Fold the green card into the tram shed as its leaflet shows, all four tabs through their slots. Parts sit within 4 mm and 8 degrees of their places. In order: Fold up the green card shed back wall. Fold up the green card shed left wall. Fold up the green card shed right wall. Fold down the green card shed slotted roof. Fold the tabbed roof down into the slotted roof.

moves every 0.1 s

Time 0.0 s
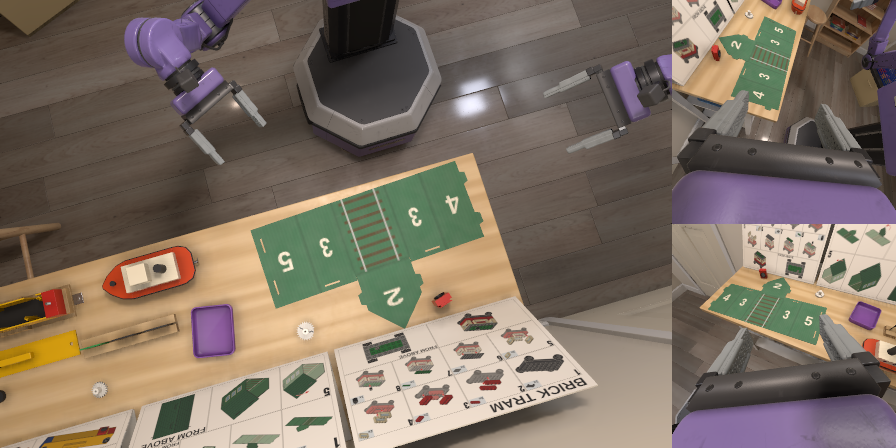C582 R455728319559548435431488428094e424771402 L596719326423559476460485591094e641673422

hold
B505500500
B518500500
B532500500
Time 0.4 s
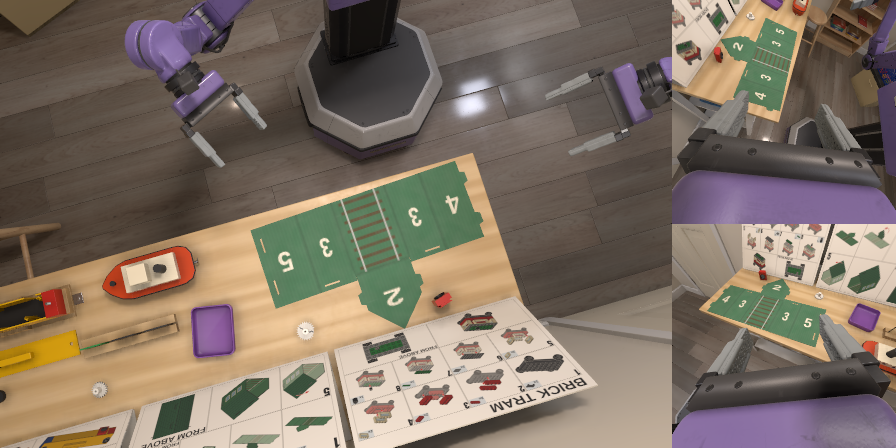C582 R456727316559547435431488428094e424771399 L596718323423559476460486591094e642673419

B539500500
B533500500
B518500500
hold
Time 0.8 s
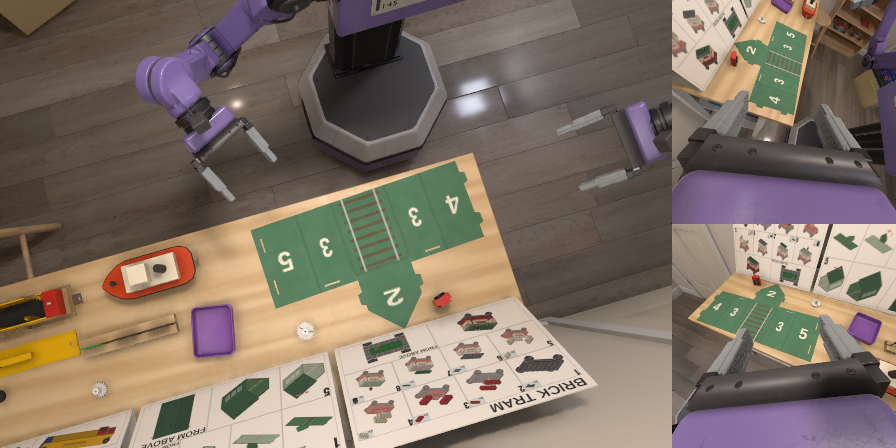C582 R460729303559549436431489428094e428771387 L601720310423559477460484590094e646673407

hold
hold
hold
hold
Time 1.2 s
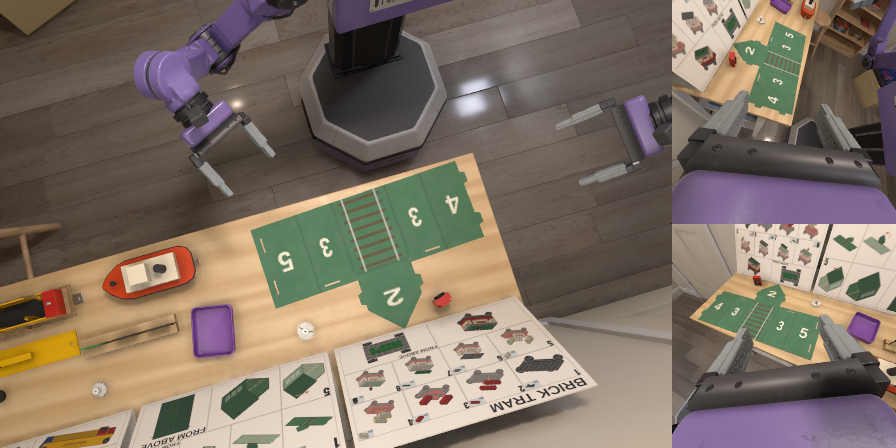C582 R460728305559548435431488428094e428771387 L600719311423559476460485591094e646673407

hold
hold
hold
hold
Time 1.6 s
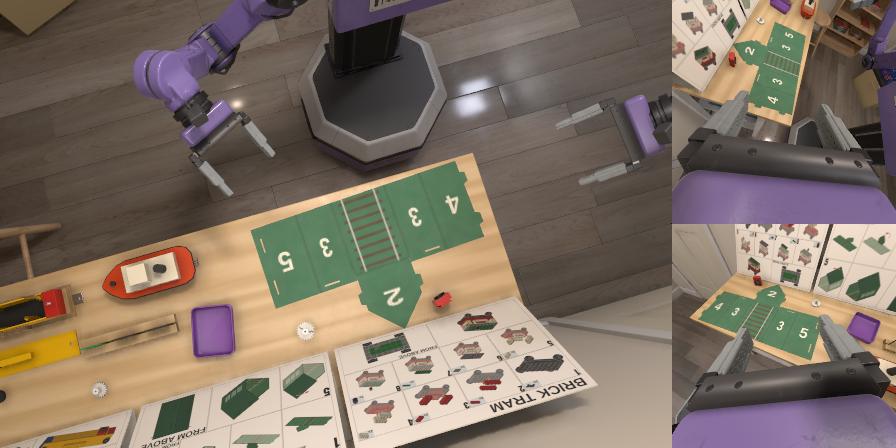C582 R460728305559548435431488428094e428771387 L600719311423559476460485591094e646673407

hold
Le496496499
Le492491499
R499499499500501499500 L499500500e489488498
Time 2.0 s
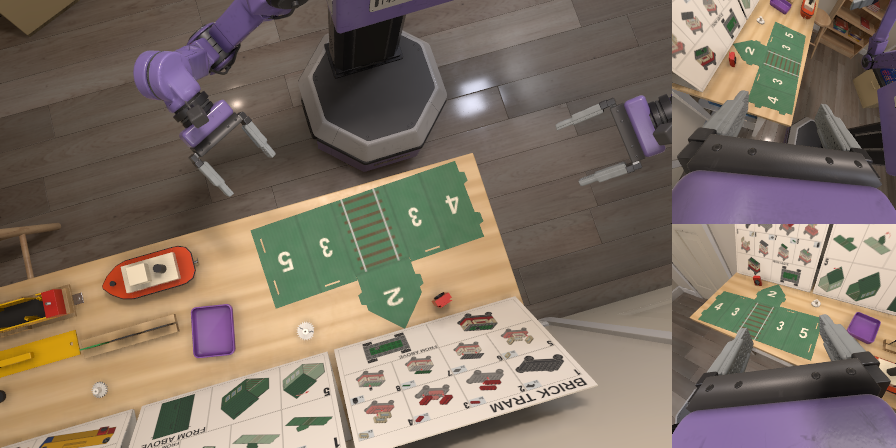C582 R460728305559548435431488428094e428771387 L600719311423559476460485591094e645672407

R497497491501504494500 L496503498500498500500e493492500
R494494482503509486500 L493505497500495500500e497496502
R490489469505516477500 L488509495499493499500e499497504
R486485458507521469500 L486510494499491499500
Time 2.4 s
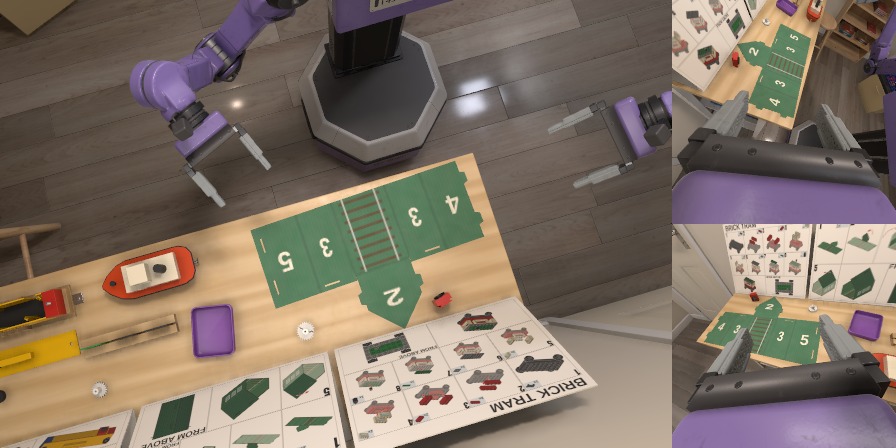C582 R457725297559539429422506438094e431773384 L597721310425559471455486588094e643670407

R482481448508525462500 L483512493499490499500
R479480442508527456500 L483512493499489499500
R477478438507528453500 L483512493499489499500
R475477437505527451500 L484512493499490499500
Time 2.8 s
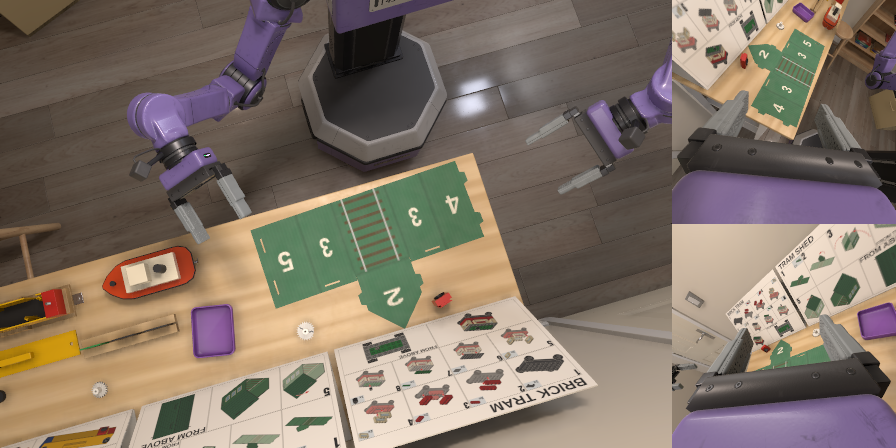C582 R449718276548517414423555468094e445776369 L591725307430560461443487581094e641667408

R474476437503525450500 L484512493499490499500
R473476437502523449500 L483512493499490499500
R472476437500521448500e562477450 L483512493499489499500
R472475437498520447500e562466452 L483512494499490499500
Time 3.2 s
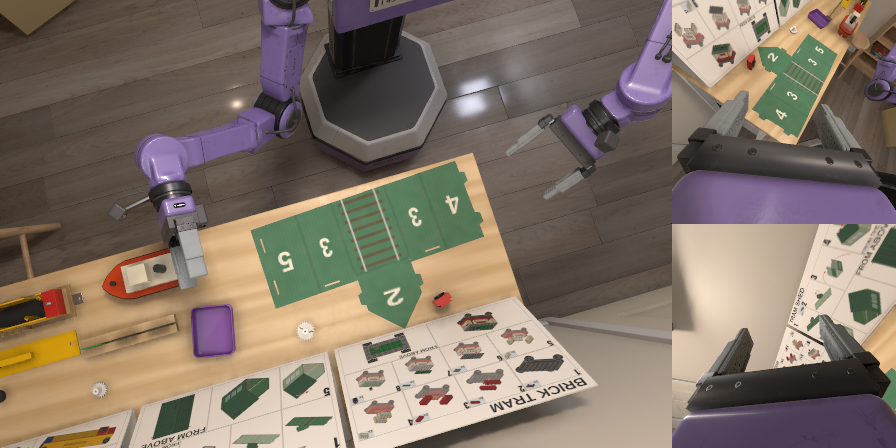C582 R439710253526495404467593486094e465772350 L584730305437560451433489573094e637665407

R472475437496518447500e561456455 L484512494499490499500
R473476438495517447500e557444458 L484511494499490499500
R475478440494515446500e550436463 L484512493499489499500
R478480442493513446500 L483512494499490499500
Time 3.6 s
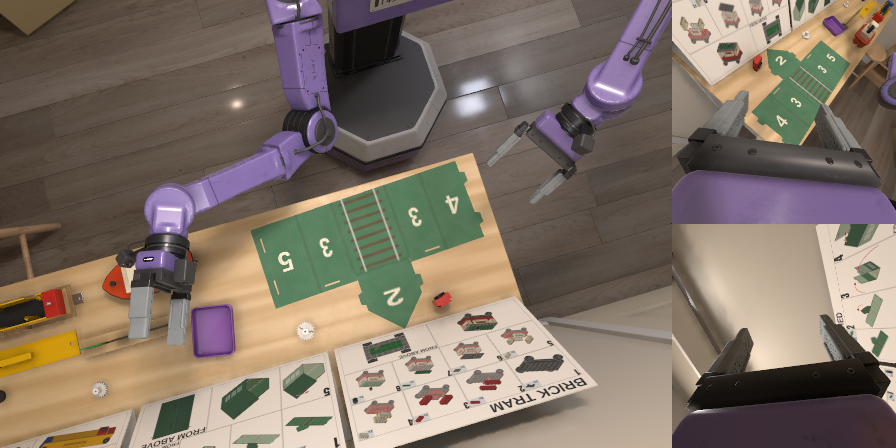C582 R429701230498480402529594480094e485753334 L578734302445561443424490564094e634663405

R482482446492511446500 L483512494499490499500
R487485451492509446500 L484512494499490499500
R495490459492507445500 L484512494499489499500
R502496466493504444500e510434494 L484511494499490499500
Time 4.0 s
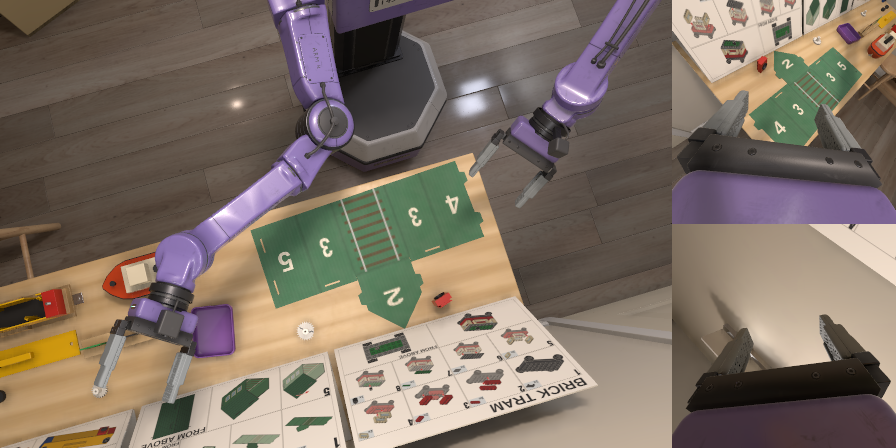C582 R425696213474479406579552467094e493727326 L572739300453561436416492554094e629662401

R510502474495501444500 L483511494499490499500
R517507482496498444500 L484512494499490499500
R526513490497496444500 L484512494499489499500
R533518497499494445500 L484511495499489499500
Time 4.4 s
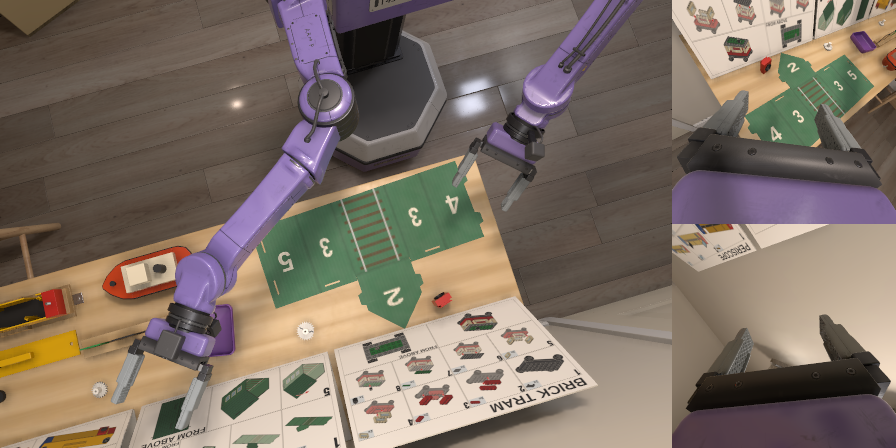C582 R429698207467492406594494467094e496704327 L567743298462560430410494544094e623661395

R540523504501493445500 L484512495499490499500
R545527509503492445500e491435524 L483512495498490499500
R550531513505491445500 L484512494498490499500
R553534516507491446500 L484511494499490499500
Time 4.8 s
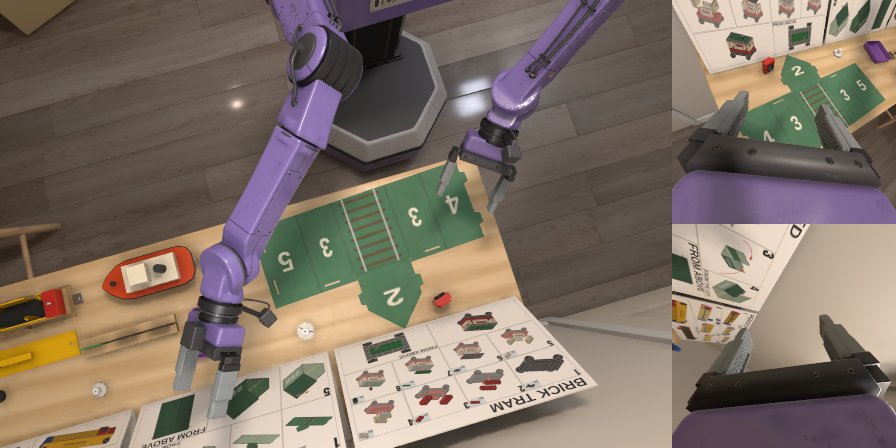C582 R447709210480516403566429475094e494682335 L560748295473560424405495530094e616662390

R557537520509491446500 L484511494499490499500
R560540524512491446500 L483511495499490499500
R563542527516491447500e426474519 L483513495499489499500
R566543529519492448500e416491513 L484513494499489498500
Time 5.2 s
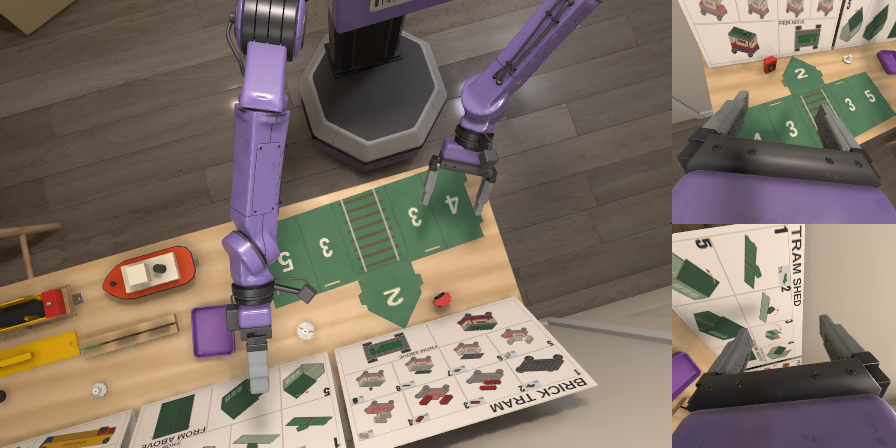C582 R470723218507535406510406466094e476666344 L555752293484559421402497517094e605663385

R567544531522493451500e412511506 L484514493499490498500
R567544533525494453500e413531499 L484514493499490499500
R565544534528494457500e423547493 L485516492499490499500
R564544535530495460500e439557488 L485518491499490499500e474517485
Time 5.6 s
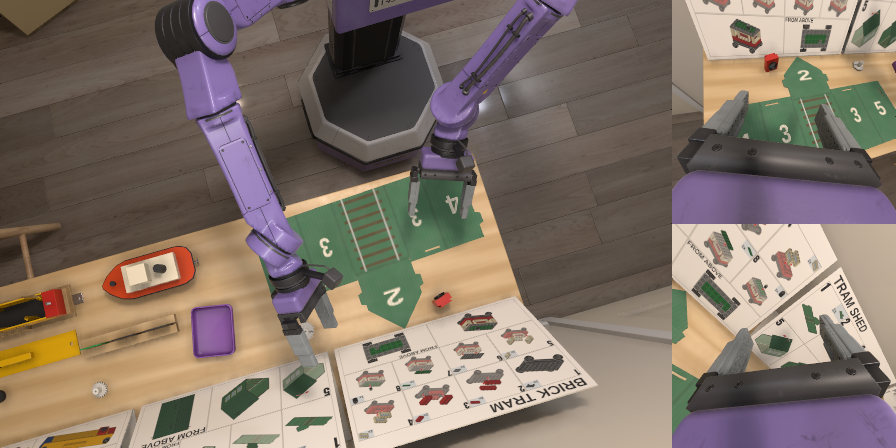C582 R495738230537548421464429439094e449673344 L549757290496558419400499505094e592666380

R562545535532497464500e458558485 L486520490499490499500e482522481
R560546535534498468500e476555482 L488522489499491499500e490527479
R559548533535498471500e493551479 L491524488499494500500e495529478
R557551529533498475500e505549478 L494525487499496500500e500530479
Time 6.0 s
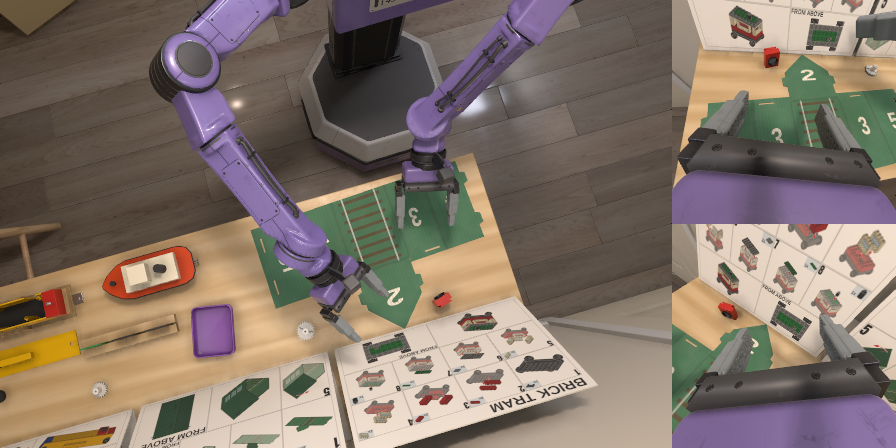C582 R518753241561556444446478419094e440691338 L544766286504558418400500494094e587675373

R549552519526498482500e514546477 L497525486500498500500e505531480
R539552508517499489500 L500525486e509531482
R528548499509499494500 L502522488e511529485
R520543494 L502518490e512526488
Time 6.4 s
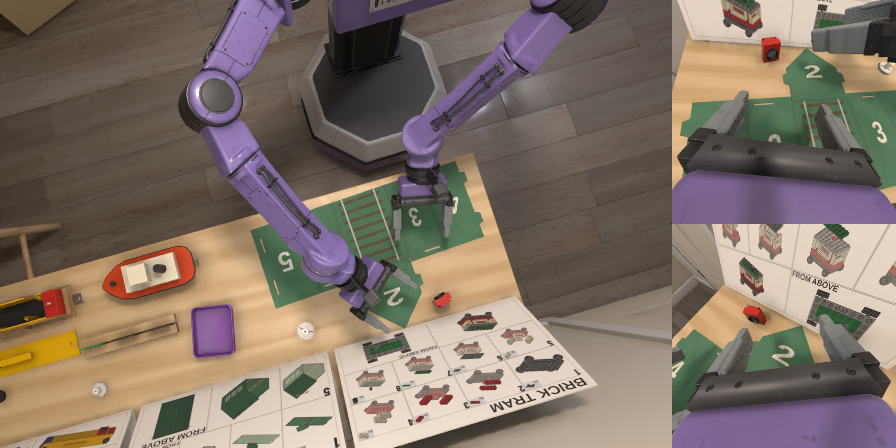C582 R532770243570557457446502416094e446706331 L544775281506558419400500493094e589686366

R512533494 L500512493e510521491
R506524496 L500508496e506514494
R502515499 L500504498e504508497
hold
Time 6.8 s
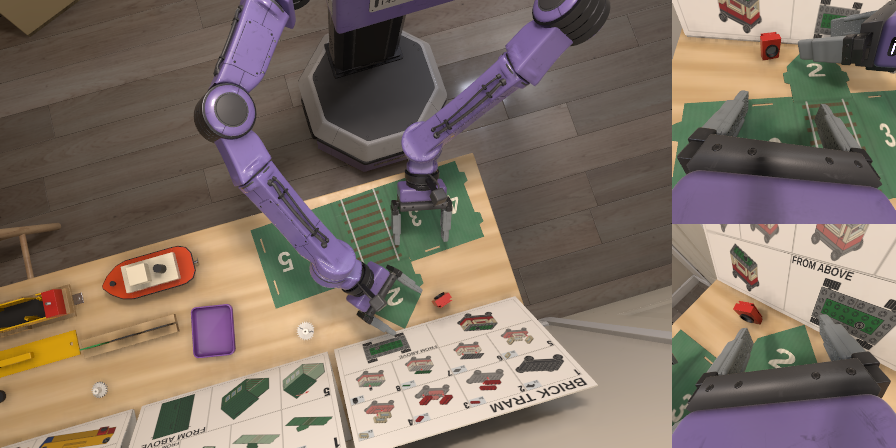C582 R535777242570557457446503416094e450713328 L544778280506558419400500493094e592692364

R499503500
hold
hold
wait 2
R500507502 L500506501
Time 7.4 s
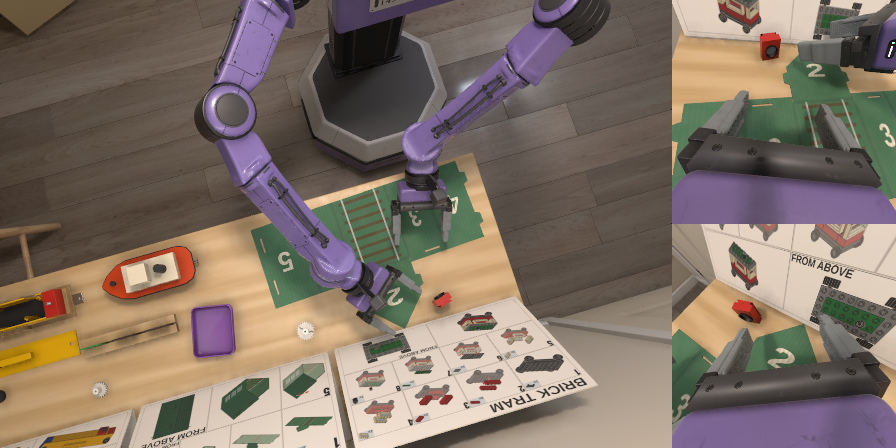C582 R535778242570557457446503416094e451713328 L544778280505558418400500493094e592692364

R500514503500501500500 L500513501e502512496
R500521503 L500519501e506519494
R500521502 L501520501e505520494
R500519502 L501517501499500500500e501514496
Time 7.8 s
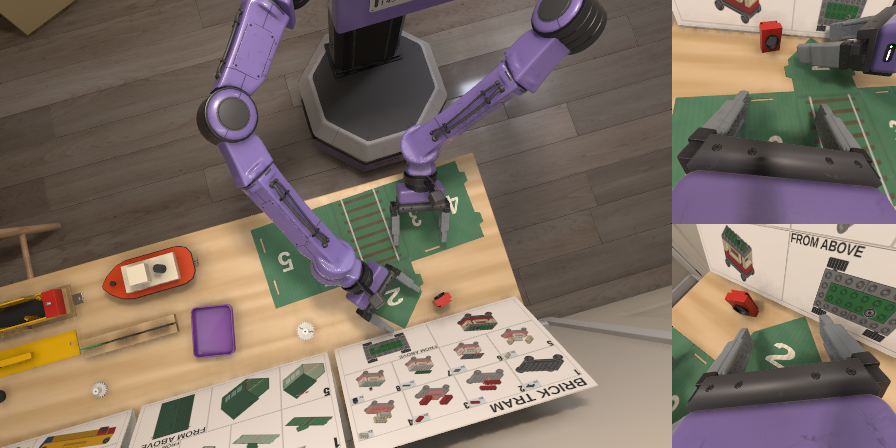C582 R535783243569557456445503417094e451717328 L544782280506558419400500493094e594698362

R500513502 L501512501e498510497
R501506505 L500506501
R503505508 L500504502
R503505510502500501500 L500504504501500500500
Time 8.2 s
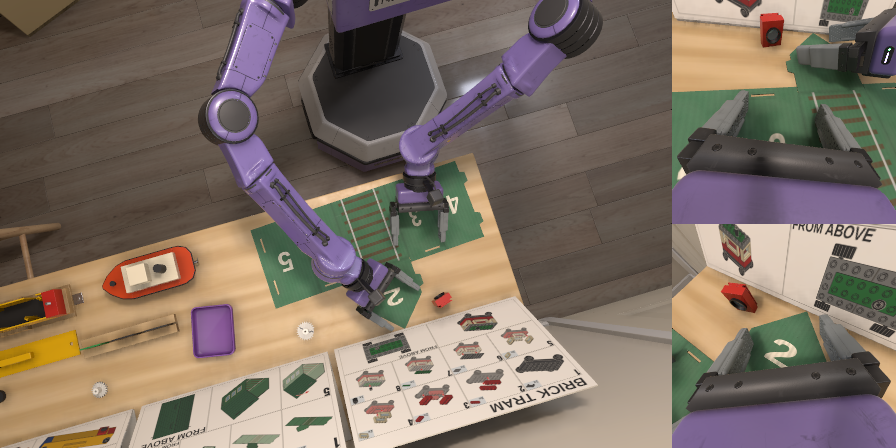C582 R535786244569556455445502417094e450719328 L544785280506556418400500493094e593700361

R503505510 L501504505
R502505508 L501507504
R502504507502500500500 L501510503
R502500505503501499500
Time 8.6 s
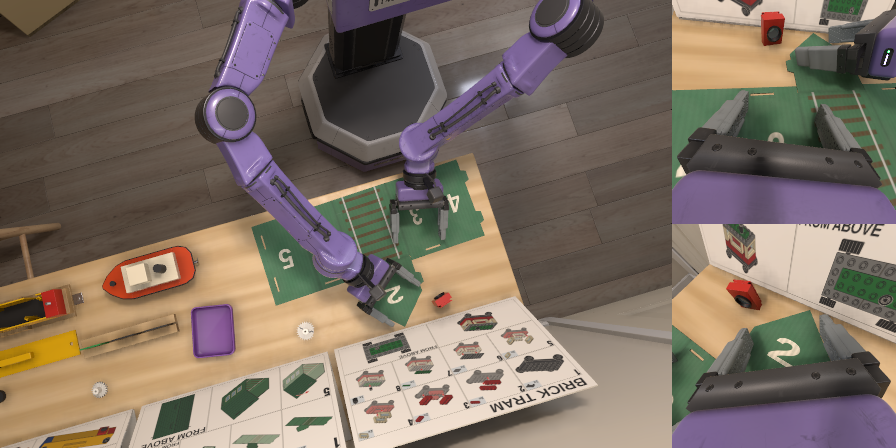C582 R535786246569557455444502417094e450717328 L544786281506556417400500493094e593699362

R503494504505502499500
R504485502507505497500
R505478501509508495500
R505476502508508495500
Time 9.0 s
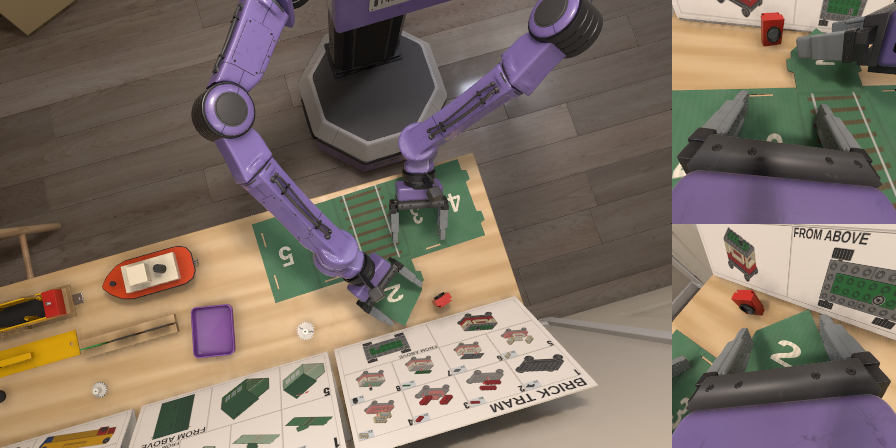C582 R535781246568557454439509421094e450711328 L544786281506555417400500493094e593699362

R504477504507507496500
R503478506506506497500
R503480507505506497500
R503487506504504498500
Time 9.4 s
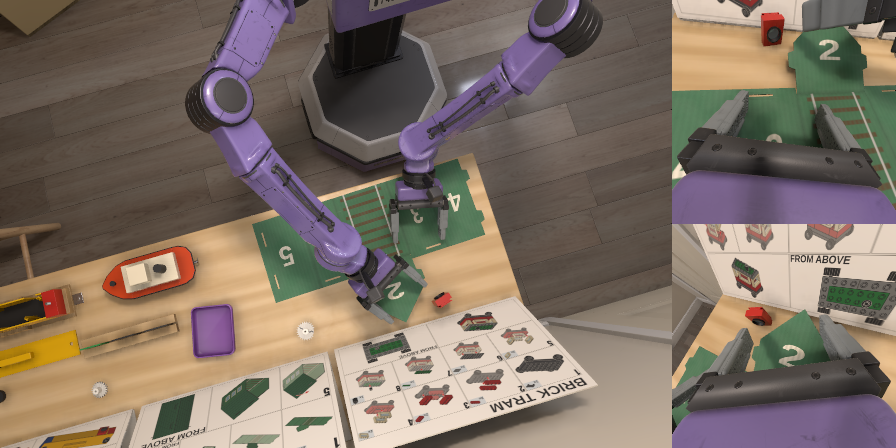C582 R535773247566557451433516428094e451702329 L544786281506555417400500493094e593699362

hold
hold
hold
hold
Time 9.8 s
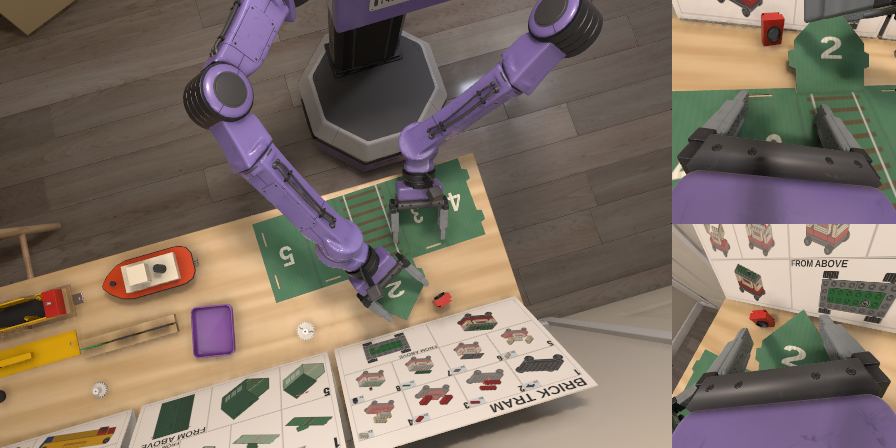C582 R536771248565557451431518430094e451699330 L544786281506555417400500493094e593699362

R502515497499495501500
R501528493496490503500
R499540493495486504500
R497540497495486504500
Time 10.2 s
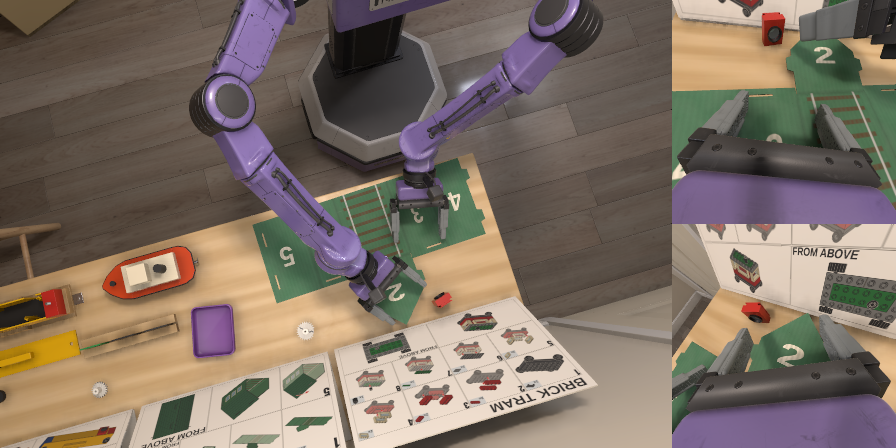C582 R536779246568558455438512422094e451709328 L545786282506555417400500493094e593699362

R498529502497491502500
R501513506
R503494506500498500500
R502483508500497500500e491489504
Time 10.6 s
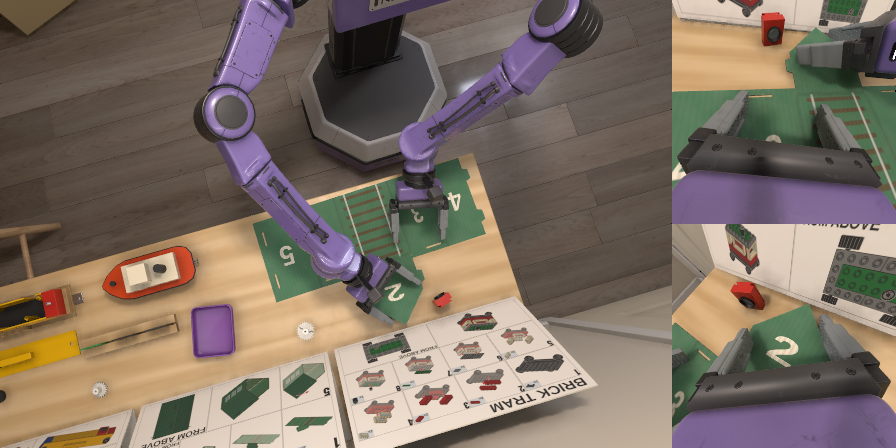C582 R535785247570557458444508417094e449716328 L544786281506555417400500493094e593699362

R501472512499493501500e487485506
R499467516499490501500
R497467521499486501500
R495469523498484501500
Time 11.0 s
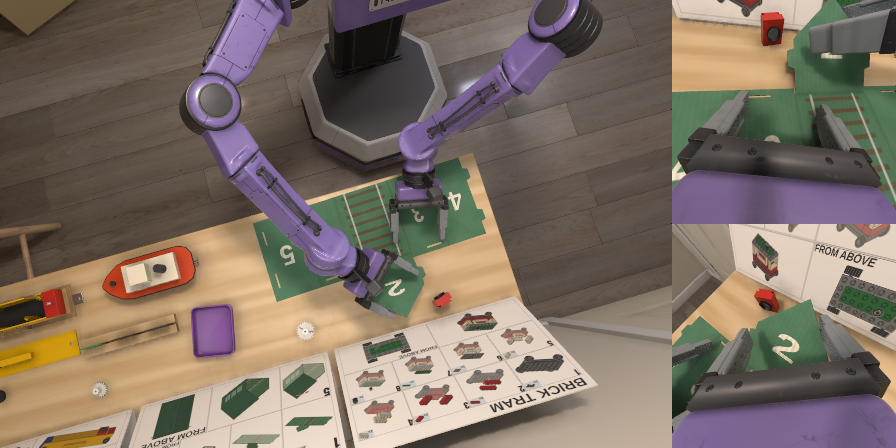C582 R534774252574558465453506412094e444710331 L544786282506555417400500493094e593699362

R492472526498482501500
R490475527499481500500
R488480528500480500500
R488483528500479500500
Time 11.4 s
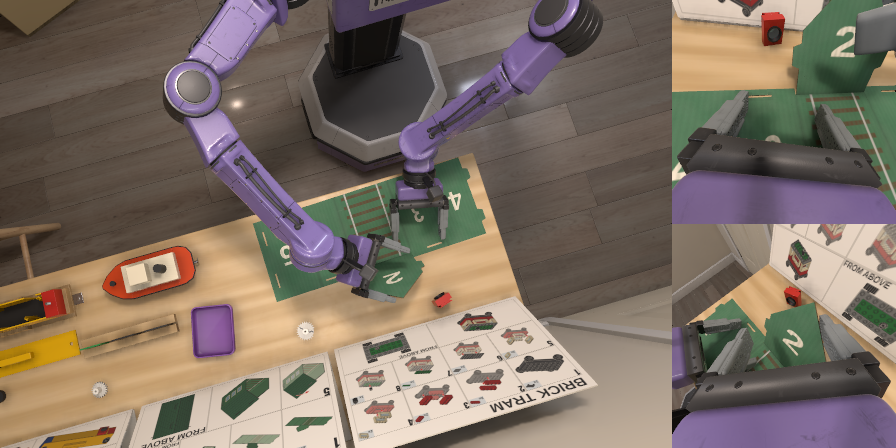C582 R530764262580557481474503403094e437708335 L544786282506555417400500493094e593699362

R489488524500478500500 L500508500
R490492520499477500500 L500505500
R491495516498477500500
R493495514498478500500 L501505500
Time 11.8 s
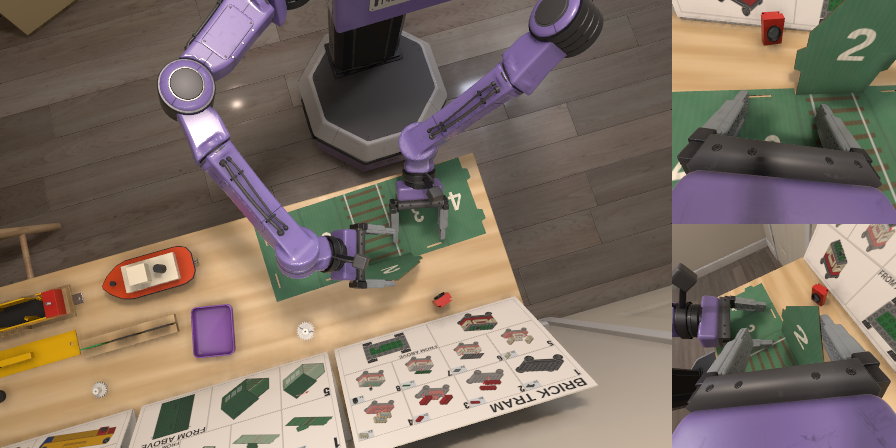C582 R526760269582558500498502400094e435709336 L544786282506556417400500493094e593699362

R496496507499481500500
R500498499500484500460e520506488
R503501493500486500460
R504501491500488500460
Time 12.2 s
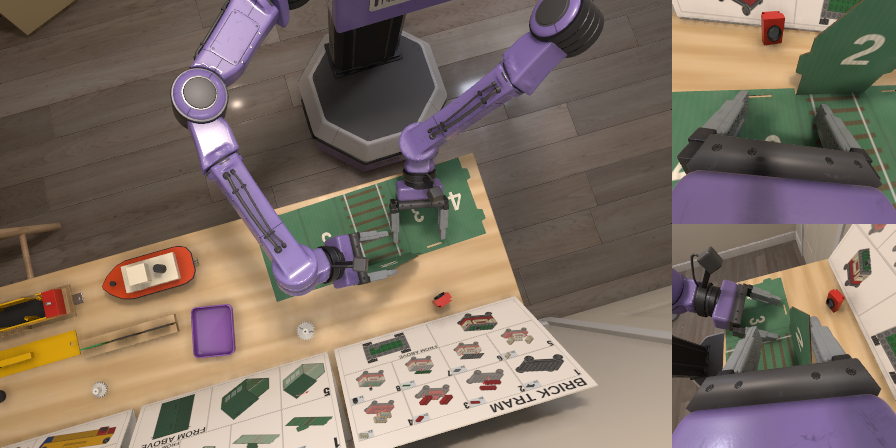C582 R525759271579558519524500403055e441711332 L544786282506556417400500493094e593699362

R503501494500492500460
R501501497500496500460
R500501499500499500485
hold
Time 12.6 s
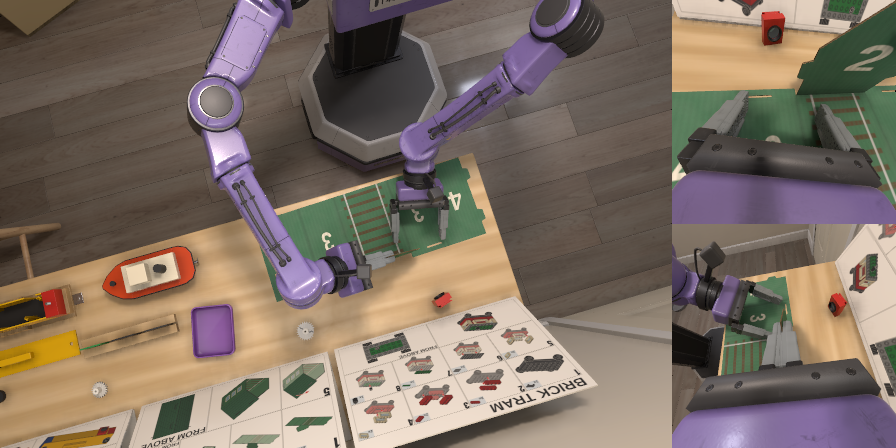C582 R526759269578558525531500405001e446712330 L544786282506556417400500493094e593699362

hold
L499495505500499505500
R500501499 L497486511499499510460
L495478519497498516460
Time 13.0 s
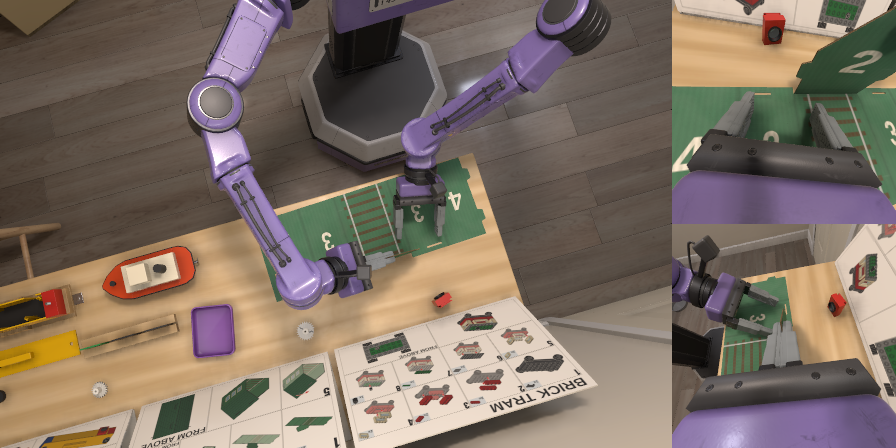C582 R526759269578557525531500405001e446712330 L544783284503556417401493492064e596698362

R500500499 L494478527496497519460
R500500500 L491485536495496521482
R499499501500501500500 L490493542495496521500
R498499503 L489499546495496521500e513503501
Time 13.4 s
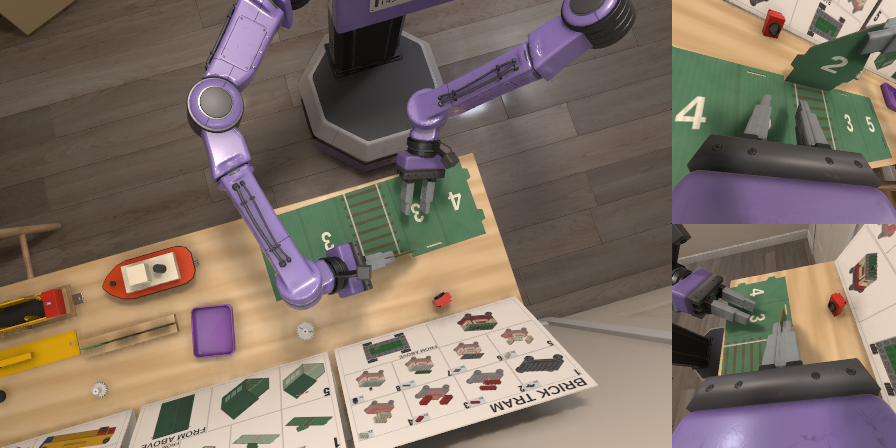C582 R525759269578558525531500405001e446712330 L541778295494551414405470489036e604694364

R497499505500501500500 L489502547495496521500e508504500
R496499507 L490502547494496522500
R495499507500501500500 L490503547494496522500
R494500507 L490502547494497522500
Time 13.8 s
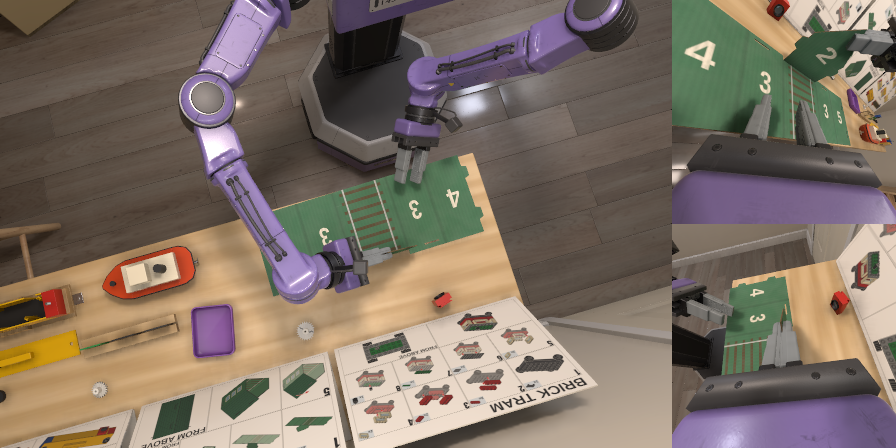C582 R524758271578558524529500404001e443711331 L537778314484541410420442488036e607697364

R495500508500501500500 L490503546495497521500e497519494
R494500509 L491505540495496521500e500529493
R495500509500501500500 L493507533495496521500e504539494
R494501509 L495510523494496521500e506545496
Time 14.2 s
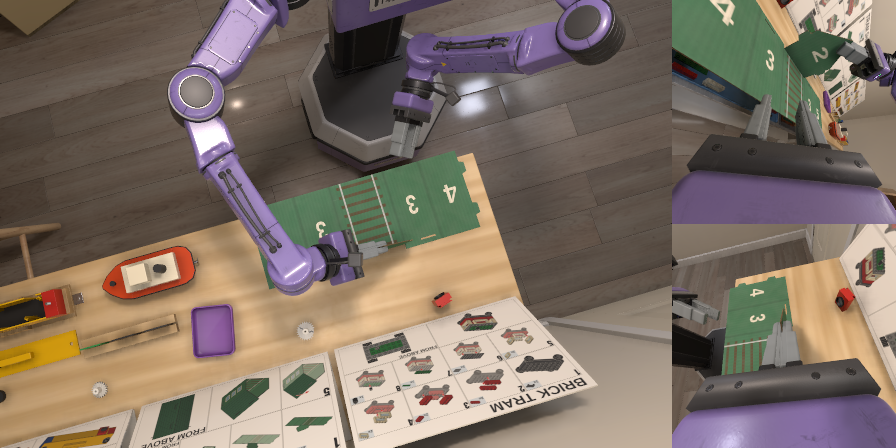C582 R522759275578558523528500404001e439710334 L534780328479531407438422489036e607706362

R495500507500501500500e492501504 L496512515494496521500e509548499
R495500507e491501506 L497514509494496522500e512552503
R496500506 L498515506494496522500e510549505
R497500504 L499515505494496521500
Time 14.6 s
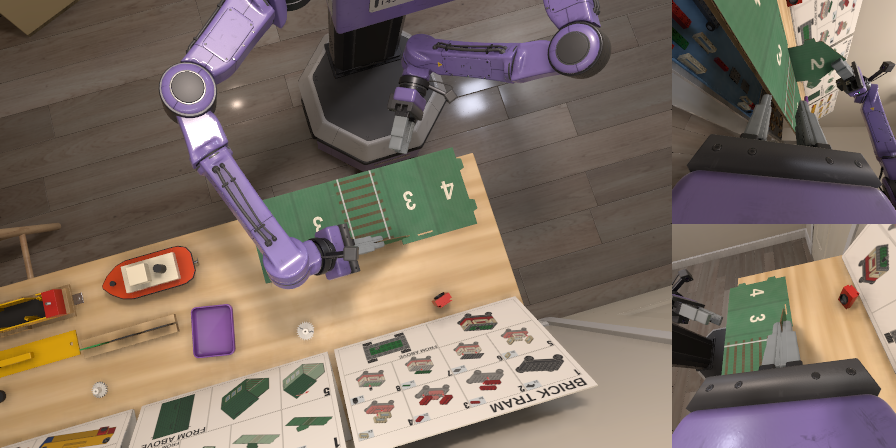C582 R520759277579558522527500404001e435711336 L533784331477519405460409491036e611724362

R499502503 L500515503495497521500
L502512496495497521500
R500502501 L504509487495497521500
L506506482495497517500e510523509
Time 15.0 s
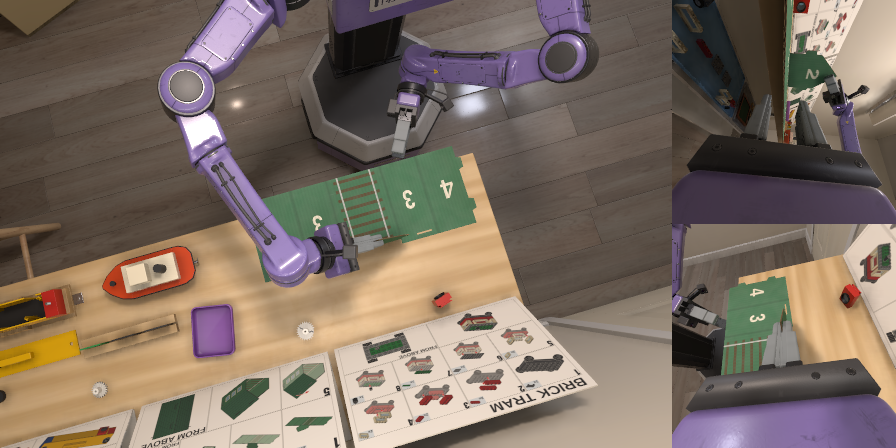C582 R520759278579558522527500404001e435711336 L534788329478505403489401497036e610734364

L506503480497498513500e525534519
L505501483498498509500e533541527
L505500487499499505500e529538528
L504500493499500502500e517524520
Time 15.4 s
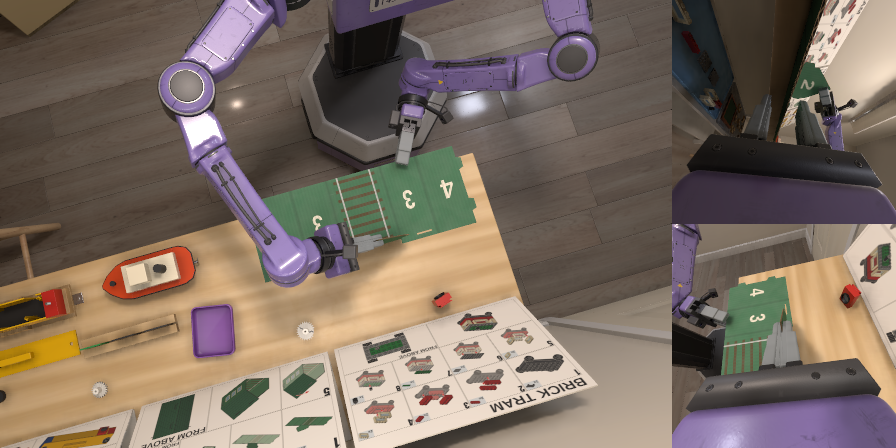C582 R520759278579558522527500404001e435711336 L536789324480501402500400499036e619747372

hold
hold
L500500500500500500464
L500500500
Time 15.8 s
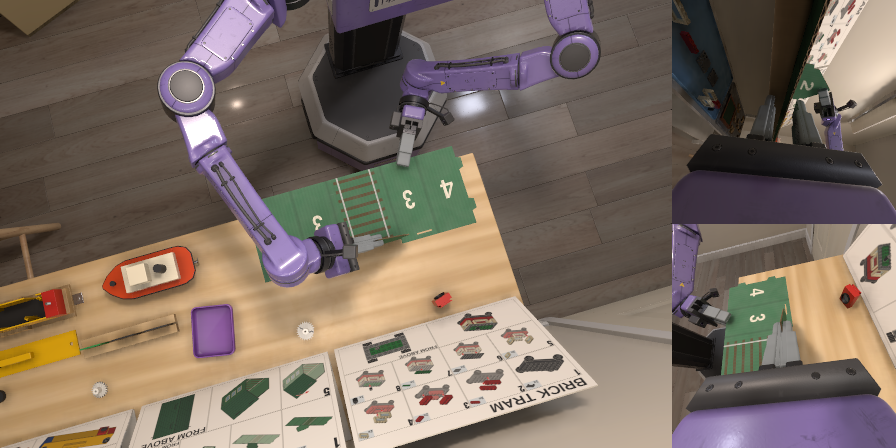C582 R520759278579558522527500404001e435711336 L536789323480500402500400500012e621750374

hold
R500502500
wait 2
L500500500501500496500
L500498500503501492500
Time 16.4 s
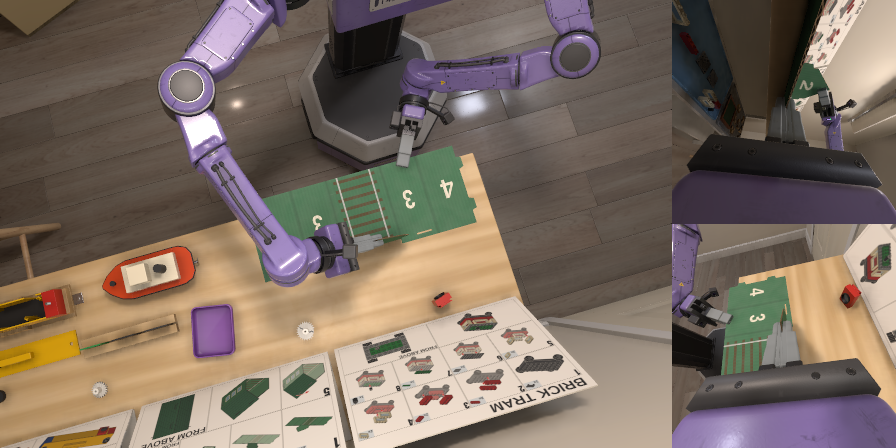C582 R520759278579558522527500404001e435711336 L536789323480500402499400500001e621750374

L500495500504501487500
L499493500506501483500
L498492500506500480500
L498492500506500479500
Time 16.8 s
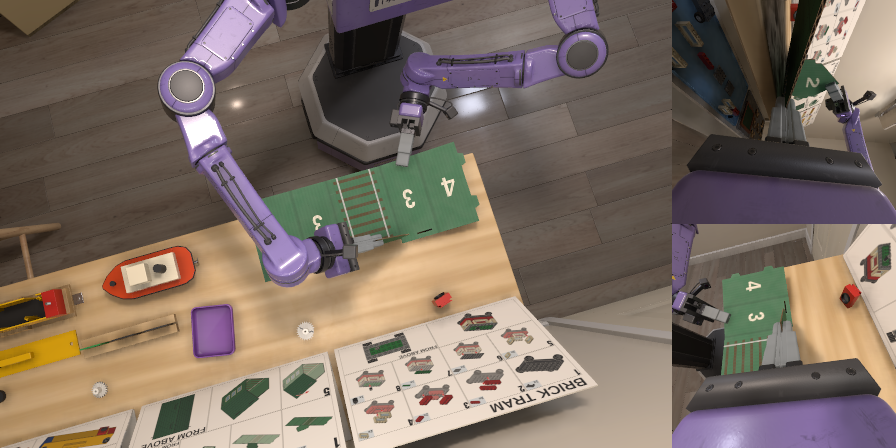C582 R520759278579558522527500404001e435711336 L536786323481512403476403493001e622745372

L497492500506500479500
L497493499506501479500
L497493499506501480500
L496493499506501480500
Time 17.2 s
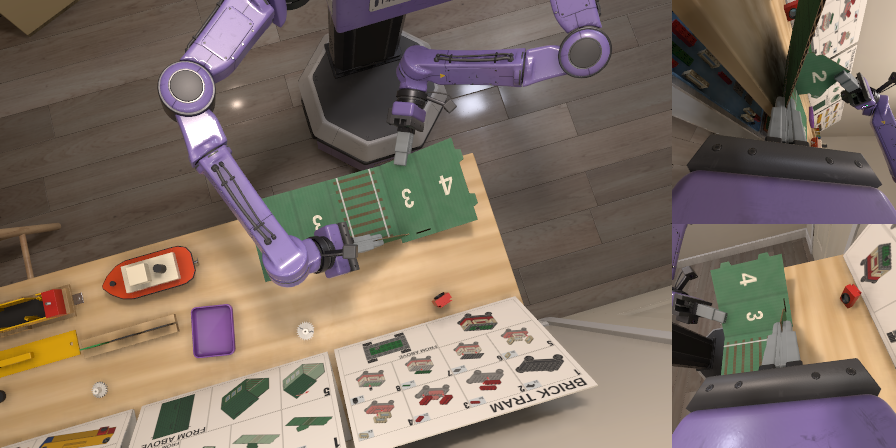C582 R520759278579558522527500404001e435711336 L535783323485523404452413487001e620739369

L495493499506500480500
L495494499506500479500
L494494498506500479500
L494495498506500479500
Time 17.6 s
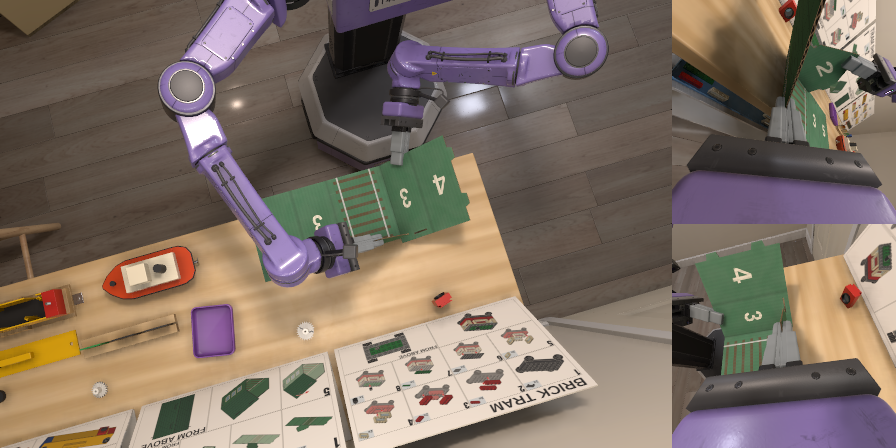C582 R520759278579558522527500404001e435711336 L532780323493533406432430481001e615733365

L494495498506500480500
L493496498506500480500
L493496498507500480500
L493497498507500479500
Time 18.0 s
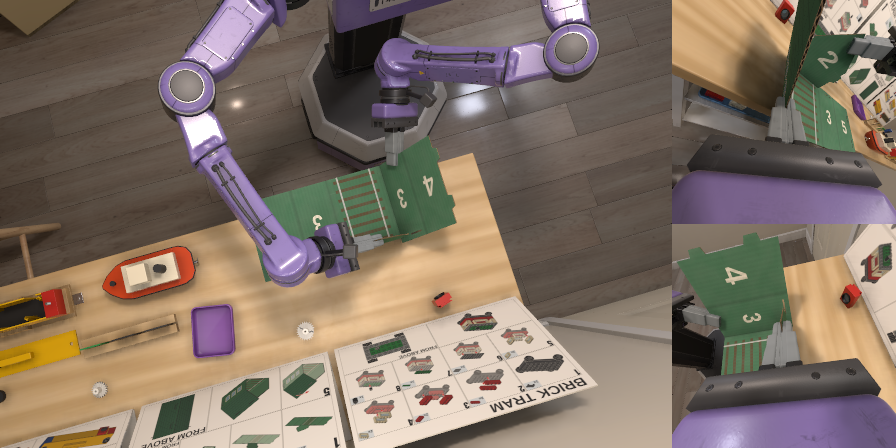C582 R520759278579557523527500404001e435711336 L530778322503541409416451476001e607727362

L492497497506500479500
L492498498506500480500
L492498497506500481500
L493499498506500482500
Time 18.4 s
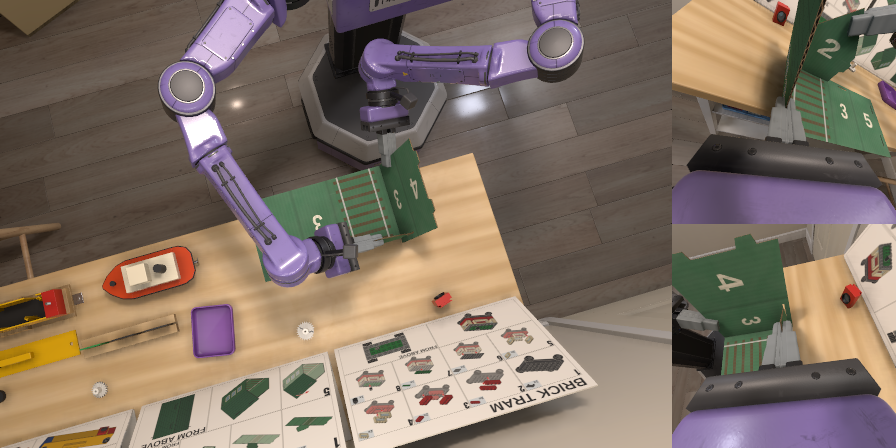C582 R520759278579558523527500404001e435711336 L528777321512545411408473473001e598721360

L494500498505500485500
L495500498504500488500
hold
hold
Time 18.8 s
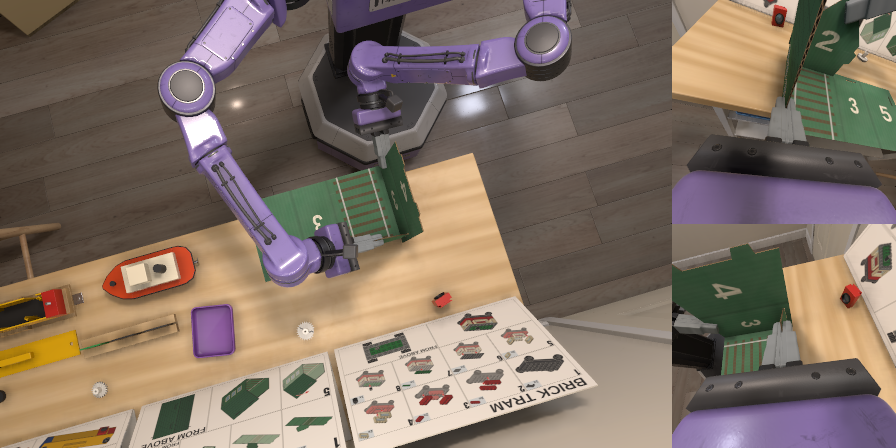C582 R520759278579557523527500404001e435711336 L526777321520546414404490473001e591718360

L500501500
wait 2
L498501499502500496500
L497501499503500492500
L496501498504500489500
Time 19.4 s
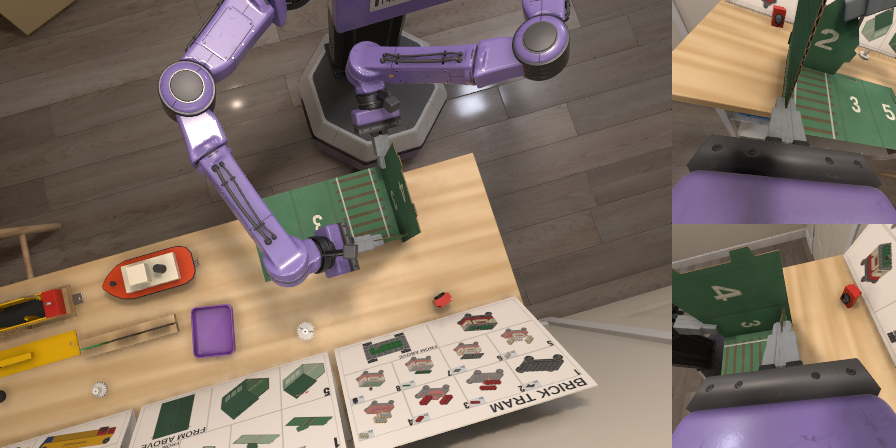C582 R520759278579557523527500404001e435711336 L525776321522546414404494473001e589717360

L496501499503500490500
L497501499502500493500
hold
L500501499501500500500
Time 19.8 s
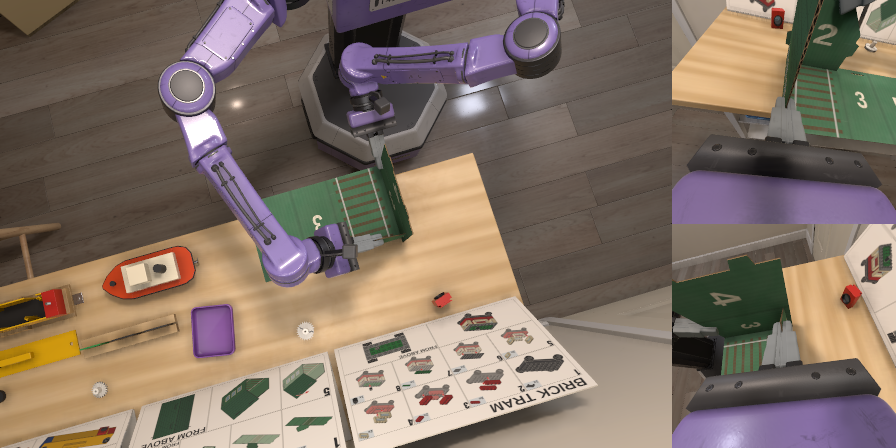C582 R520759278579557523528500404001e435711336 L524776320525546415404503473001e586716360

R500502499500501501529 L501501499500500501500
L501501499500500501500
hold
hold
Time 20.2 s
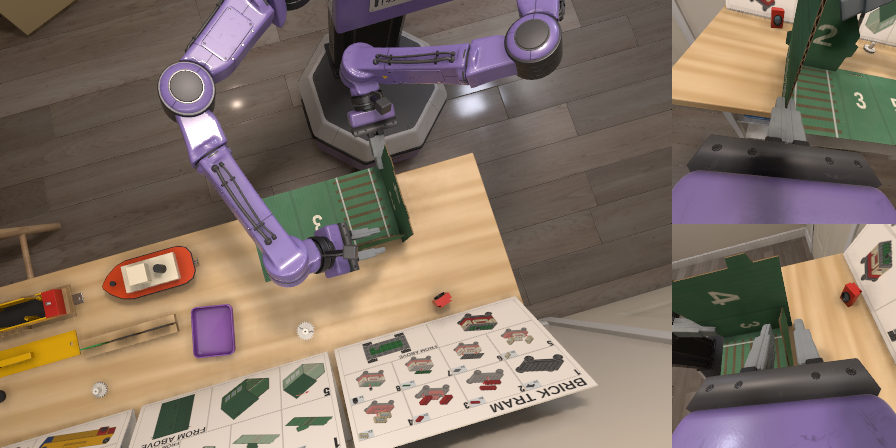C582 R520759278579558522527501404030e435711336 L524776320525546415404501473001e586716360

R499499500
R492497498
R481496496
R466498499500504499500
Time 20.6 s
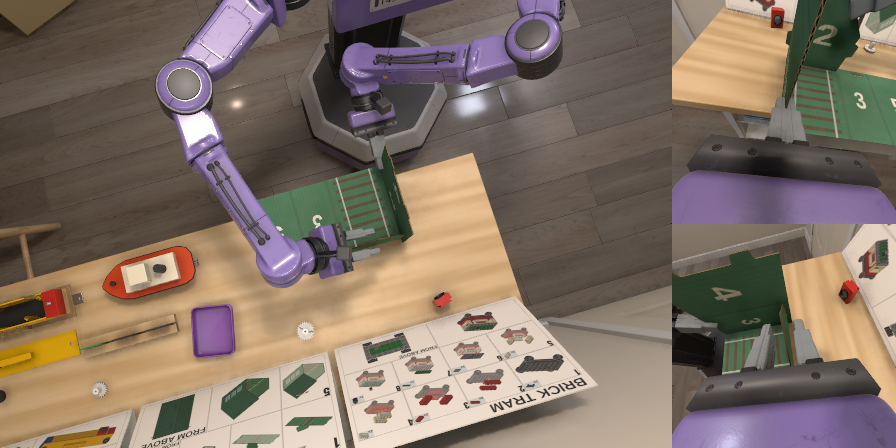C582 R516758277579558522527500404030e434710337 L524776320525546415404501473001e586716360

R454503507500508498500
R452511520499514497500
R457519532499517496500
R463525539500520495500
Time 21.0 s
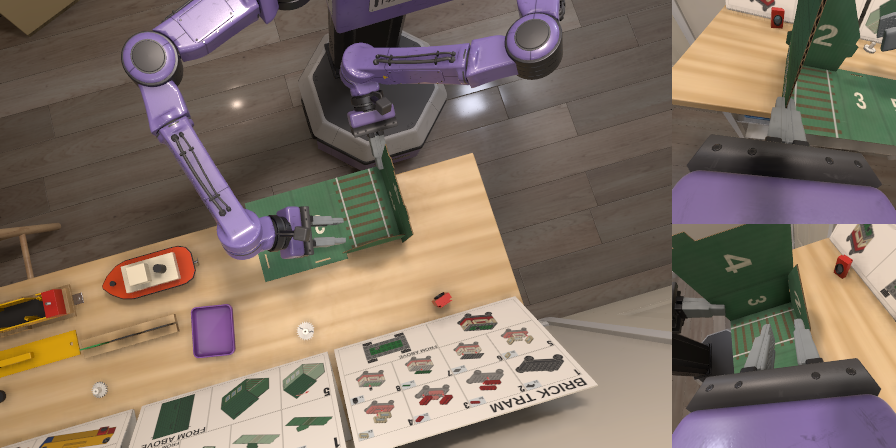C582 R499763285583555506509499400030e418713351 L524776320525546415404501473001e587716360

R466526541500520495500
R466526541500520495500
R466526542500520495500e475518574
R465527542500521495500e483513577
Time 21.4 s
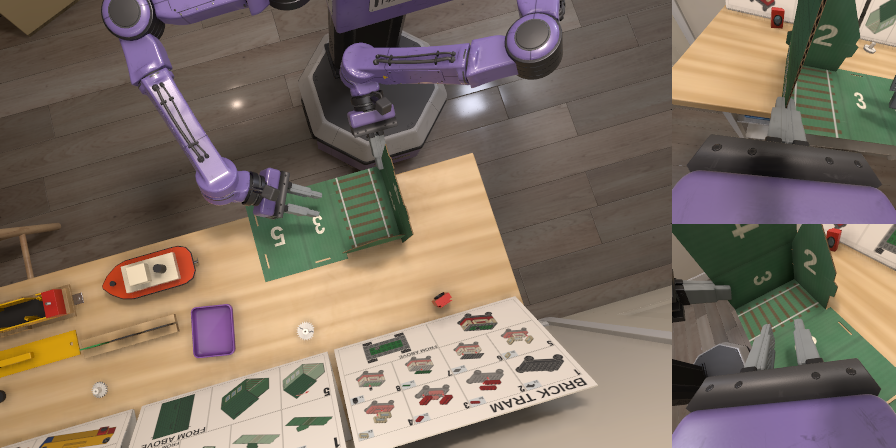C582 R487773300586549484482499402030e405721378 L524776320525546415404501473001e587716360

R465527541500521496470e491509576
R468527537500521495500e498509572
R473528532499520495500e504510564
R481529523499521495500e508513552
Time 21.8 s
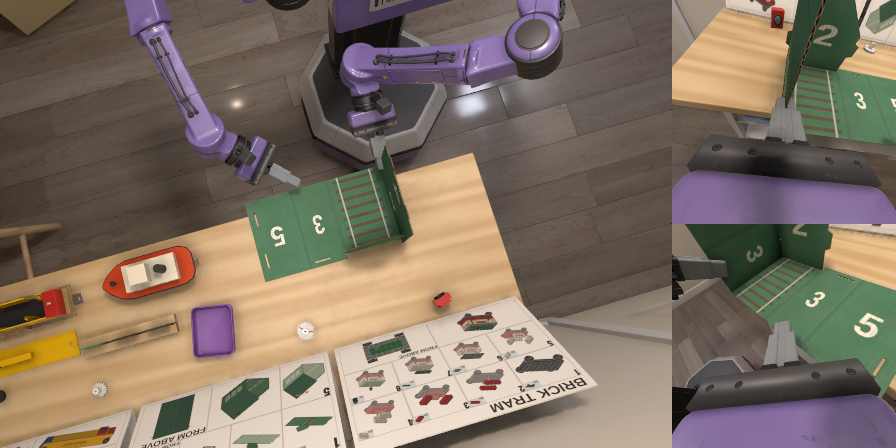C582 R475783313581544461456499410000e404724405 L524776320525546415404501473001e587716360

R488529513498521495500e511521543
R495529505497521495500e513527532
R499529500496520495500
R501524499497517496500
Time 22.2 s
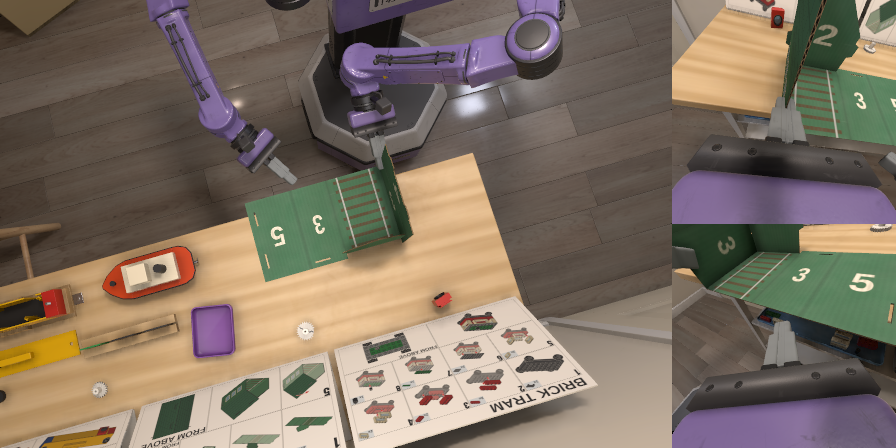C582 R473793315570537439434500425000e408734418 L524776320525546415404501473001e587716360

R501518499498513497500
R501510499499508498500
hold
hold
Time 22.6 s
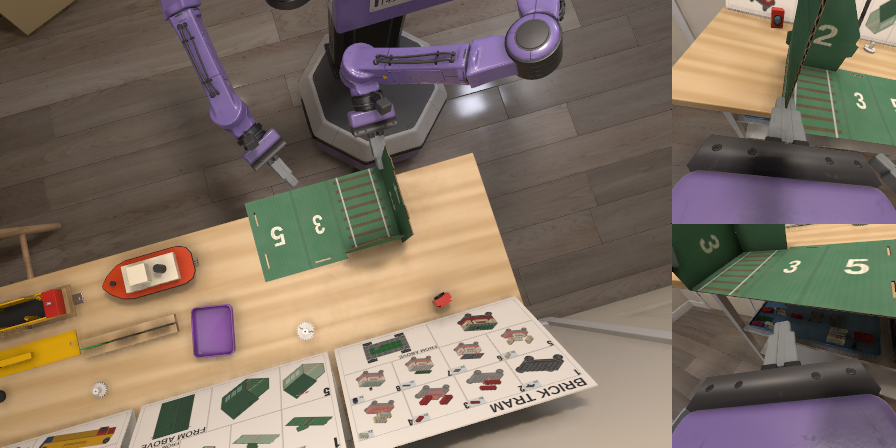C582 R474797315565534432427500431000e412740423 L524776320525546415404501473001e587716360

hold
R501500493
R503499485
R504499480
R503498482
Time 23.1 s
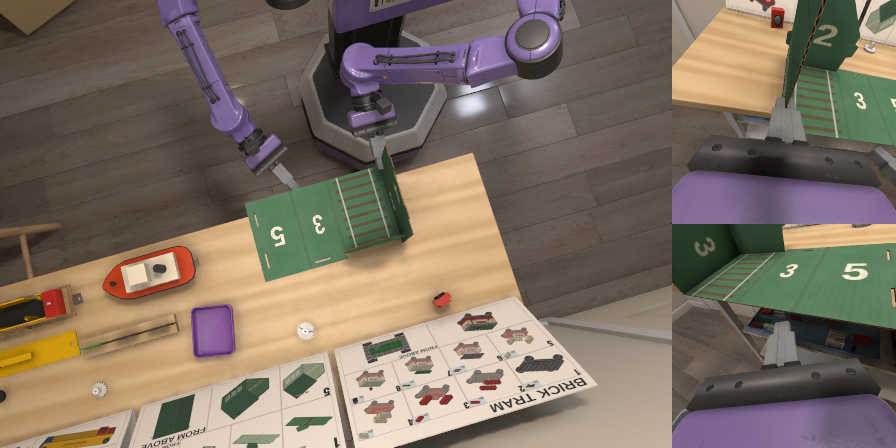C582 R474797311565534432428500431000e410741418 L524776320525546415404501473001e587716360

R501493488500500501500
R499488495
R499483498
R501482500501500501500
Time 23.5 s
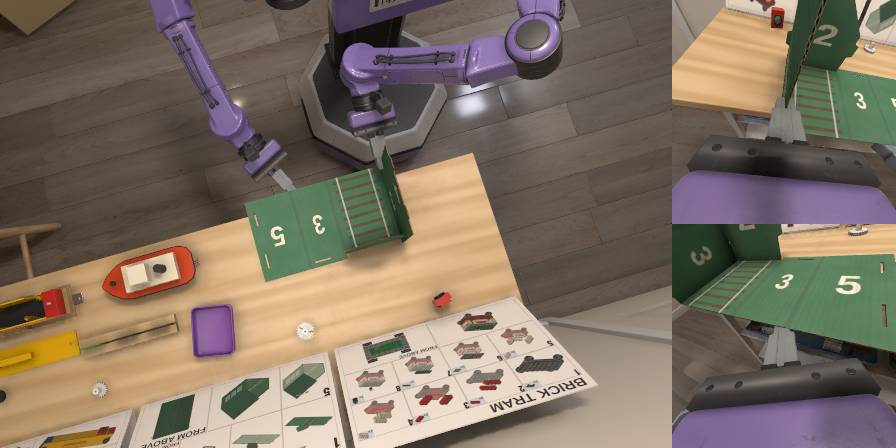C582 R474794308565535432428500431000e408738415 L524776320525546415404501473001e587716360

R502481499502499502500
R503481499504499503500
R506481497505498505500 L501500498
R508481495505498505500 L502500495
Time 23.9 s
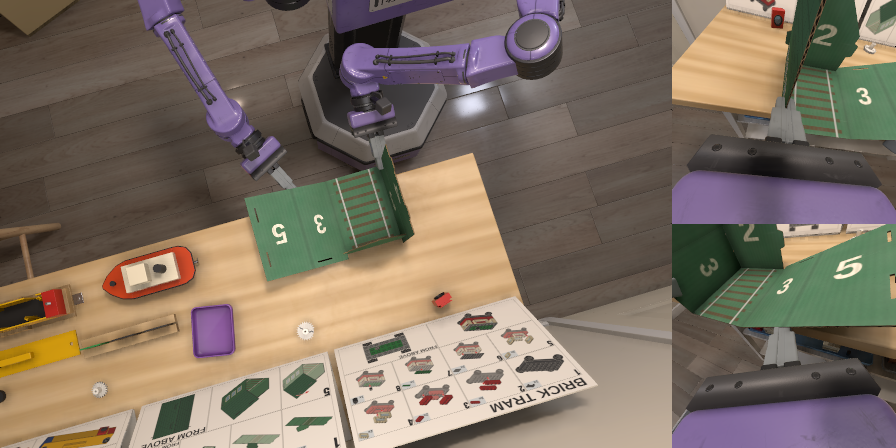C582 R475786308564540434428500430000e405727410 L524776320525546415404501472001e587716360

R512482492505496506500 L503500492
R514483490505494505500 L504500489
R516485489505492506500 L504500488
R516486489505490505500 L504501487
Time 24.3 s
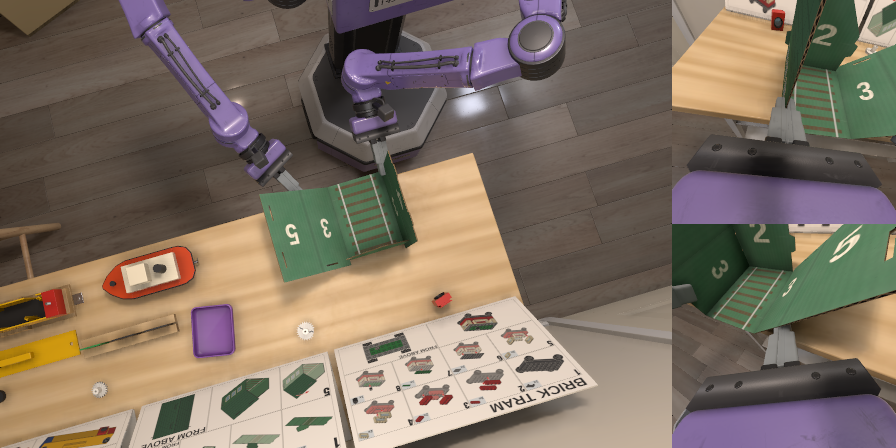C582 R480780304565549442434500425000e403712397 L525776316525547415404501472001e588717360

R516488490504488505500 L503501488
R515490491504487505500 L503500489
R514491493503488504500 L503500490
R513493494502489504500 L502500492
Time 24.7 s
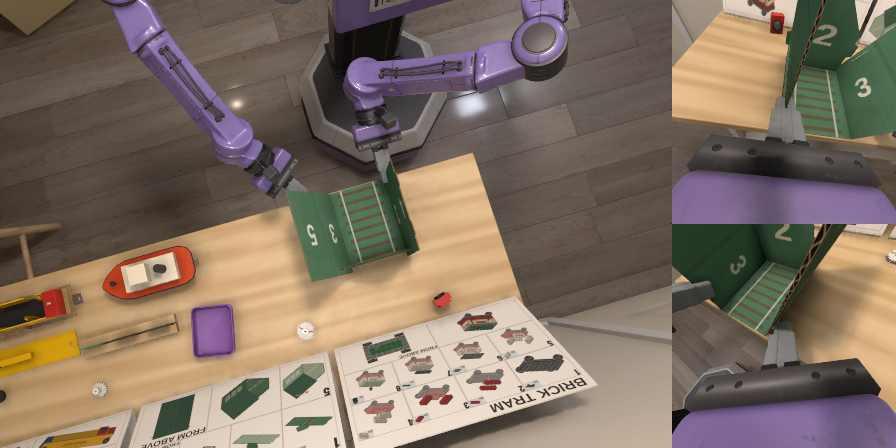C582 R485776301570556455446500416000e404707387 L527776312525546415404501472001e590718360

R513494497 L501500495
R512495500 L501500497
R511496502500499500500
R510496502
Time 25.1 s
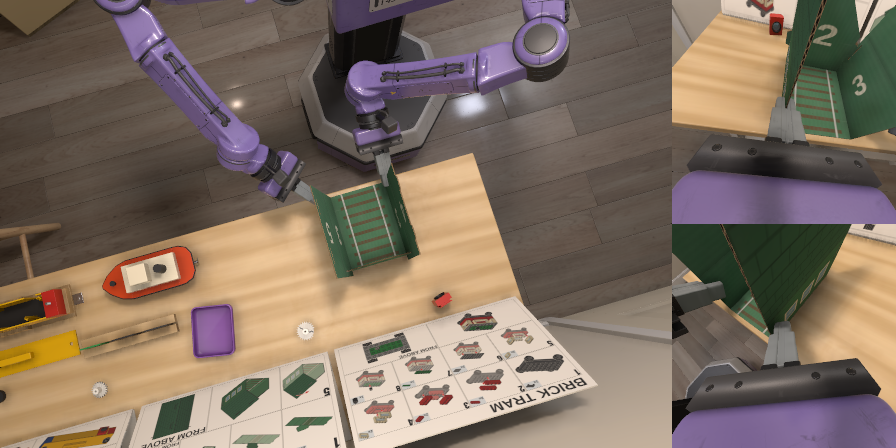C582 R489775300571558460451500413000e404707383 L527776311525546415404501472001e591718360

R510497502
R509498502
R507499502
R506500502
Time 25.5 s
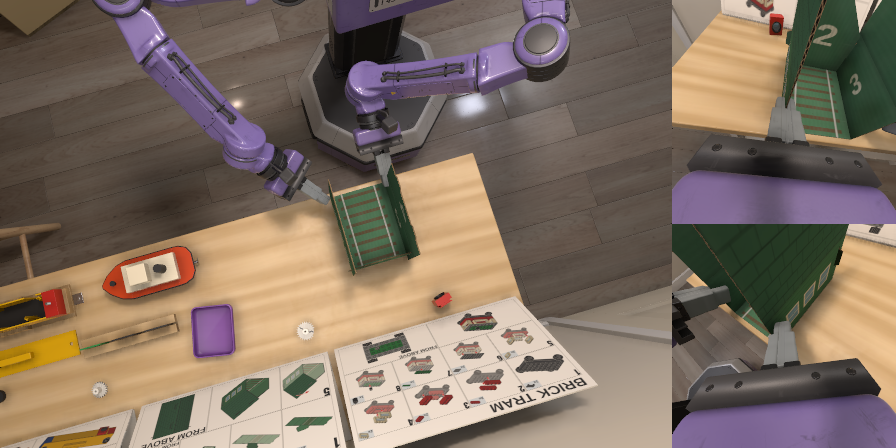C582 R493774301571558460451500413000e405707382 L527776311525546415404501472001e591718360

hold
hold
hold
R498500500
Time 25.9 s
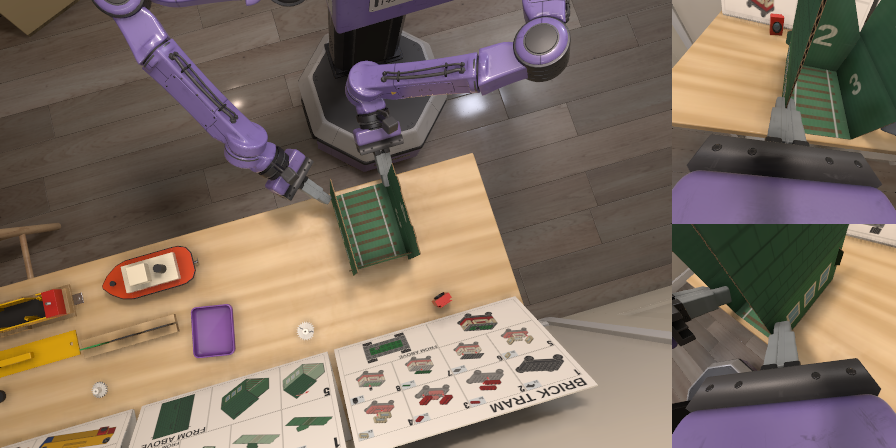C582 R493774301571558460451500413000e405707382 L527776311525546415404501472001e591718360

R494500498
R490501497
R490501496 L500500500500500500529
R492496495500499500500
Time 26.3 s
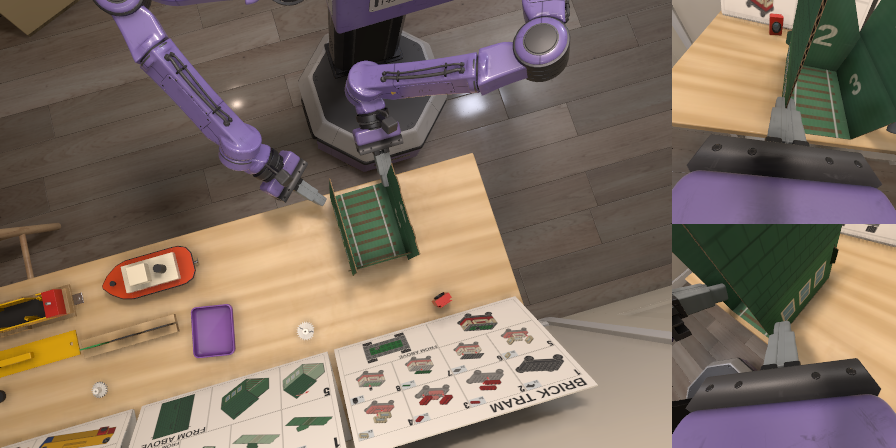C582 R490774300571558460451500413000e405708383 L527776311525546415404501473016e591718360

R496491493500498500500 L500500501
R499487492500497500500 L498500508
R501486492500497500500 L496500517500501500500
R502485493500497500500 L498498528501505501500
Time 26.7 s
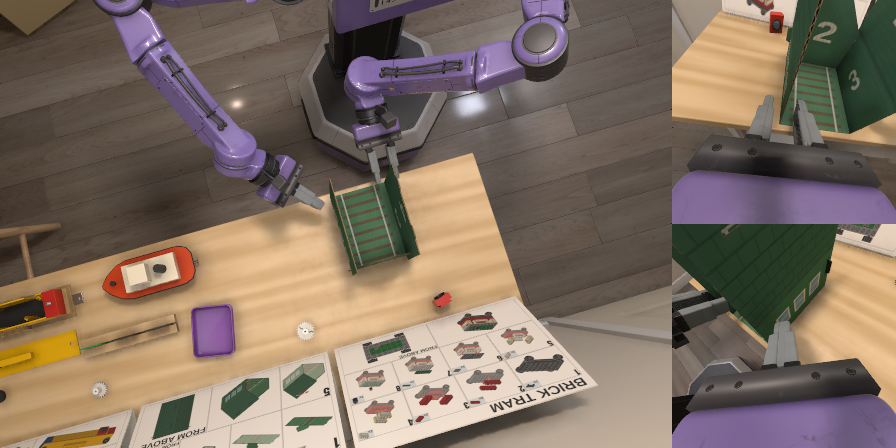C582 R490770297573558463455500411000e405708382 L526777314524546415404501473030e590718360

R503485493500497500500 L502494532502510501500
R503485493500497500500 L510491526502515501500
R504485492500497500500 L516489516502518500500
R504485492500497500500 L520489509503520500500
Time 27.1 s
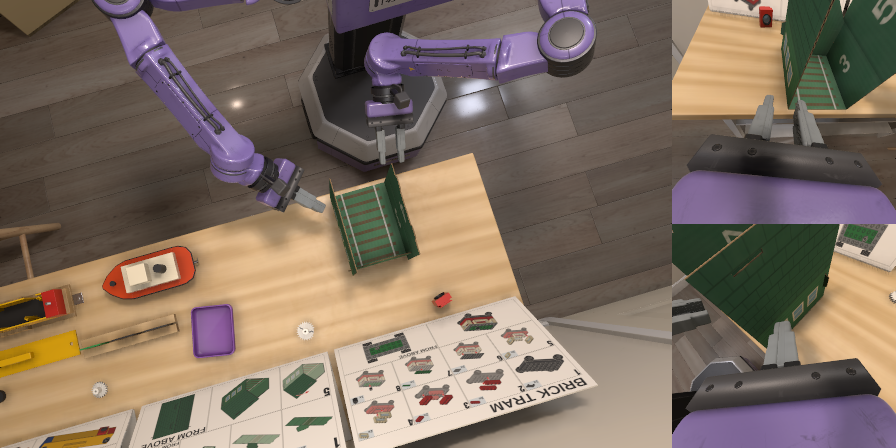C582 R491764295574558466458500409000e405709381 L530773323507549413400501492030e600714360

R504485492500497500500 L520488507503520500470
R504485493500497500500 L518487503503520500500
R503485493500497500500 L515485498503520500500
R503485493500497500500 L511482489503520500500
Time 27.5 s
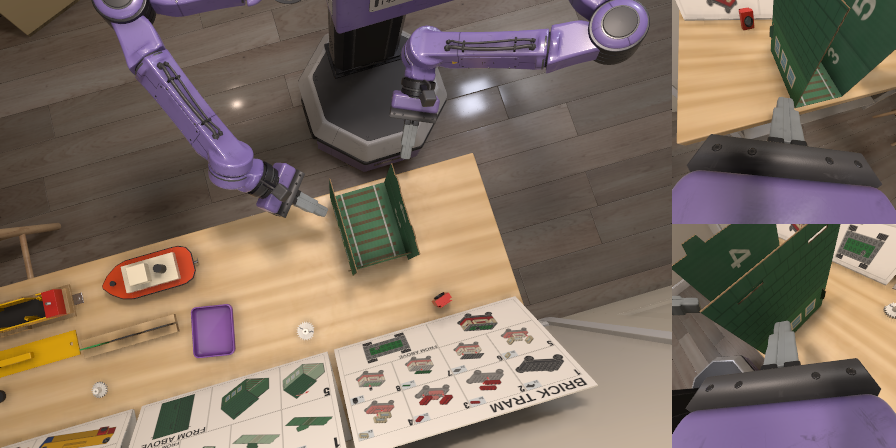C582 R492759292575558469462500408000e405710378 L536768324485553416402501518000e621714365

R503485493500497500500 L507479480502521500500
R503485493500497500500 L502476471502521499500
R503486493500497500500 L500475464502521499500
R503488493500497500500 L498473461502520499500
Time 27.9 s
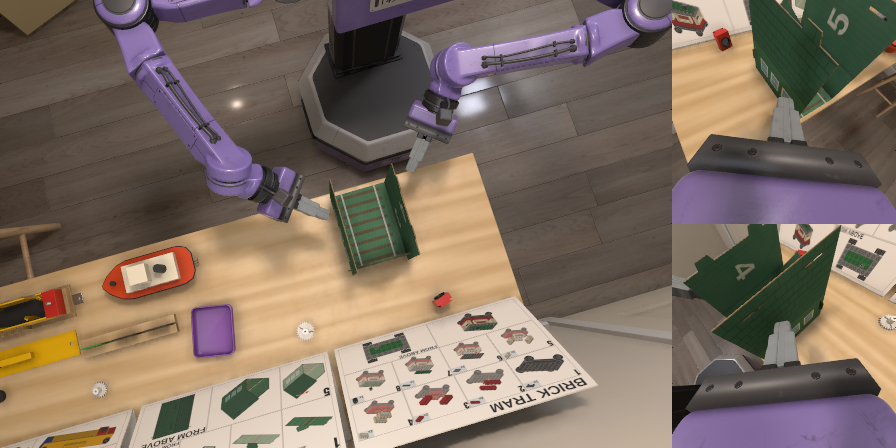C582 R493753289576558472465500406000e406712376 L537760313465555424410501543000e635713373

R502490494 L498473460502520500500
R502493496500498500500 L498474464502518500500
R502495498 L497478469502516500500
R507497501 L492485479501510500500
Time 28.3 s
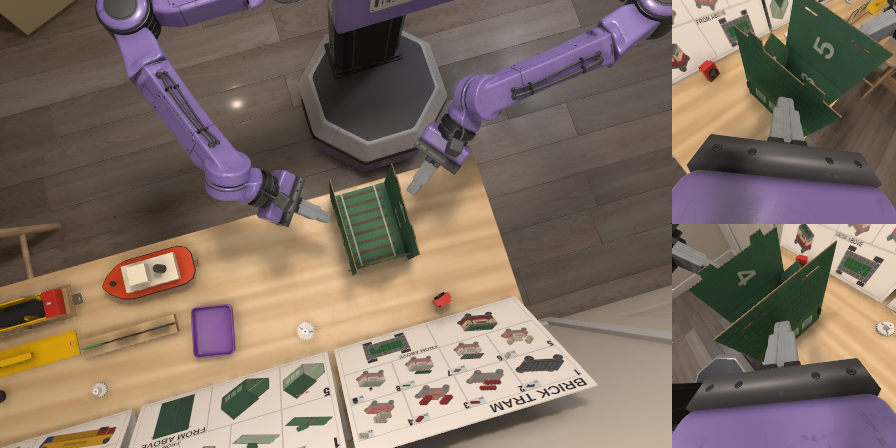C582 R494751288577558474467500406000e406713373 L536751301450557435421500561000e637708375

R512499503 L486494487
R516501505 L482501493
R517503505 L480505494
R516505505 L480507495
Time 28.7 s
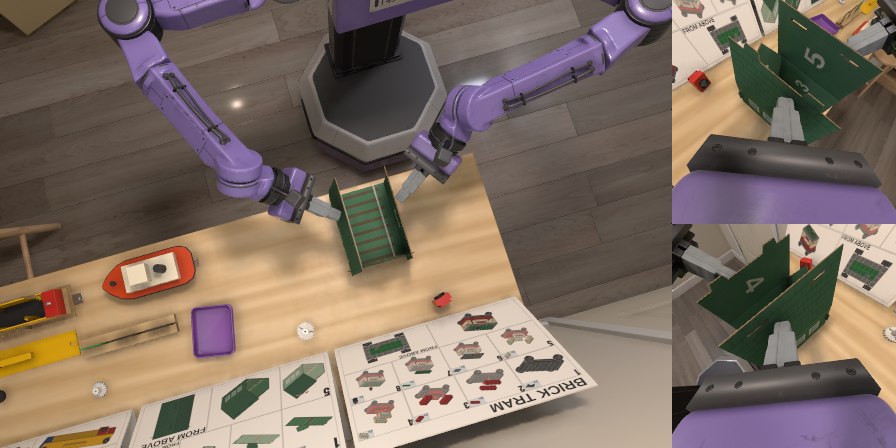C582 R498751289577558473467500406000e407714372 L530751298449557436422500563000e632707372

R516506505 L481509495
R513507504 L485510496
R510507503 L489511497
R507505502 L493509498
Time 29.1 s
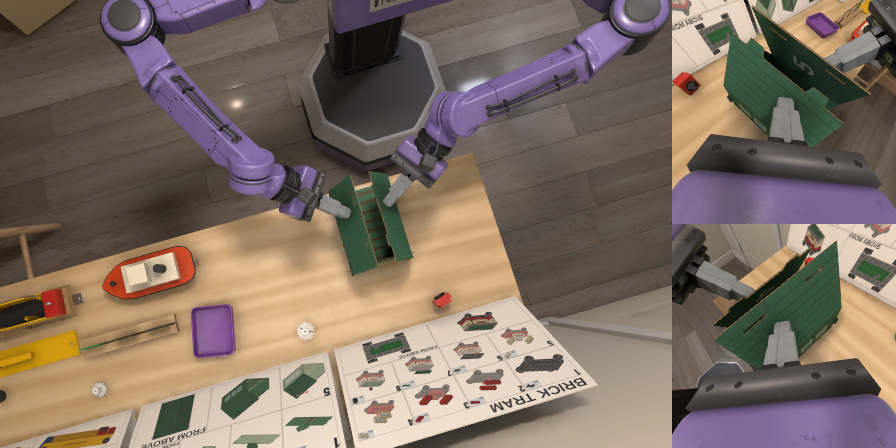C582 R504754291577558473467500406000e408716370 L524755296449557436422500563000e627709368

R505503502 L496507499
R503502501
hold
hold
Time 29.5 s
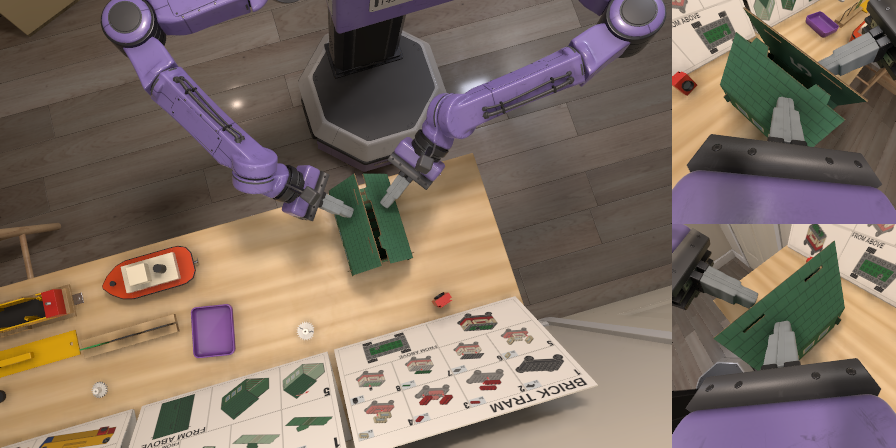C582 R505754291577558473467500406000e408716369 L523756296448557436422500563000e626710368

hold
R502501500 L499501499
R504502501 L498502499
R506504502
R507504502
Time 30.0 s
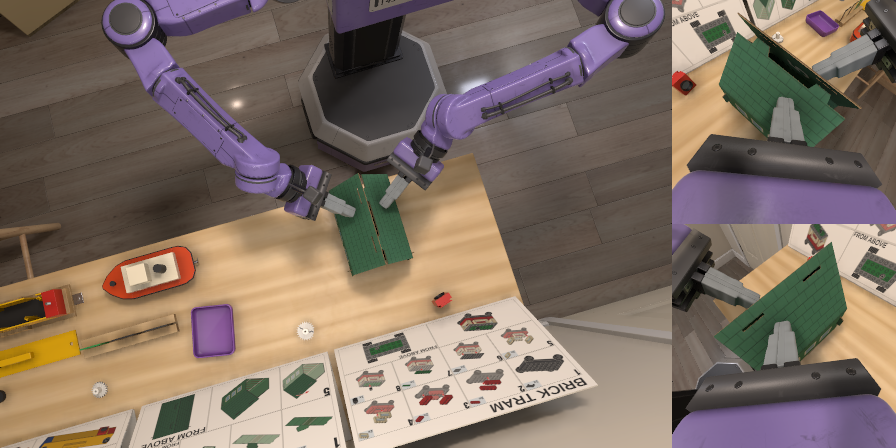C582 R506755292577558473467500406000e408717369 L523756296449557436422500563000e625711367

R506504502
L499501499
R504502501 L498502499
R503502501 L497502499
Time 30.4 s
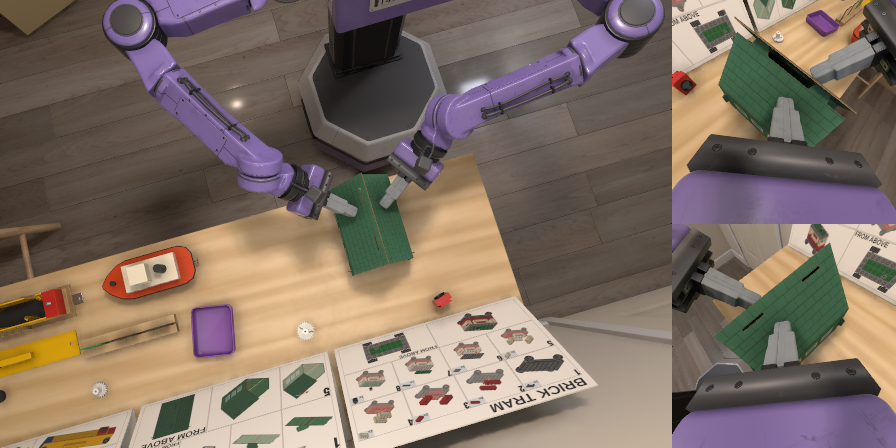C582 R507755292577558473467500406000e408717368 L523757296449557436422500563000e625711367

R503502501 L496503499
L496503498
R504503501 L496503498
L496503498
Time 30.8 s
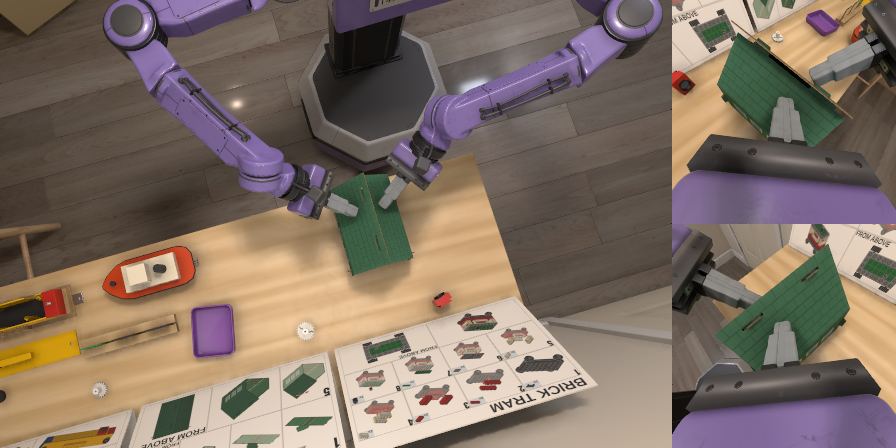C582 R507756292577558473467500406000e408717368 L522757296449558436422500563000e625711367

R504502501 L495504498
R504502501
hold
hold
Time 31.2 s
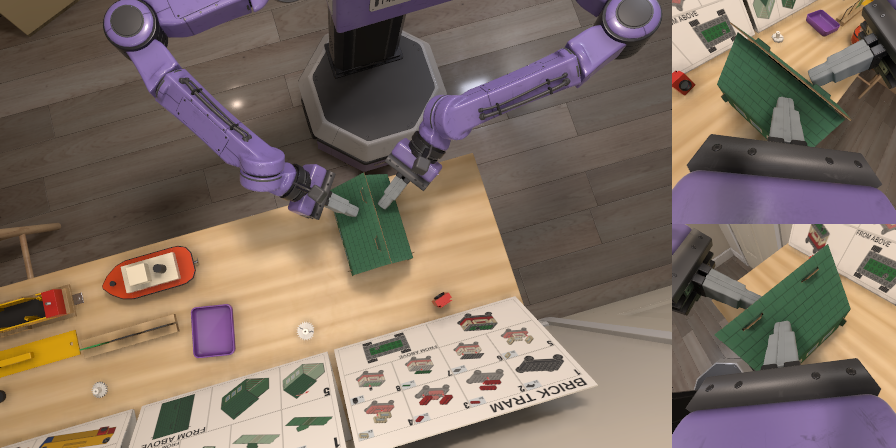C582 R507756292576558473467499406000e408717368 L522757296449558436422501563000e624711367

hold
R505503501
R506504502
R507505502
R507505502
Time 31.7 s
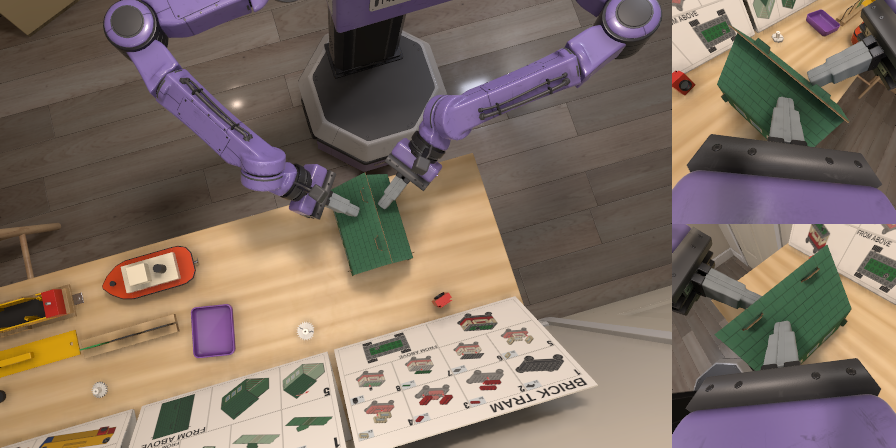C582 R508756292576558473467499406000e408717368 L522757296449558436422501563000e624711367

R507506502
R507506502 L495504498500501501500
R507506502
R507506502501499499500
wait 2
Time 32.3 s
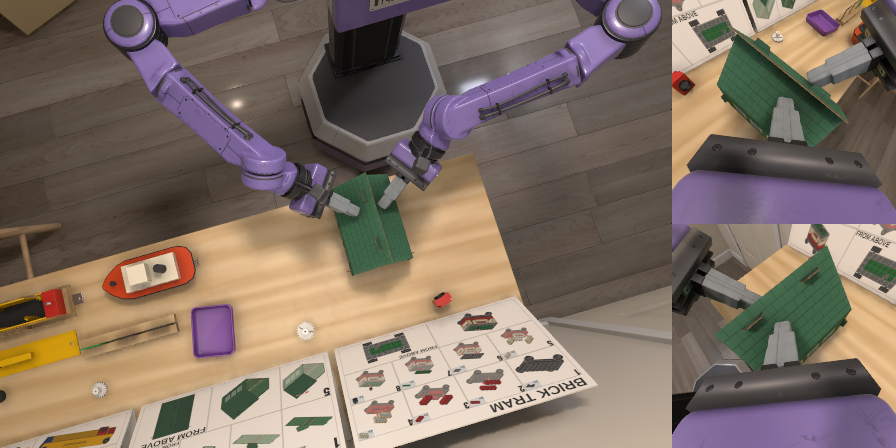C582 R508757292576558472466499406000e408717368 L522757296449557436422501563000e624711367

R500499500 L502497500
R491491498 L509490503500500501500
R473479497501503499500 L524478512500496501500
R456468497500508500540 L537468522500491501540
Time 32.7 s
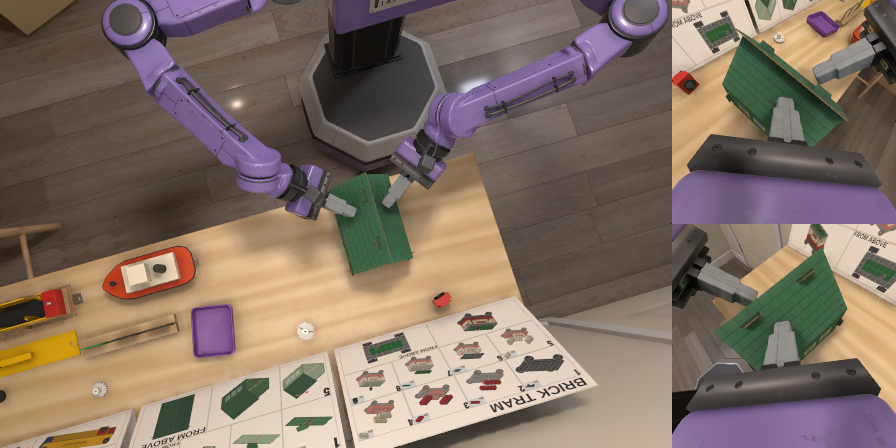C582 R504754291577558472466500406000e407716370 L525754297449558436421500562000e628709369

R446465500500512500540 L545463531499487500540
R444467501500514500540 L546465533500486500540
R451475501500512500540e495478540 L539473527500487500540
R463482500500510500535 L529480520500490500540
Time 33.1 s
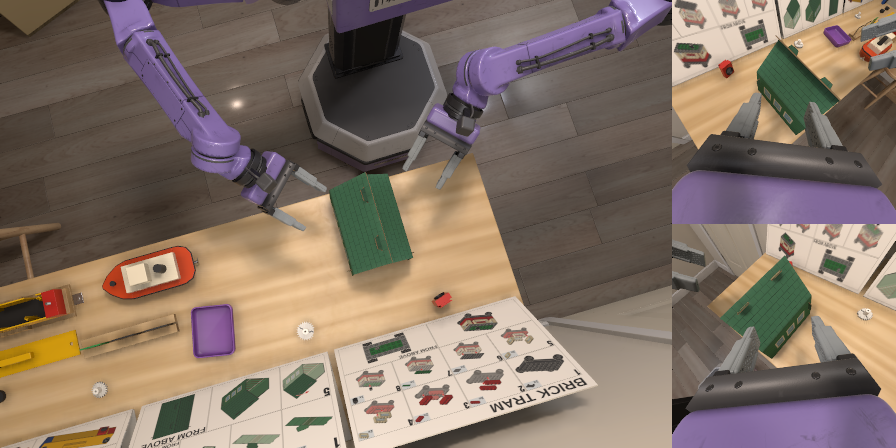C582 R487743292572558462453500412074e404707386 L540743307459557429413500550061e641701379

R479490500 L517489512500494499518
hold
hold
hold
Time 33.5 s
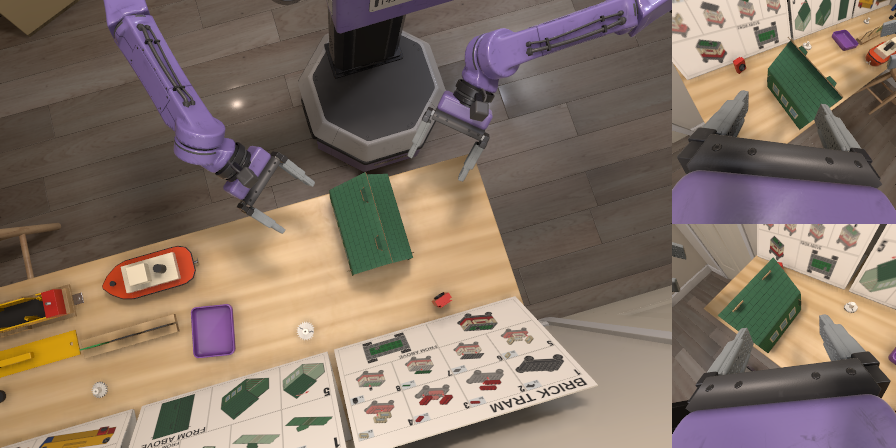C582 R480739292569558457448500415094e404705390 L546739311464557426410500544094e643699382

hold
hold
hold
hold
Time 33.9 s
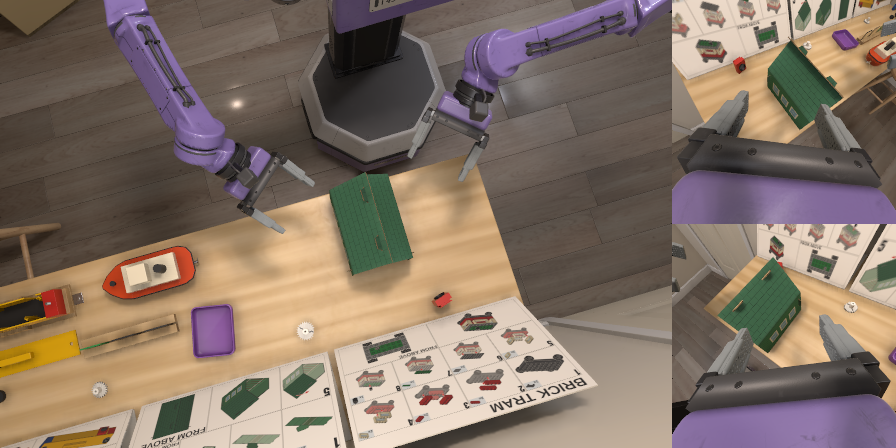C582 R480739292569558457448500415094e404705390 L546739311464557426410500544094e643699382

hold
hold
hold
hold
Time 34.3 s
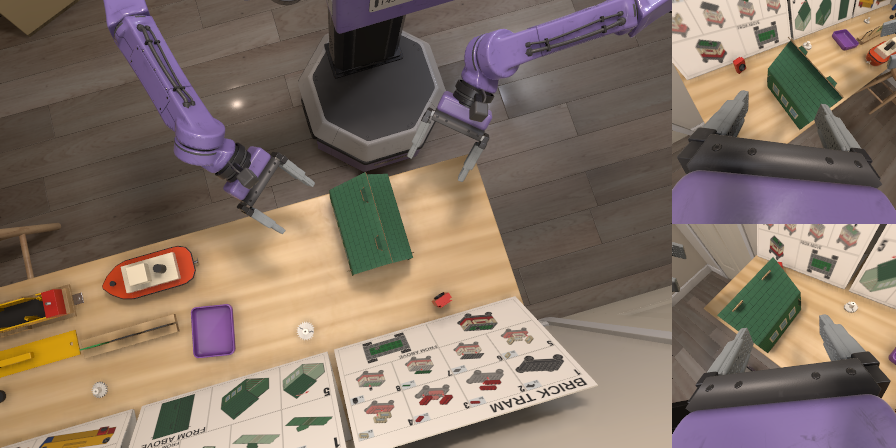C582 R480739292569558457448500415094e404705390 L546739311464557426410500544094e643699382

done
